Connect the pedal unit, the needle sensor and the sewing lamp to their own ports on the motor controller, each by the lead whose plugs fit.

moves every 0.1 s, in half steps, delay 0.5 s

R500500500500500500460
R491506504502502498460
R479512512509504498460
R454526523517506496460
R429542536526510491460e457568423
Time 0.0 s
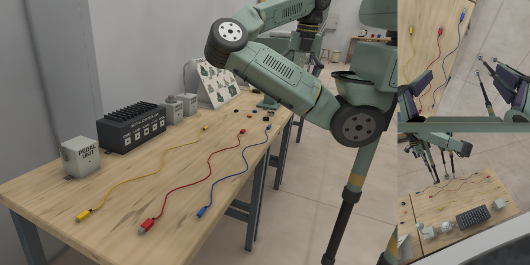C524 R586549472494599509599507487120e520519419

R411554544531514488460e454594408
R402556549533516489460
R401556551531516488460
R399558550529516490466
R400558548522514492500
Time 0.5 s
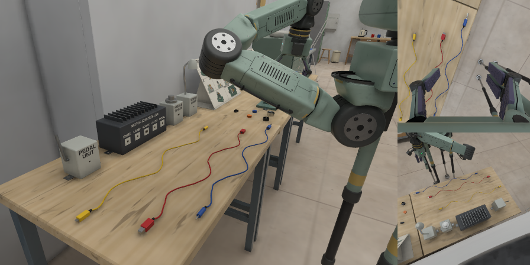C524 R577555477498598520598505483088e514528411

R402558549516514493500
R399560550509514496500e506578491
R400558546502514498500
R398560548497514503500
R400560548492514507500
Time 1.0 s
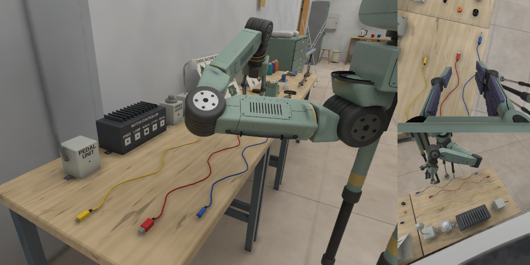C524 R551570490513589544595501469043e507561394

R409558542489512506500
R418560538491510506500
R441556526492508507500
R470544514
R488530508
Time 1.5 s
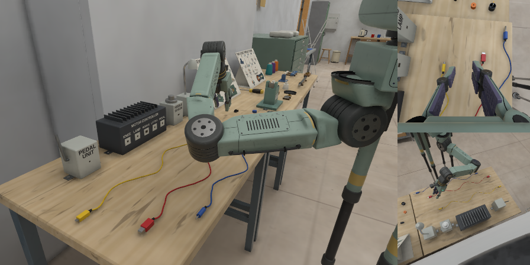C524 R524586503521588542590500456036e508573397

R495520503
R498512502
R500508500
hold
hold
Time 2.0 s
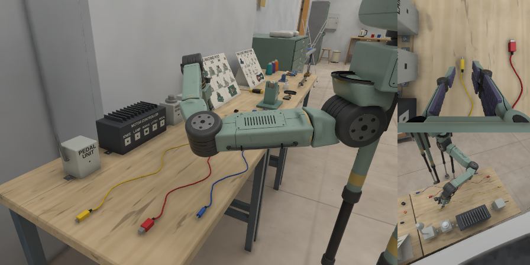C524 R511599509520591535587500451036e509574403

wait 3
R502506502493500503485
R503514505486500507500e500492527
R504524509479500512500e501482543
R506532511474500515500
R504536511474500515500
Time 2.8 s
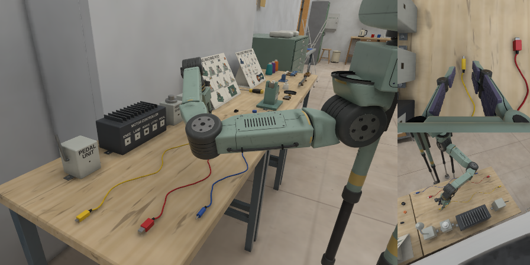C524 R511601509520591536587500451036e509575403

R505536507479500512500
R501528504488500508500
R502518502
R500508500
R500502500500500500500
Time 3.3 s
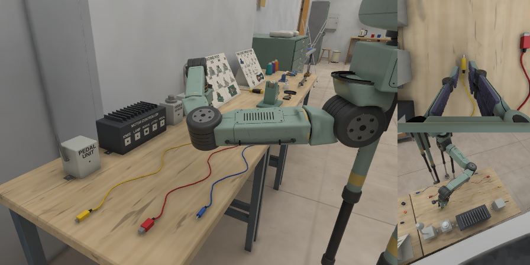C524 R512607511511597520587500451021e509570413

hold
hold
R500502500
R500504500
hold
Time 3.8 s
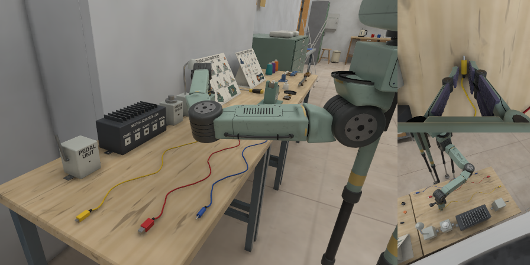C524 R512613512507599512587500451021e510570416

hold
R500502500
R500502500500500500479
hold
hold
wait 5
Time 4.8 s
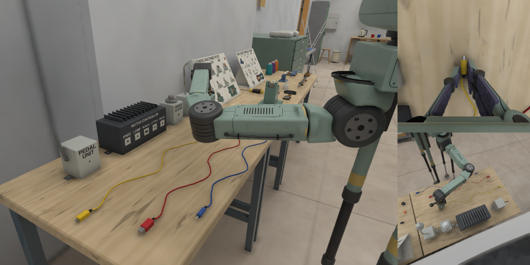C524 R512613512507599512587500451012e510570416

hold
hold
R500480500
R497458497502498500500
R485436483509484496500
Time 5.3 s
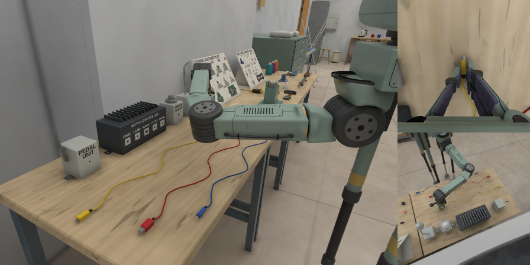C524 R512613512507599512587500451011e510570416

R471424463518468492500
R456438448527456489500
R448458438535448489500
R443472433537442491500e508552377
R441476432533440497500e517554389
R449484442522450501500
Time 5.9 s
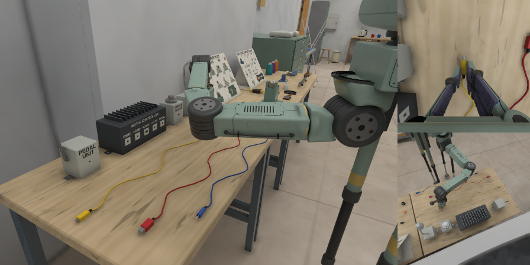C524 R509600508507598520592501462012e508566410

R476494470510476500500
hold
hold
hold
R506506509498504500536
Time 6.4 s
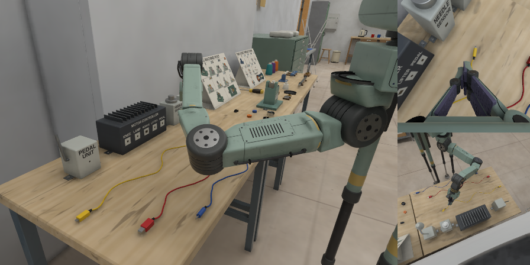C524 R494592490493587549599500514000e510577381

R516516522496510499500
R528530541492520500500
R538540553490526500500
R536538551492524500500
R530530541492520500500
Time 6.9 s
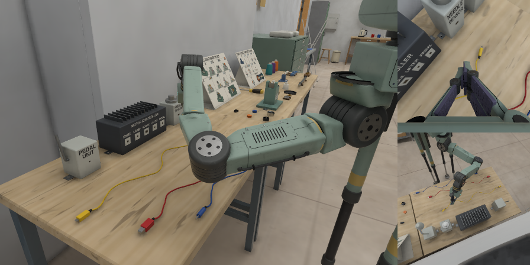C524 R494592491493587549599500513000e511577380

R520520529494516501500
R514514519498510502500
R508508512500504500500
R505506507500504500500
R503502505
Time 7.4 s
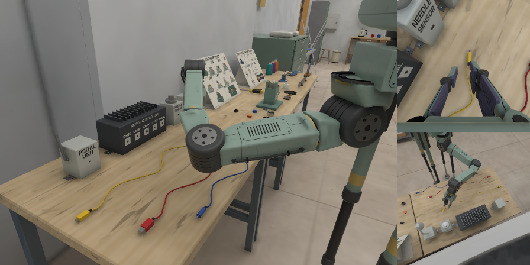C524 R502601503503591542600500494035e509577392

R502502502
hold
R500500500498500500500
hold
hold
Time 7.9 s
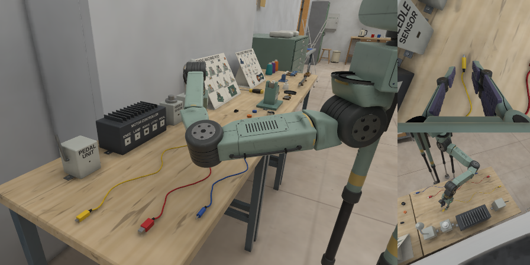C524 R505604506505591541599500488036e509577396

hold
R500504502494500501485
R501510506487500501500
R502518511477500503500
R501524513469500504500
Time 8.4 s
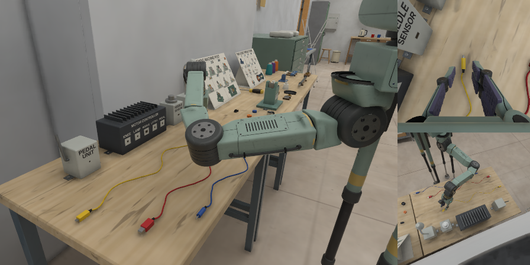C524 R505604506505591540599500488036e509576396

R501528515471500504500
R500530510477500503500
R501524504487500503500
R500516502
R500508500
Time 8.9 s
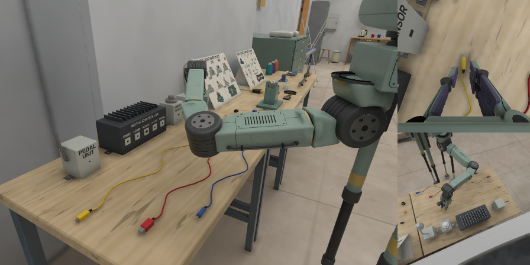C524 R505608509503597522599500488021e508571406

R500504500500500500500
hold
R500502500500500500479
hold
hold
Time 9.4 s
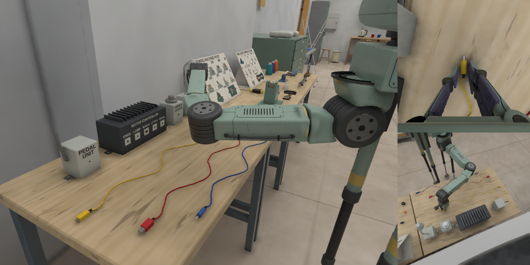C524 R505613510501599514599500488021e509569412

hold
hold
hold
hold
hold
R500482500
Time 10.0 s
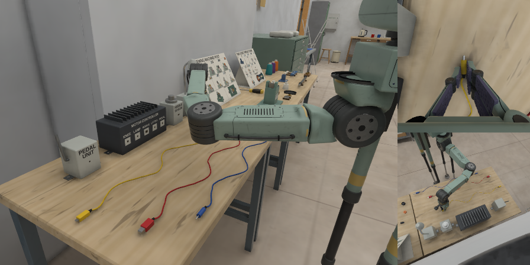C524 R505613510502599514599500488012e509569412

R498460498502498500500
R488436481511488498500e494486470
R475422462521476498500e492496433
R462432441533462501500e495518399
R452454428540452502500e504542374
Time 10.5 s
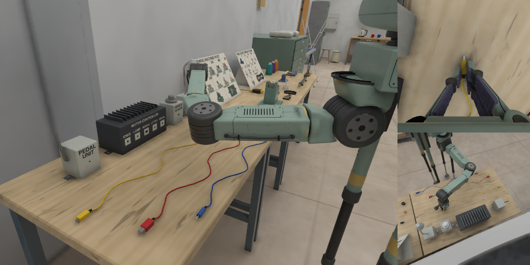C524 R505611510501599514599500488011e509568412

R443470420540448504500
R440476416535446507500
R434484408523440509500
R429494403509436504500
R423510402497434497500
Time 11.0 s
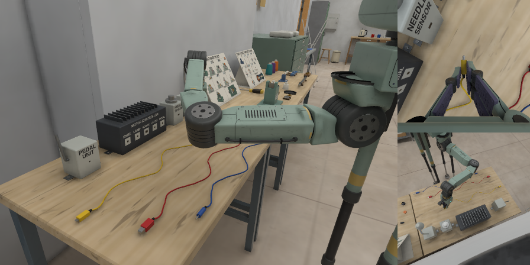C524 R499596500496595532599501510011e508571392

R423524408488438489500
R422538424484446486500
R428544446488456487500e496500511
R444542474491472492500
R462534496497488497500
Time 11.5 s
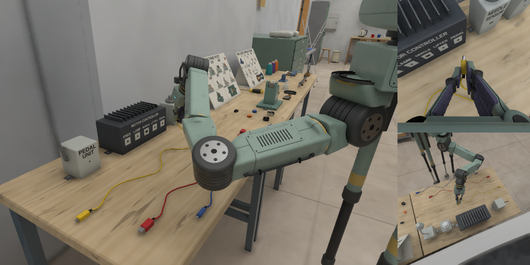C524 R479592473466585540576499566011e514577368

R478522508
R488514508
R495508505
R497504503
R498502502
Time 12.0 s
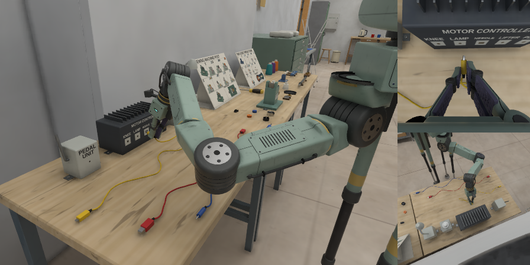C524 R462602461464591520549500587011e513576369

hold
hold
hold
hold
hold
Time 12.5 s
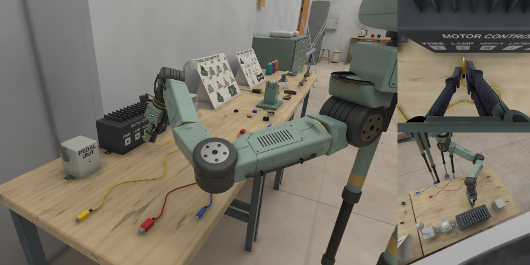C524 R460604462464591520549500587011e513577370

hold
R498498500497500495500
R496498501493500486500
R493496505490500481500
R491496504488500481500
R491494502488500481500
R491494502490500481500
R493494505490498481500
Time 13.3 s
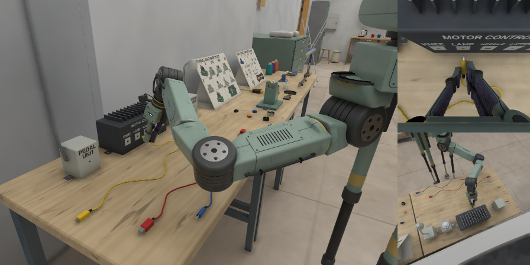C524 R459604462468593518549500587011e512575372

R493498505
R491500504498500498500
R489500504
R491500504
R491500506
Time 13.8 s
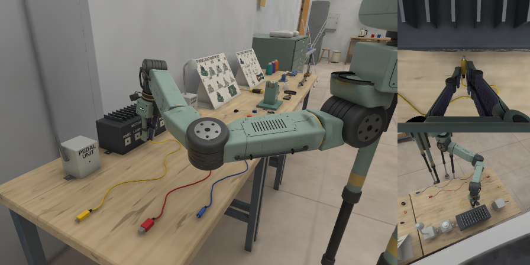C524 R457603463486599508549500587011e509568383

R491500506
R488500508
R486500507
R484500509
R484500509
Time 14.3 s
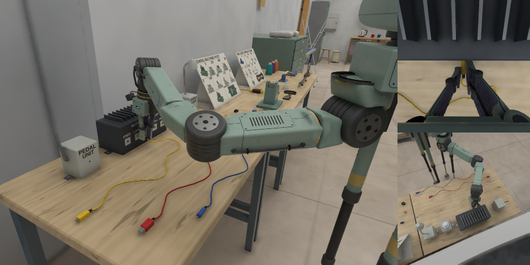C524 R455603464488599507549500587011e508567386

R488500508
R491500506
R493500505
R498500502
R500500500
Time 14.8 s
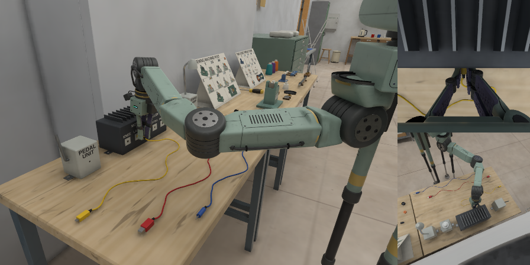C524 R453603465489599506549500587011e508566389

R504500499
hold
hold
R500498500500500500500
hold
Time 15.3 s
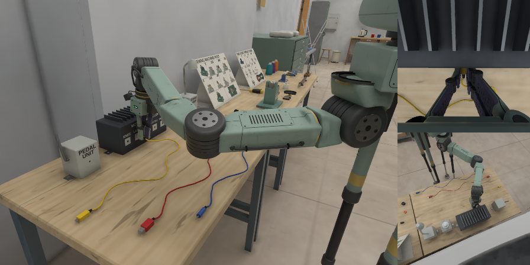C524 R454603465488599507549500587011e508566388

hold
hold
R502500500500500500512
hold
R500500500
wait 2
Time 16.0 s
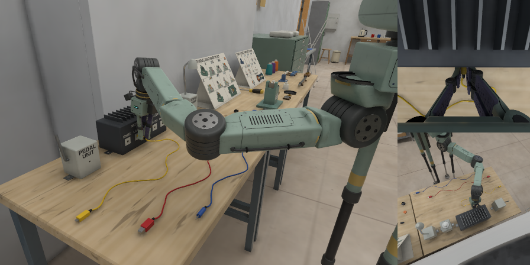C524 R454603465487599507549500587011e508567387

hold
R514488493503500505500
R527472481507498514513
R533456458513490525500
R530450435516478532500
R507460411512460531500
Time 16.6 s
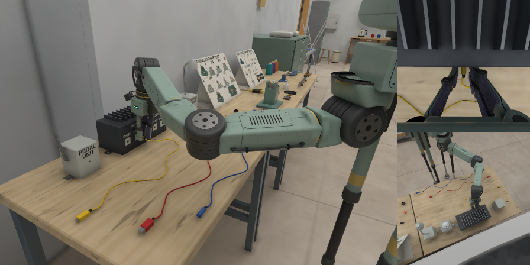C524 R454603465487599507549500587023e508567387

R481476396509444526500e531514421
R467488387505438524500e530516435
R467490387501438523500e527488442
R466492382499436522500e523460448
R466496382496434518500e522444456
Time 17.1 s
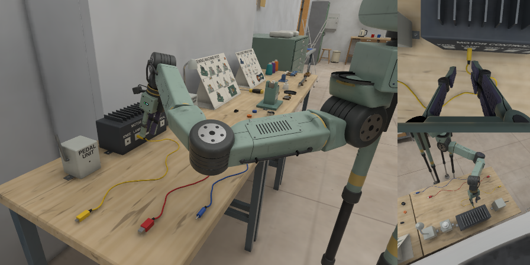C524 R460593454466593513538500592036e513569366

R464504380496432511500e517428469
R466508382497434505500e512426480
R464514380498434502500e508444491
R464516382500434500500e504456499
R466522391500438498500e499476506
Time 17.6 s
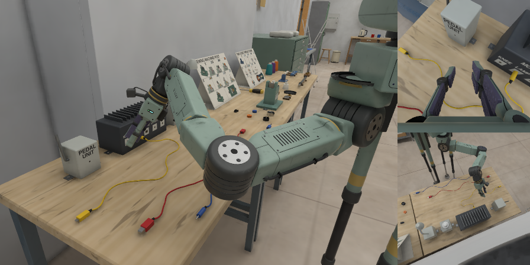C524 R452590423445583489480500598036e521564350

R471528404500446498500e493484513
R481534437502462500500e496486509
R489534465502478500500
R497528487
R498520498
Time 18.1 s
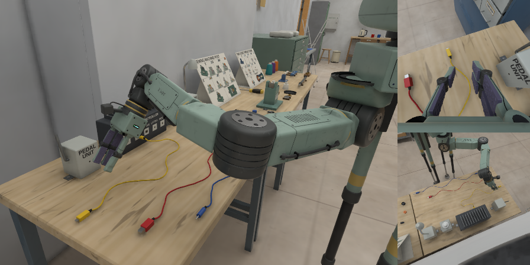C524 R442594391459580457427500568036e522550347

R500512502
R500506502
hold
R500502500
hold
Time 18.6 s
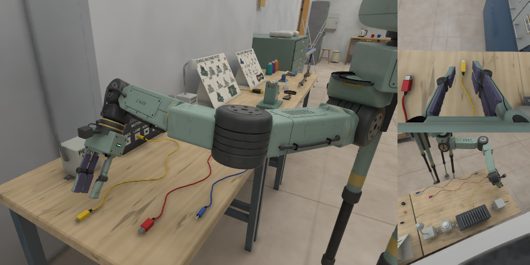C524 R438602379472581449412500548036e521550349

hold
hold
R500504498505500497487
R497508493511500494500
R496516489521500488500
R495522485528500485500
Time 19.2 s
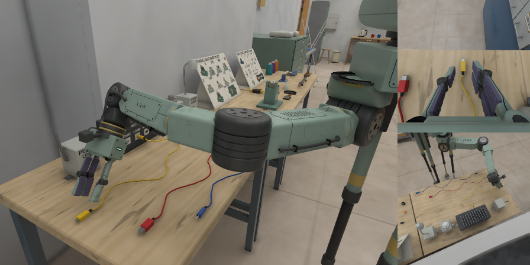C524 R438603379471581449413500549036e521551349

R495528487528500485500
R496530489521500488500
R497524493511502494500
R498516498
R500508500500500500500
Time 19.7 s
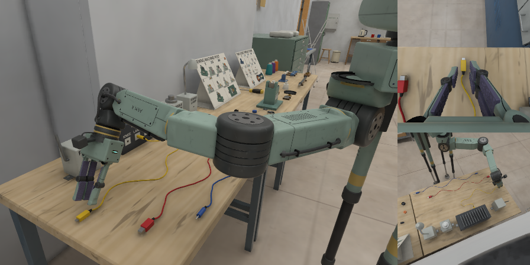C524 R437606377478589461413500548023e523554346

hold
hold
R500500500500500500477
hold
hold
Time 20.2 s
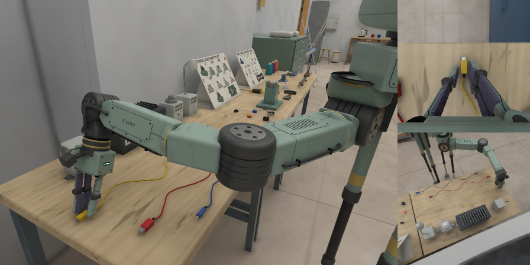C524 R436612376483594470413500549023e523557345

hold
hold
hold
hold
hold
hold
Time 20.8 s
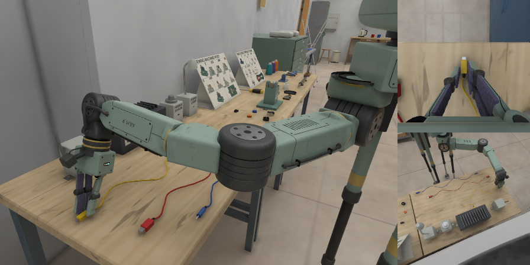C524 R436612376483594470413500549014e523557345

hold
R500482500
R503460505500502500500
R516442532498508502500
R531438564495516503500
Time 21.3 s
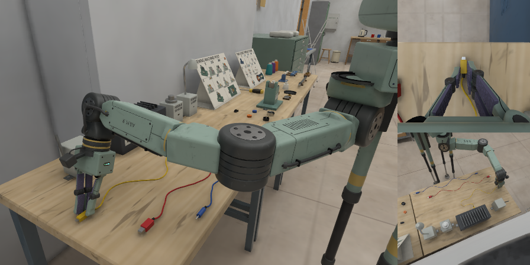C524 R436612376483594470413500549013e523557345

R542452593491524504500
R550472611491528506500
R553486618491530506500
R554486620492530507500e485462534
R556486622492530507500e483454543
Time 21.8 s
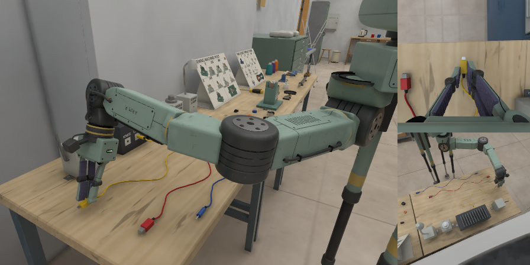C524 R441599385478593469417499556013e523552346

R556486620492532507500
R555488618494532507500
R554486622496532507500
R554488620496530507500
R554490620497530505500
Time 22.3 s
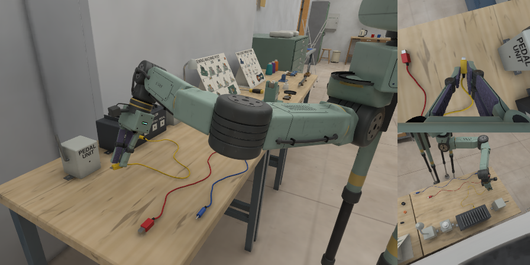C524 R454595414464588469434500575013e520543353

R556492622497532503500
R553492618499530504500
R556494622501532504500
R556496622500532502500
R556498622500532500500
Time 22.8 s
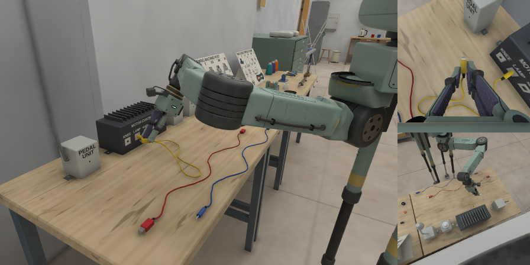C524 R469592446450584478459500591013e514538370

R556500622500532498500
R556504620502530498500
R558504621503532497500
R558506621501532494500
R556506620501532494500
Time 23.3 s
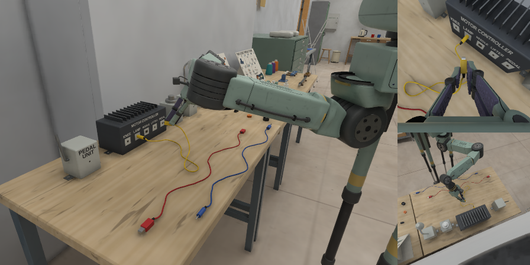C524 R484590479444583492487501599013e510537393

R554506620499532494500
R556506622499532494500
R556508622501532494500
R551510617501530496500
R537518612501528496500
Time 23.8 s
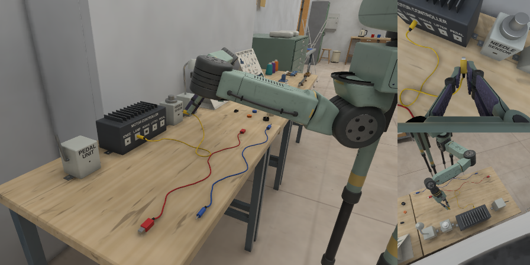C524 R500592511447585508515500599013e512539418

R520528600501524496500
R500534569500516498500
R484530537
R480522518502502500500
R484514507
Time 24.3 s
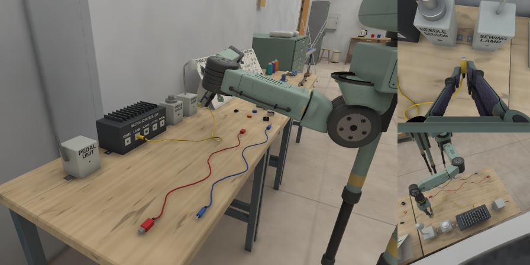C524 R514594543456588520542501591013e521543443

R491508502
R496506501
hold
R498500500
hold
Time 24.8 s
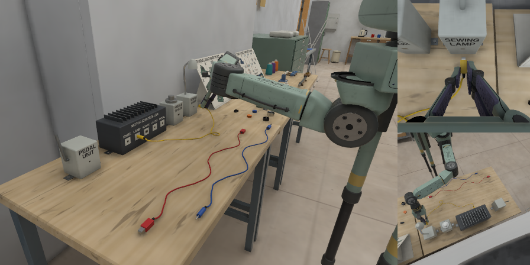C524 R512602554459588523549500587013e526548450

hold
hold
hold
hold
R498500502498500498500
R495500503496502491500
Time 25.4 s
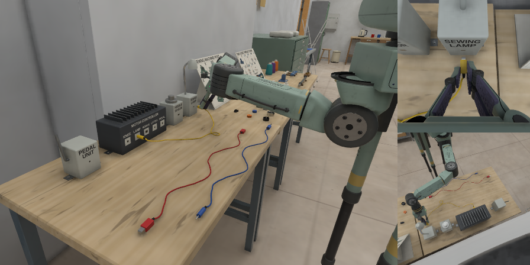C524 R511602554458588523549500587013e526548450

R493500505494502489500
R489500504494500489500
R489500504494500489500
R491500504494502491500
R491500504
R491500504498500498500
R491498504
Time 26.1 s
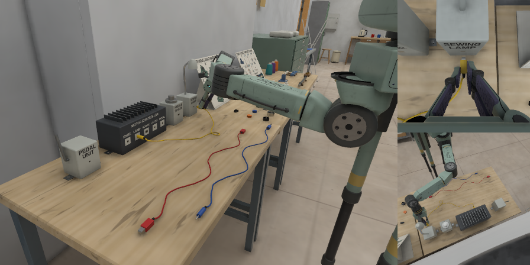C524 R510602555465592520549500587013e527549453

R493498505
R493500505
R491500504
R489500506
R484500507
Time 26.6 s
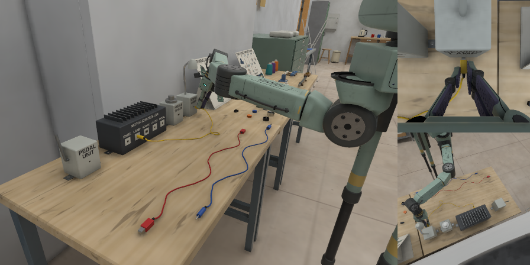C524 R507602556470594517550500587013e530550455

R482500508
R479500510
hold
hold
R491500504
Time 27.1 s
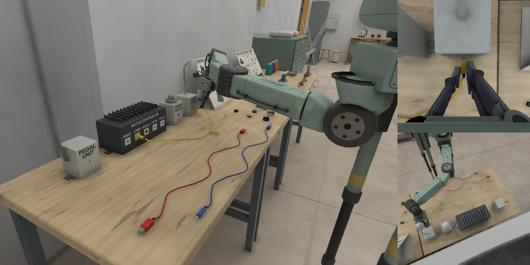C524 R507602557472595516550501587013e531550457

R495500503
R498500500
R502500498
R502500498
hold
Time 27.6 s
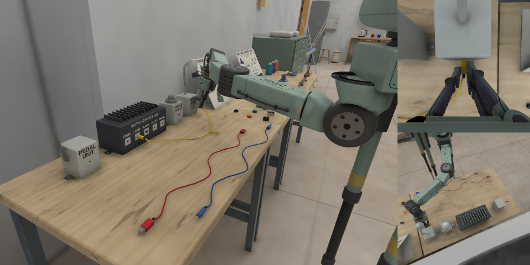C524 R506602557471594516550501587013e531550458

hold
R502500498500500500512
hold
hold
hold
hold
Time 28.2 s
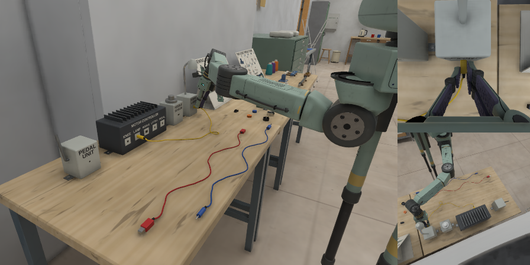C524 R506602557470594517550500587013e530550456

hold
R511488494503500505500
R524474485506498511511
R535458460510496521500
R537452434513490525500
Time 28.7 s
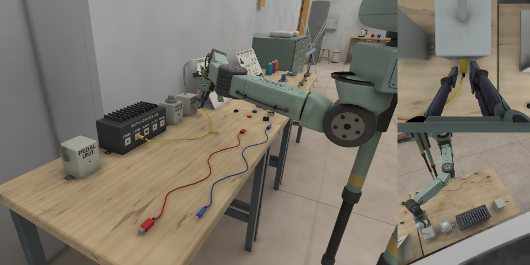C524 R506602557470594517550500587025e530550456

R514466405508480518500e455474421
R488486385503472507500e458484419
R474496374502468502500
R474496374500468502500
R474494372498466502500
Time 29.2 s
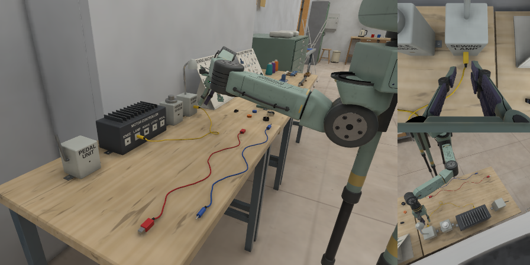C524 R513594549456587523547500588036e523543445

R473494376498466502500
R472496371497466503500
R472496371497466503500
R474496374498466502500
R473498376500466502500
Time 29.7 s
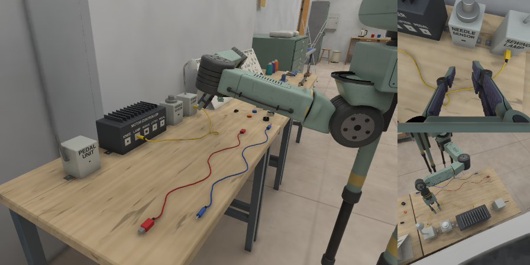C524 R508591516447584512521499598036e513539422

R474498372500466502500e510466406
R474500372498466502500e517460410
R474500374496466501500
R474502372496466501500
R474504372498466502500
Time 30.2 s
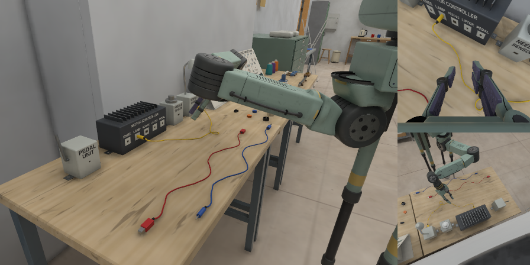C524 R500590482443582496491499600036e510535398

R474504374498468502500
R476504374498468502500
R476506374498466502500
R475508376498466502500
R475508376498468502500
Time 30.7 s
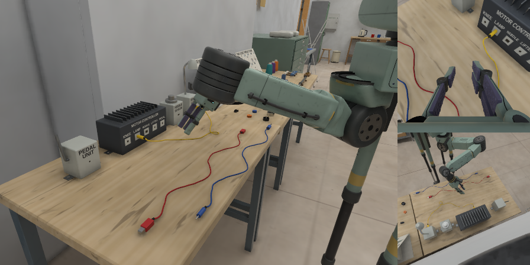C524 R493591448445581478462499592036e515530372

R476508374498468502500
R478508375498468502500
R477510379498468502500
R477510379496468501500
R479516389498472502500
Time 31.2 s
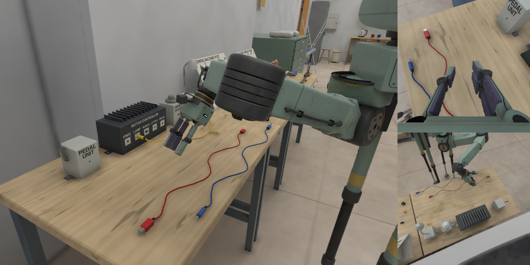C524 R487592414453580462436499577036e527530349

R483522406498476502500
R489528438498484502500
R493530468498492500500
R497524487
R498516498
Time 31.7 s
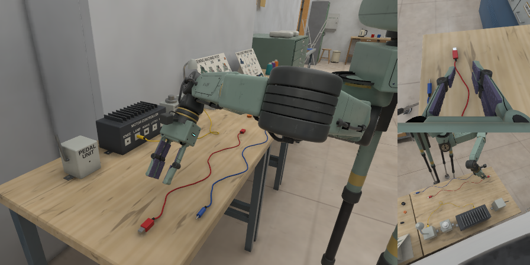C524 R480595381465578448417500555036e540531333

R500512502
hold
hold
R502500500
hold
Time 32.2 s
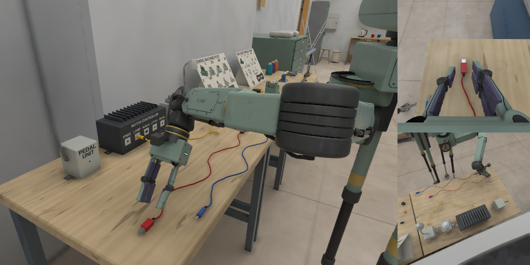C524 R478602372470578445412500548036e542535330

hold
hold
R498504498507500497491
R495510493513500495500
R494516489521500488500
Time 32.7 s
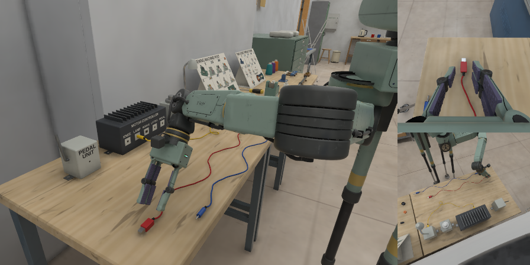C524 R479603372470578445413500549036e542535330

R495522487526500485500
R495526487525502487500
R494530489523502489500
R497524495
R498516498504500499500
R500508502
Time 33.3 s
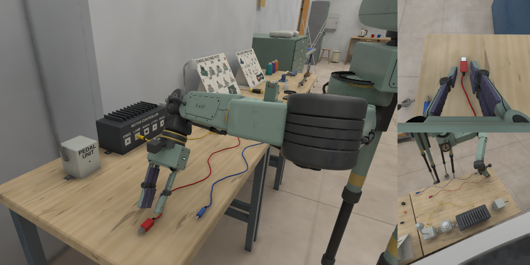C524 R478605370475585454413500548027e546539325

hold
R500502500
R500502500500500500473
hold
hold
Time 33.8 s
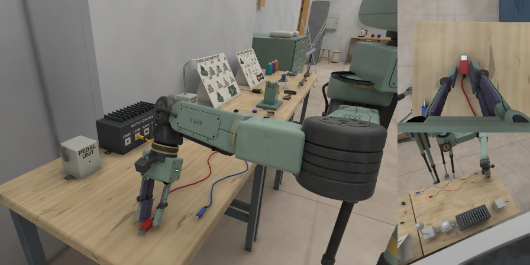C524 R477611369481592466413500549027e548544322

hold
hold
hold
hold
hold
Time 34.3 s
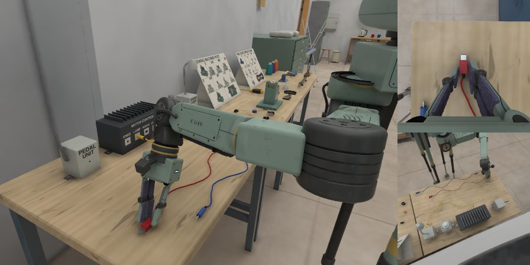C524 R477612369480592466413499549018e548544322

R500484500
R501464506500502500500e502486502
R497440532498514502500e494476509
R497430563493528505500
R497442593488542508500
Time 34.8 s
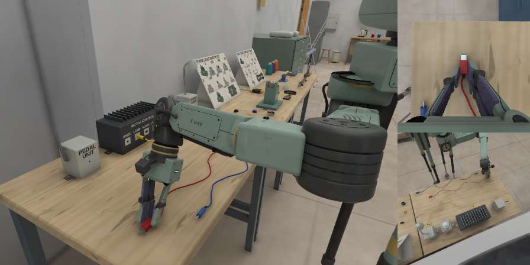C524 R477611369481592466413500549017e548544322

R494462613488552510500
R494472625489556512500
R495476628491558512500
R497478628494558511500
R496484626498558508500
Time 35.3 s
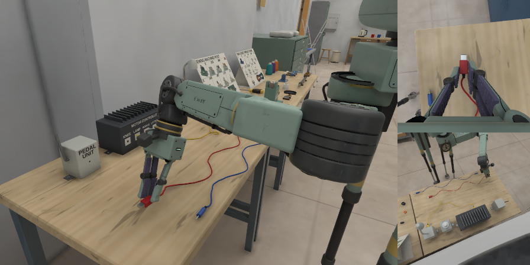C524 R476598381471590467424500565017e545537327

R495490630499560506500
R497498628502558502500
R496504632502558498500
R497508630501558496500
R495514628501558496500
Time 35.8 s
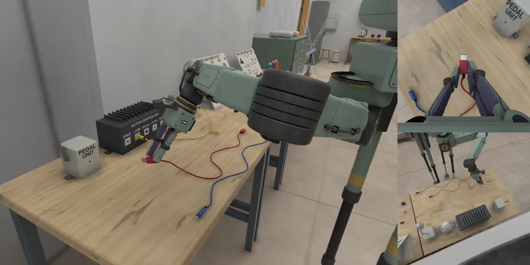C524 R475591416448583482468500595017e533532340

R493518627501558494500
R485528611501548494500
R475534589501536496500
R473536560500522498500
R475530530
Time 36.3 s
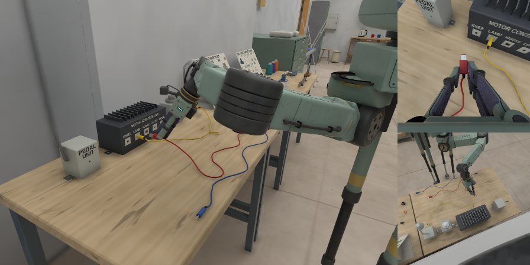C524 R475592451447584511522501598017e521536355

R483522513502502500500
R487512505
R492508500
R496506499
R498502500
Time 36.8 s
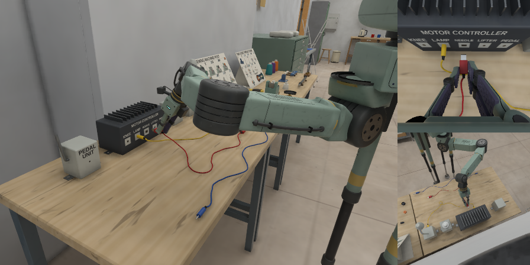C524 R470600472455586524548500587017e513544368

hold
hold
hold
hold
hold
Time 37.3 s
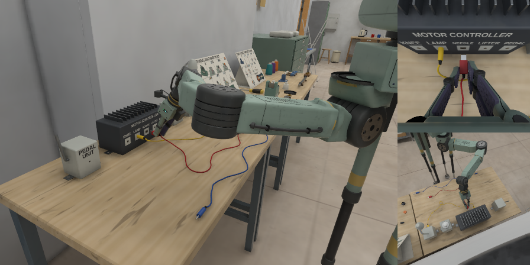C524 R468602473455586525549500587017e513545368

hold
R498500502498500498500
R493500503495500493500
R491500504494500491500
R491500504494502489500
R491498504494502489500
R491498504494500489500
R491498506495500493500
R491500506
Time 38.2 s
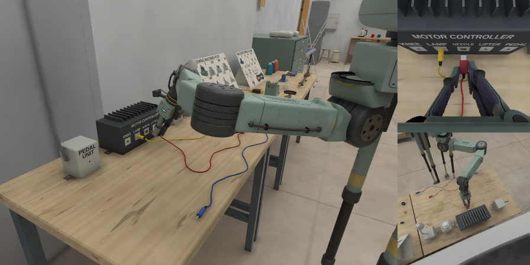C524 R466602473459588523549500587017e512545371

R491500504
R491500504
R491500504
R491500506
R489500506
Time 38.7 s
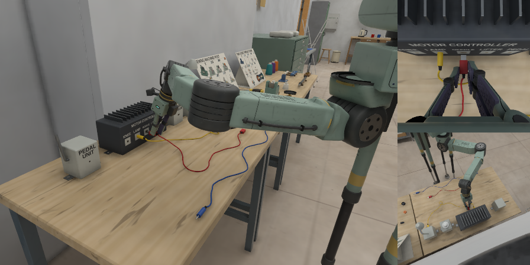C524 R464602474466592519550500587017e511544376

R489500506
R489500506
R486500507
R484500509
R481500510
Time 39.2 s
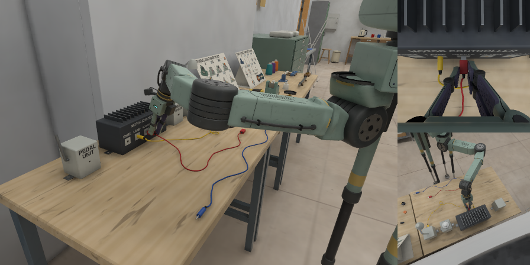C524 R462602476466592519550500587017e510545378

R486500507
hold
R489502504
R493502503
R498502502
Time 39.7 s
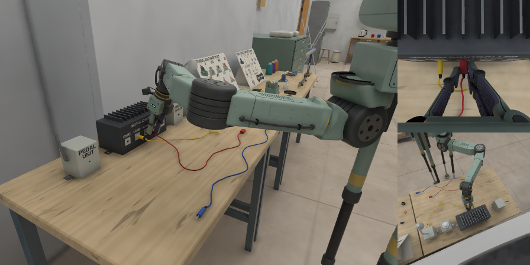C524 R461602476467593518549500587017e510545380

R500500498
R502500498
hold
hold
R500500500500500500512
hold
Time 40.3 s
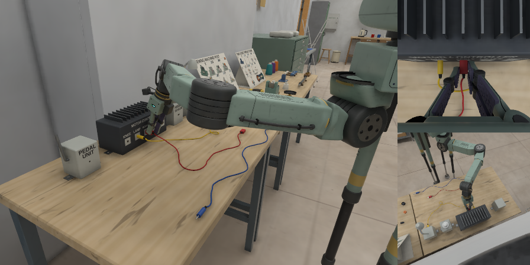C524 R461602476466592519549500587017e510545379

hold
hold
hold
hold
hold
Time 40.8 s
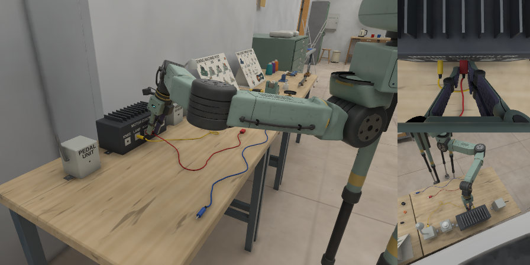C524 R461602476466592520550500587022e510545378

hold
R512488492503500505500
R529474488508502512507
R556458485512510521500
R580450490513520523500
R602462511511540515500
R611480534507558506500
R617490545503566503500
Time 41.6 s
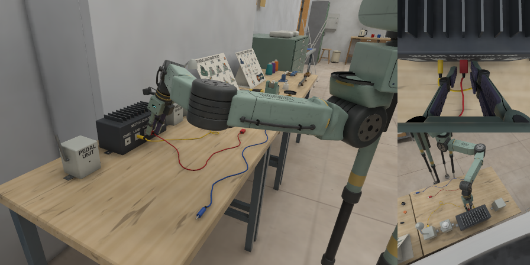C524 R464599475462590522550500587031e511544374

R619492548503566503500
R619494548504566501500
R619500548502568498500
R623506549500570498500
R619510546500568498500
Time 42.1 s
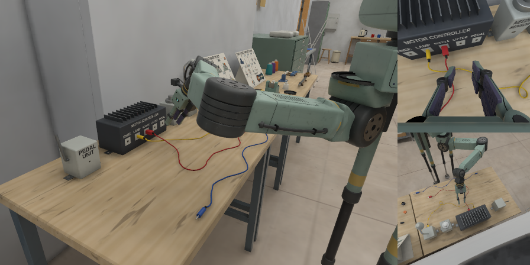C524 R487591478463582543576500565036e516542361

R623514547500568498500
R617518545500566498500
R610526542500562498500
R591532534500552498500
R561534521500534500500
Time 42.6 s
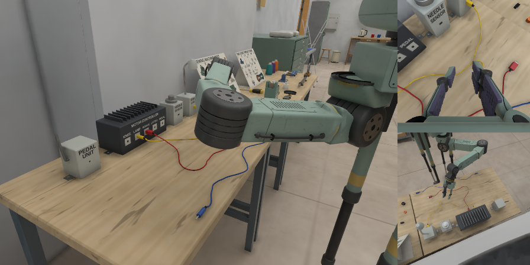C524 R520591490494581558600501508036e513549366

R532532511500518500500
R513526505
R502518500500502498500
R500512500
R500506500500500500500
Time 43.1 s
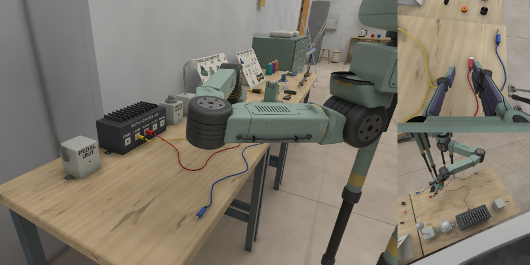C524 R549598501526581552589500454036e508557382

R500502500
hold
hold
hold
hold
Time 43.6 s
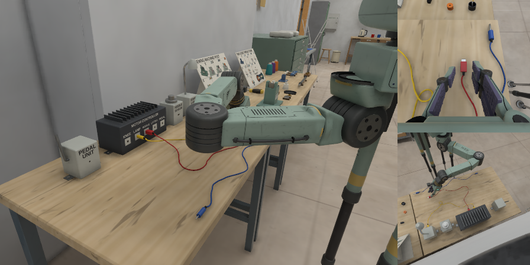C524 R551603501529581551587500451036e508560383

R502504502495500503491
R503510507488500508500
R504518511479500512500
R505522513472500515500
R508526512472500515500
R506528509479500512500
R501524504488500508500
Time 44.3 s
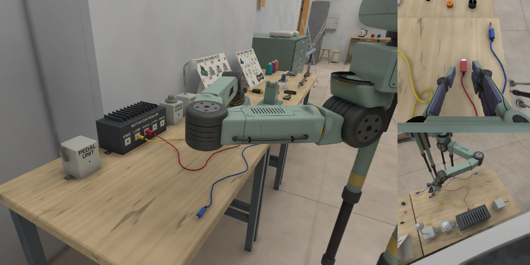C524 R551604502526585546587500451027e508558386

R500516500
R500508500
hold
R500502500500500500473
hold
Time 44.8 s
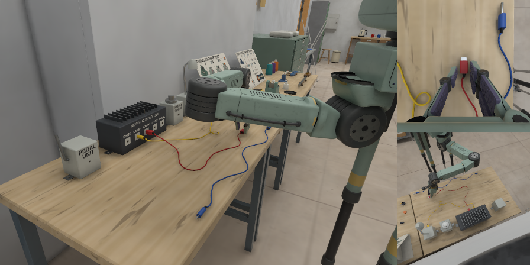C524 R552611505517594530587500451027e508549403

hold
hold
hold
hold
hold
hold
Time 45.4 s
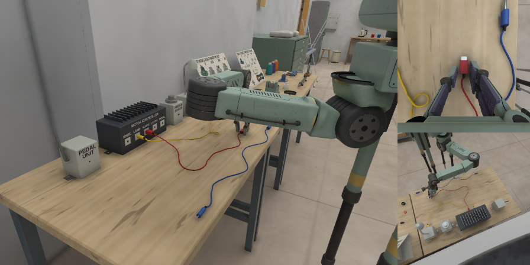C524 R552612505517594530587500451020e508549403

hold
hold
R500484500
R496462501502496500500
R480438506507482497500
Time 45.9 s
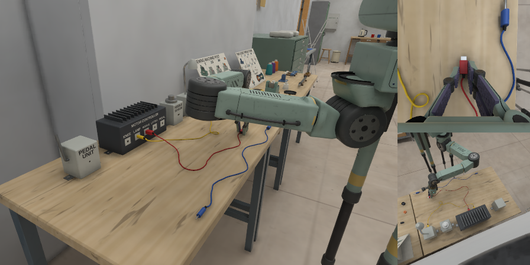C524 R552612505517594530587500451017e508549403

R463426512511466494500
R445438519518452494500
R436460521522442494500
R429470524523436497500
R430474522520438500500e504482480
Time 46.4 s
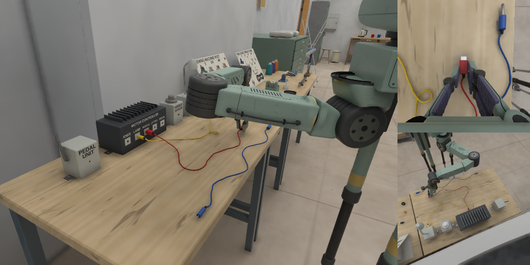C524 R551604505515593533590501456017e508546401

R428480521514436501500e504480501
R426486521510434502500
R426496521502432502500
R424502521496432501500
R424510519493434496500
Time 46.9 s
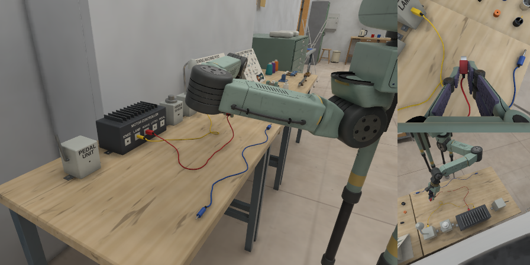C524 R533592511496585552600500507017e509540392

R424516519493436494500
R424528523493442494500
R427538525493452494500
R444540523495470495500
R462532516498486498500
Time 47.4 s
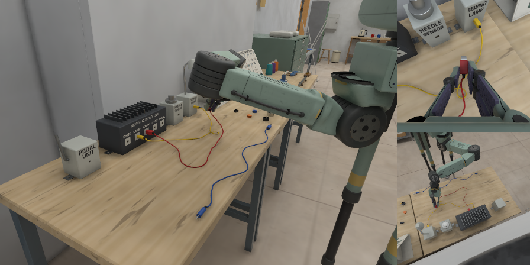C524 R511592517465585538573499568017e511534404

R479520510
R489514506
R495510503
R498506502
R498502502
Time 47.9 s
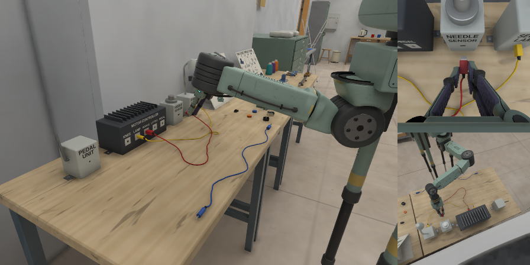C524 R496600522459588523548500587017e512538418

hold
hold
hold
hold
hold
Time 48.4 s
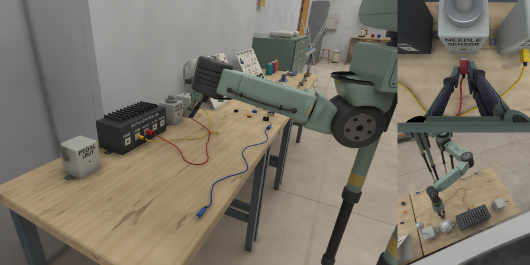C524 R495602523459588523549500587017e512539419

hold
R498500502498500498500
R493498503495500493500
R493498505494500491500
R491500504494500489500
R491500504494500489500
R491500504494498489500
R492500507
R491500506498500498500
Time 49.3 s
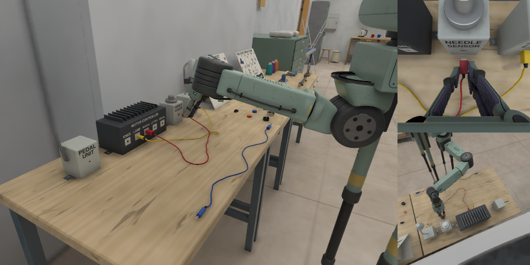C524 R494602524463591521549500587017e513540421

R491498504
R491498504
R491500506
R491500506
R489500506
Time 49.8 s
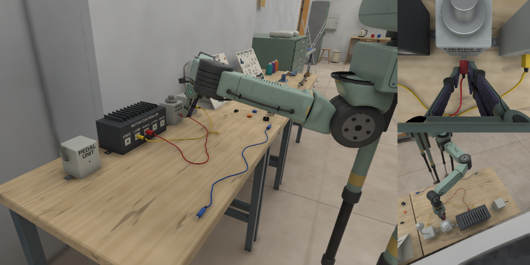C524 R491602525470594517548500588017e513541425

R484500509
R484500509
R481500510
hold
hold
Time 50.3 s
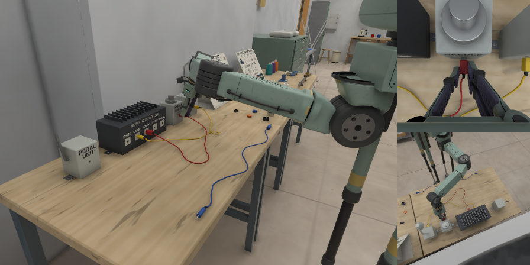C524 R490602526471594516548500588017e514542426

R491500504
R496500501
R500500500
R502500498
R502500498
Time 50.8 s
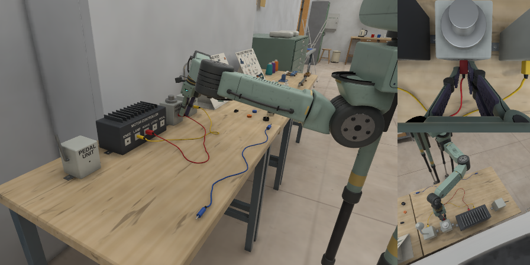C524 R488602527472595515548500588017e514542427

hold
R502500498500500500500
hold
R502500498500500500512
hold
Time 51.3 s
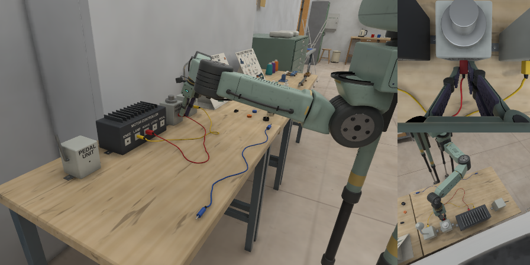C524 R488602527470594517548500587017e514542426

hold
hold
hold
hold
R511488494503500505500
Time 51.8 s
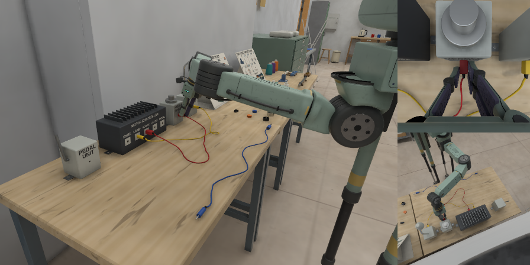C524 R489602526470594517549500587025e514542426

R528474485508502512507
R556458477512508521500
R582452472515520526500
R605462477512540519500
R615480486508556510500
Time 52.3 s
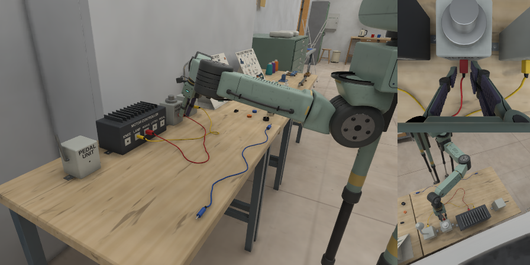C524 R490601526468593518549500587029e513541425

R621490491505564505500
R624492492505568503500
R624496492504568501500
R624500492500568500500
R624506492498568500500
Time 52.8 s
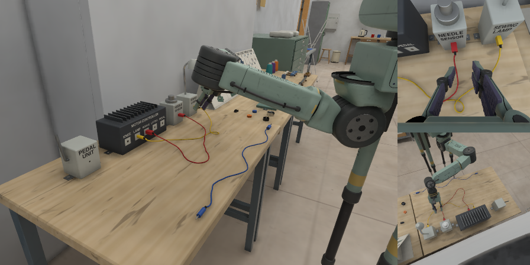C524 R513591520461584539571500571036e512532410

R629512491497568497500
R627516490492568498500
R624520492490568500500
R614524492490562500500
R600530491492554500500
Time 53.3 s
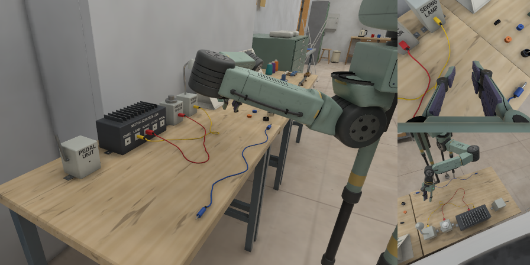C524 R547590517490582557599501515036e511535403

R567534494494536501500
R535534497496520499500
R515528499
R502520500
R500512500
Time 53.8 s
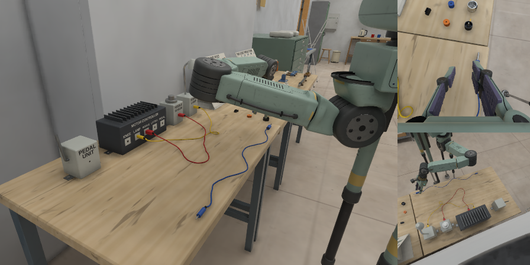C524 R578596514520586547591501459036e511541414

hold
R500502500
hold
hold
hold
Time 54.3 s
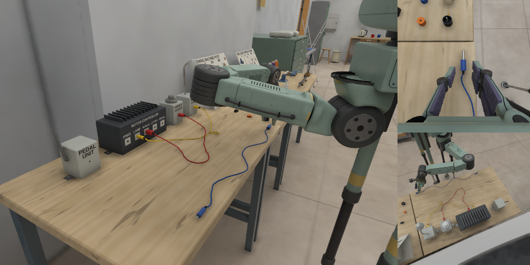C524 R583603514525587543587500451036e511544417

hold
R502504502495500503489
R503510505488500508500
R504518509479500512500
R503522513472500515500
R504526511474500515500
R504528509481500512500
R503524505488500508500
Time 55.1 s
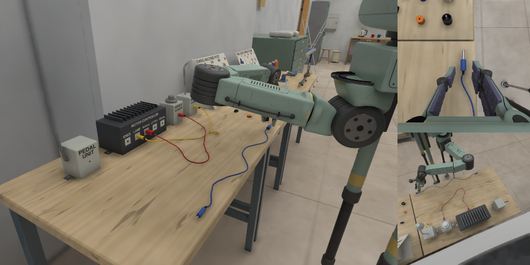C524 R583605514521590538587500451029e512543421

R500516502
R500508500
hold
R500502500500498500475
hold
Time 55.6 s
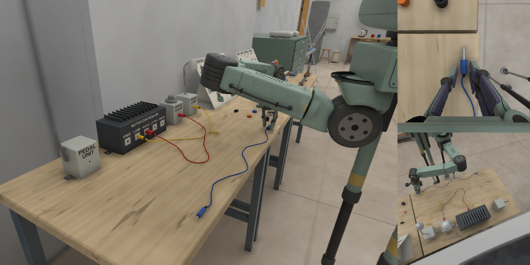C524 R584612517512597521587500451025e519539436

hold
hold
hold
hold
hold
hold
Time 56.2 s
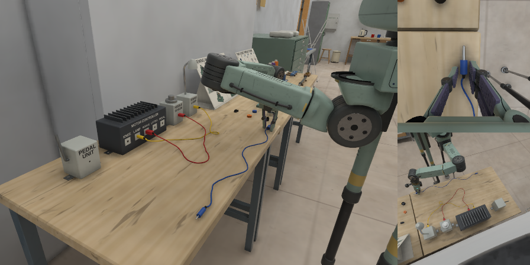C524 R584612517512597521587500451018e519539436

hold
hold
R500484500
R494462499502498500500
R473440492507488497500
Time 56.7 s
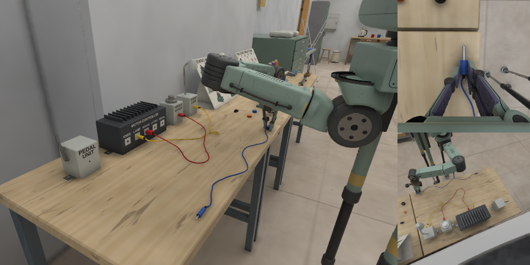C524 R584612517512597521587500451015e519539436

R446428484511474494500
R413438475518458492500
R390460468524446491500
R382474467526442493500
R380474466525442499500
R376478466520442502500
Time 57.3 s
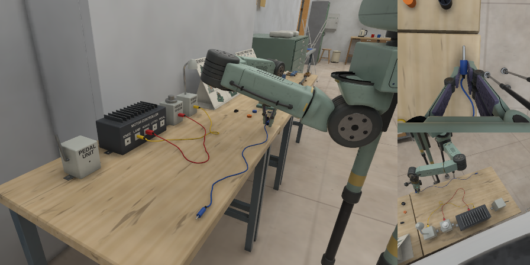C524 R578601515511596527592501460015e516534428

R379484464514442503500
R379490464506442501500
R379496464500442500500e506494462
R375502463494440499500e496520481
R375508461489440496500e493522494
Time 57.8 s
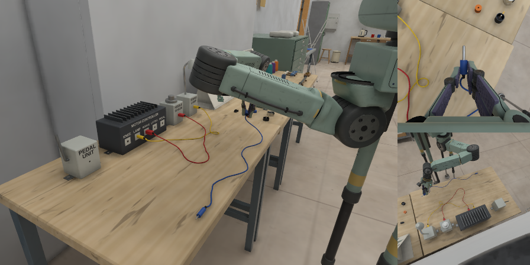C524 R547592506494587549599500512015e512531395

R377516464486440491500
R382520467486444489500
R394526479490454490500
R408532491493466492500
R436534501497480495500
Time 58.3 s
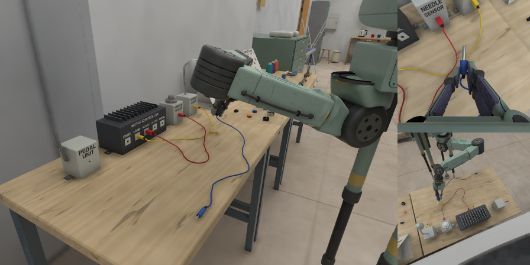C524 R517591498472587541582499558015e512532385

R462528506498492500500
R479520510
R488512508
R495508505500500500500
R497504503
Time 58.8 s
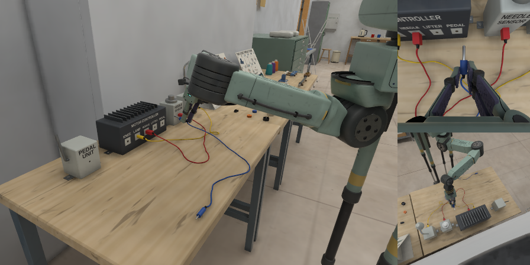C524 R488598492468593519550499586015e510536390

R500502502
hold
hold
hold
hold
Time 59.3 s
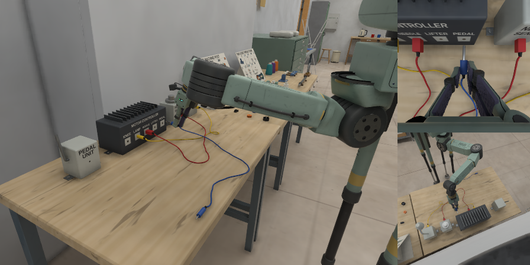C524 R483602493467593518549500587015e510537392

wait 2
R498500502498500498500
R493502503495500493500
R493502505494500489500
R491502504494500489500
R491502504494500491500
R491504504494500491500
R491502504495500493500
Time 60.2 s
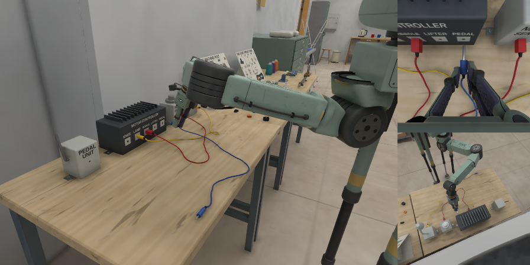C524 R483602494470594517549500587015e510538394

R491500506
R491500506
R491500504
R491500504
R491500506
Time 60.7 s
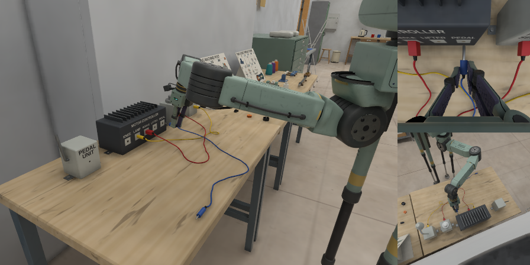C524 R480603495479597512549500587015e509540399

R490500508
R491500506
R491500506
R489500506
R486500507502500500500
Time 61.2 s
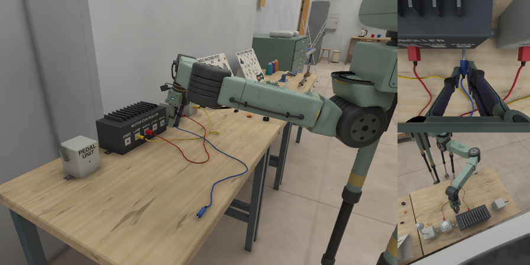C524 R478603496479597511549500587015e509540401

R488500508
R488500508
R486500509
R481500510
R479500510
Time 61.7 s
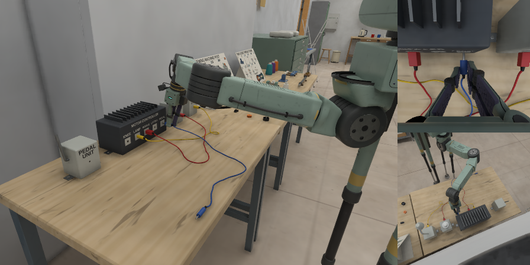C524 R476603498479597511549500587015e509541403

R479498510
R484498509
R486498507
hold
R491498504
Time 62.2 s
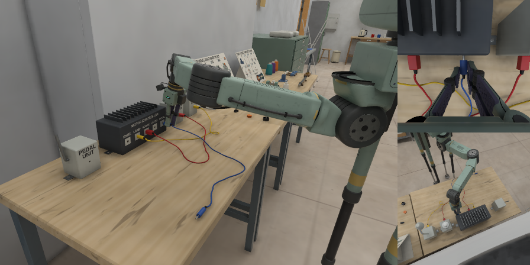C524 R474603499480597511549500587015e509542405

R495498503
R498498500
R502498498
R504498499
hold
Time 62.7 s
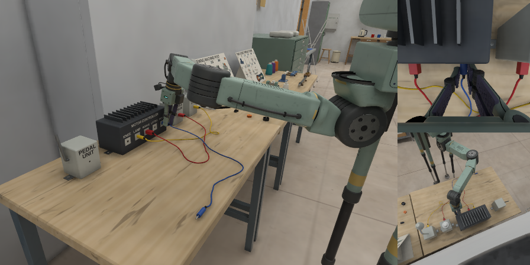C524 R473603499481598511549500587015e509542406

hold
R500500500
R500500500500500500500
hold
hold
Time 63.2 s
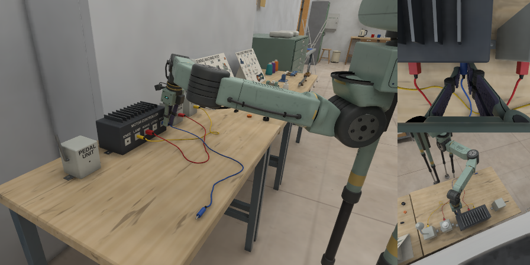C524 R473603499479597512549500587015e509542405

R502500500500500500512
hold
hold
hold
hold
hold
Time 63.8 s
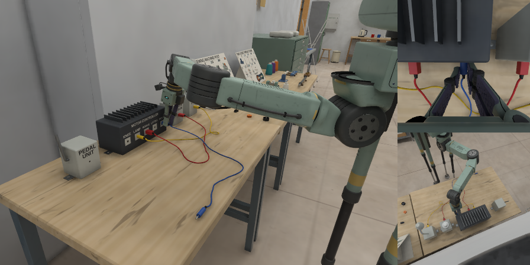C524 R473603499479597512549500587016e509542405

R512488492503500505500
R527472481506500511509
R543456462512494521500
R554450440515484528500
R548464410510470522500
R539482386505456513500e517488412
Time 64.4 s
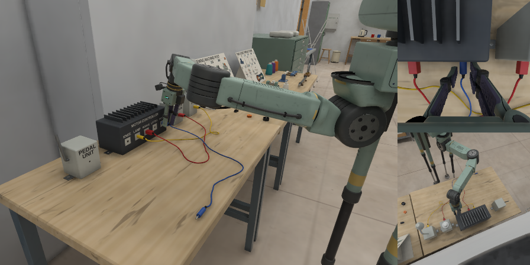C524 R474602499478597513549500587027e509541403

R531490376502450511500e516504417
R529490373502448511500
R531492374500448510500e521502431
R531494376499450506500e520512437
R529498371497448503500e526504436
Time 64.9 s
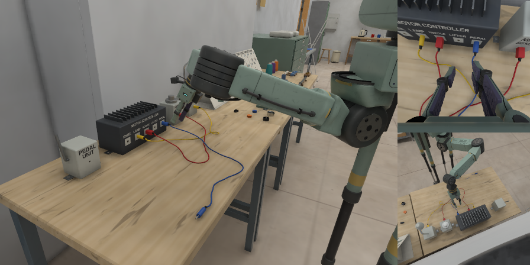C524 R486592479456589514529500596036e513530381

R530500369498446502500
R533504374498448498500e542482435
R533508372499448494500e553476432
R533510372500448492500e557490426
R533512376502448490500
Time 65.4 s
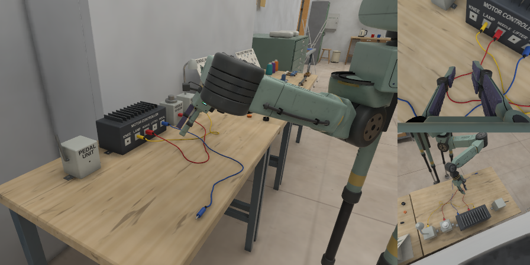C524 R494590445447584492483499599036e520531360

R533516374506446489500
R533518376508448490500
R530522386508454491500
R527528403506460493500
R518532436503472495500
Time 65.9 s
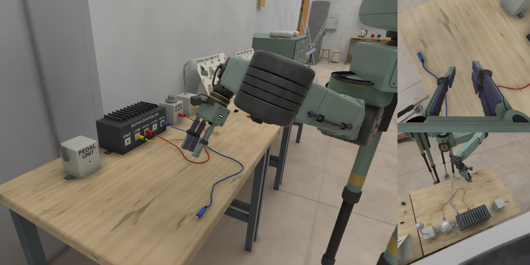C524 R503592411460587471440499580036e534529340

R509534465501484496500
R503526486
R501518496
R500510500
R500506502
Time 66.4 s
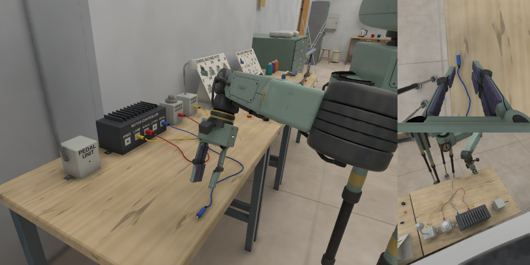C524 R510599384478591465415499552036e554534321

hold
hold
hold
hold
hold
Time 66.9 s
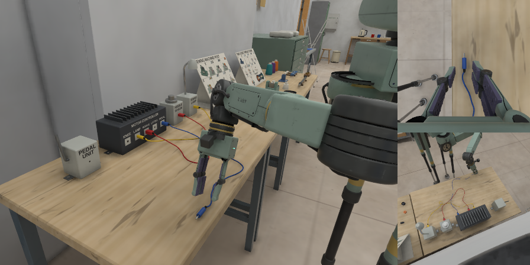C524 R510604383480591465413500550036e554536321

R498504498507500497485
R495510493513500495500
R494518489521500488500
R492524488528500483500
R492528488526500485500
R494530491521500490500
R497526495511498494500
R500518498
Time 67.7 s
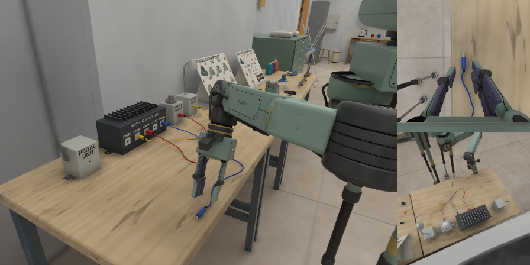C524 R510605382483594471413500550029e559541317

R500508500500500500500
hold
hold
R500502500500500500479
hold
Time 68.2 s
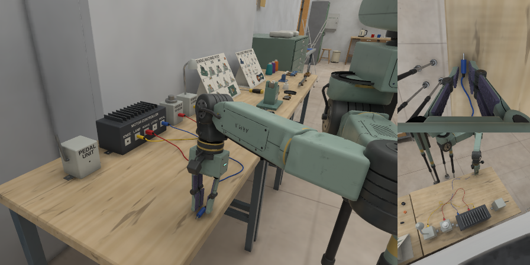C524 R508612380493599488413500549021e564549313

hold
hold
hold
hold
hold
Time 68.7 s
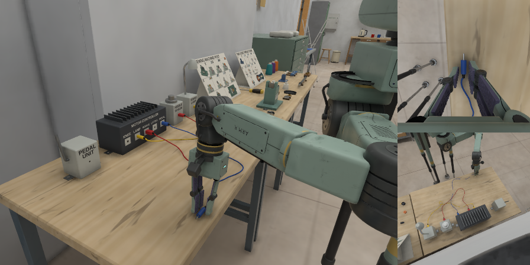C524 R508613380493599488413499549017e565550313

hold
R500484500e500498500
R498464502498502500500e495488503
R482440506493512505500
R462426514488524510500
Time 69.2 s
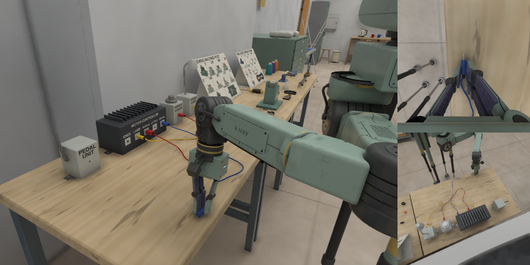C524 R508613380493599488413499549011e565550313

R440436524481538514500
R426462529477548520500
R417472535477554524500
R417474535480554526500
R412478539484558525500
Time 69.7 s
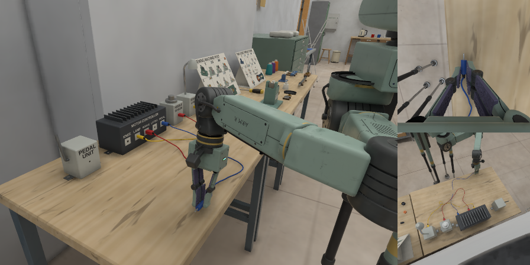C524 R504601381488598484418499557011e561543315

R410484538491560523500
R410492540497562516500
R407498542498564508500
R407506544500564500500
R407514544501564494500
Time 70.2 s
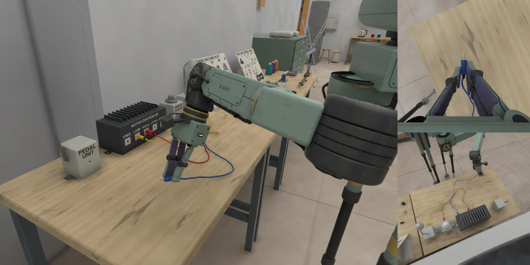C524 R485593389462590478450500587011e550537323

R409522542500562490500
R407528544499560487500
R413536543498548489500
R427542536497534493500
R450536524498520498500
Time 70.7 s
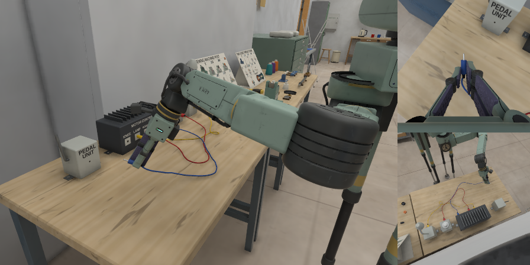C524 R460592401450587502506501600011e542543327

R468528516
R482518508
R489514504500500500500
R495508503
R498504502
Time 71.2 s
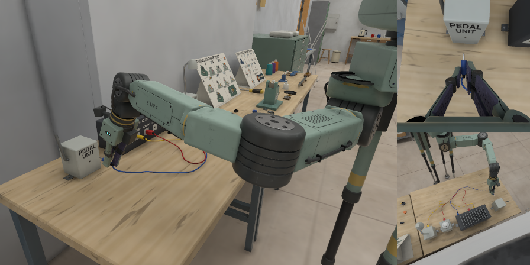C524 R438601412465591519548500588011e527551341

R498502500
hold
hold
hold
hold
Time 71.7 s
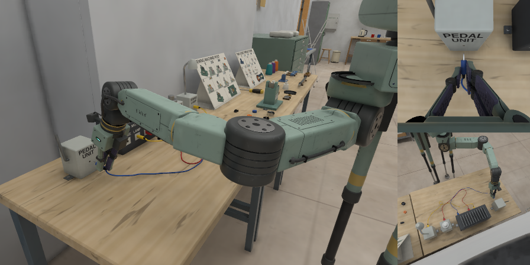C524 R434604414465591520549500587011e525553343

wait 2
R498500502497500495500
R495498503492500488500
R493496505489500483500
R493494505490500481500
R493494505490500481500
R493496505490500481500
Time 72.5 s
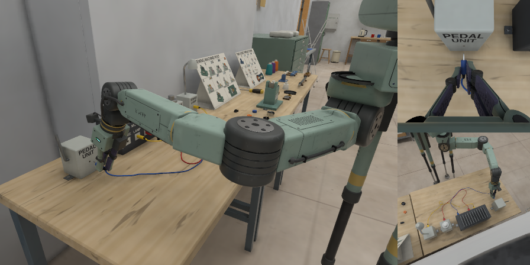C524 R434605414466592519549500587011e524553344

R491496504490500481500
R491496504493500486500
R492498507
R491498506
R491500504
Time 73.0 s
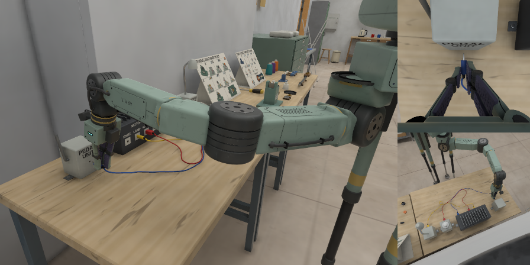C524 R432603415482598510549500587011e517549357

R491500504
R491500506
R489498506500500502500
R488498508
R488498508
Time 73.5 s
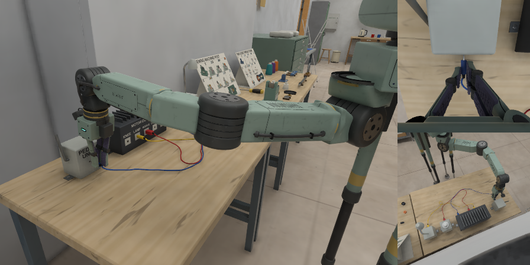C524 R430603416488599507549499587011e514548364

R486498507
R484498509
R481500510
hold
hold
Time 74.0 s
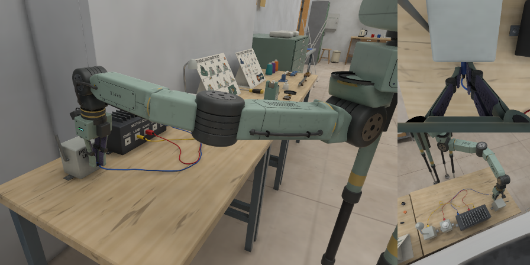C524 R428603417489599506549500587011e513548368

R491500504
R495500503
R498498502
R502498500
R502498498
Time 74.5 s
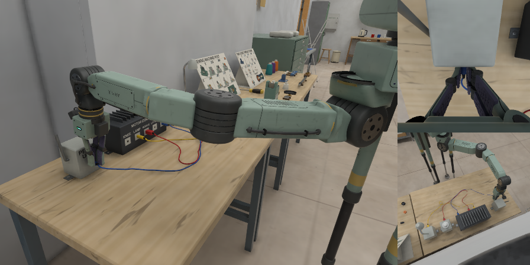C524 R427603418490599506549500587011e512549370

hold
hold
R500498500
hold
hold
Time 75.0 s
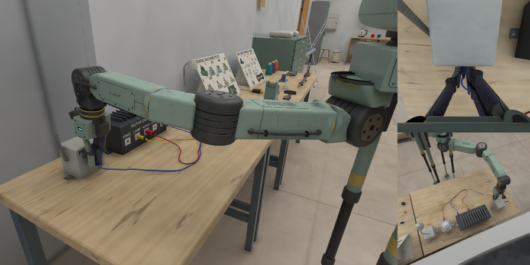C524 R427603418488599507549500587011e512548368

hold
R500500498500500500512
hold
hold
hold
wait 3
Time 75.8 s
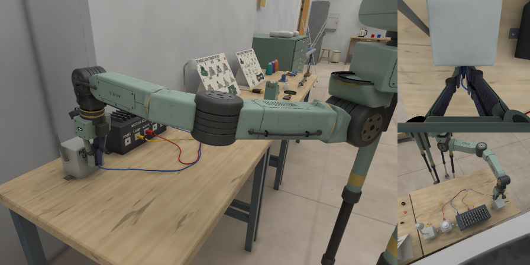C524 R427603417488599507549500587015e512549368

R511488494503500505500
R525474487508500512540
R545452471513500523540
R563436462518500530540
R577426455519500535540
R581426456519500535540
R571438462518500528534
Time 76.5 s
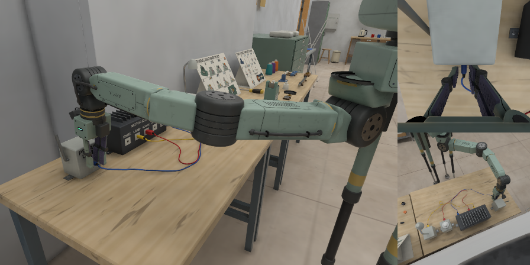C524 R429602417485599508549500587023e515547361

R560450468515500524500
R542464476511502517500
R526478485506502509500
R514486493505500505500
R507492495
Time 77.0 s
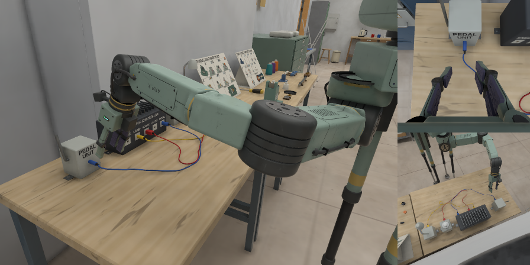C524 R447584406457587523548501588059e540544328

R505496497502500500500
R503498497
hold
hold
hold
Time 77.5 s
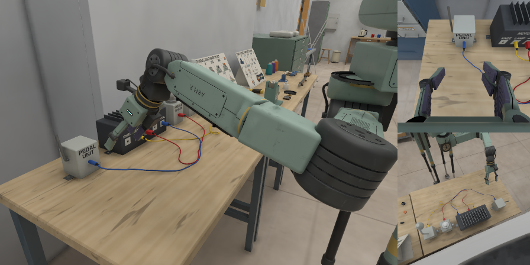C524 R455576402447579529549500587080e550546321

hold
hold
hold
R500500500500500502500
hold
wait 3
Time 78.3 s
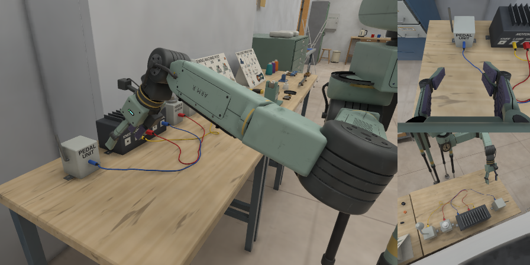C524 R456576401447579530549499587080e551546320

hold
hold
hold
hold
hold
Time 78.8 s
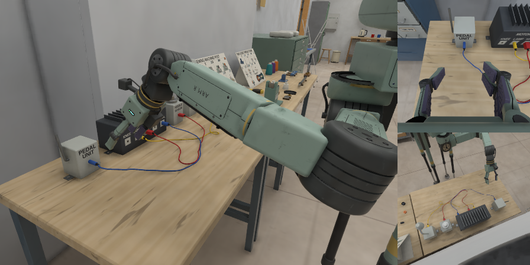C524 R456576401446579530549500587080e551546320

hold
hold
hold
hold
hold
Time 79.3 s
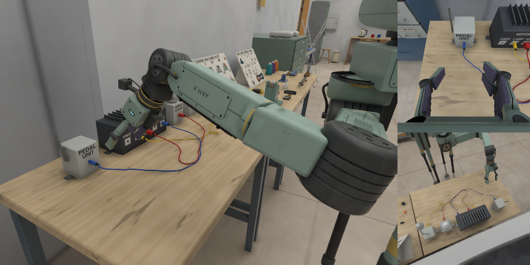C524 R456576401446579530549500587080e551546320

done
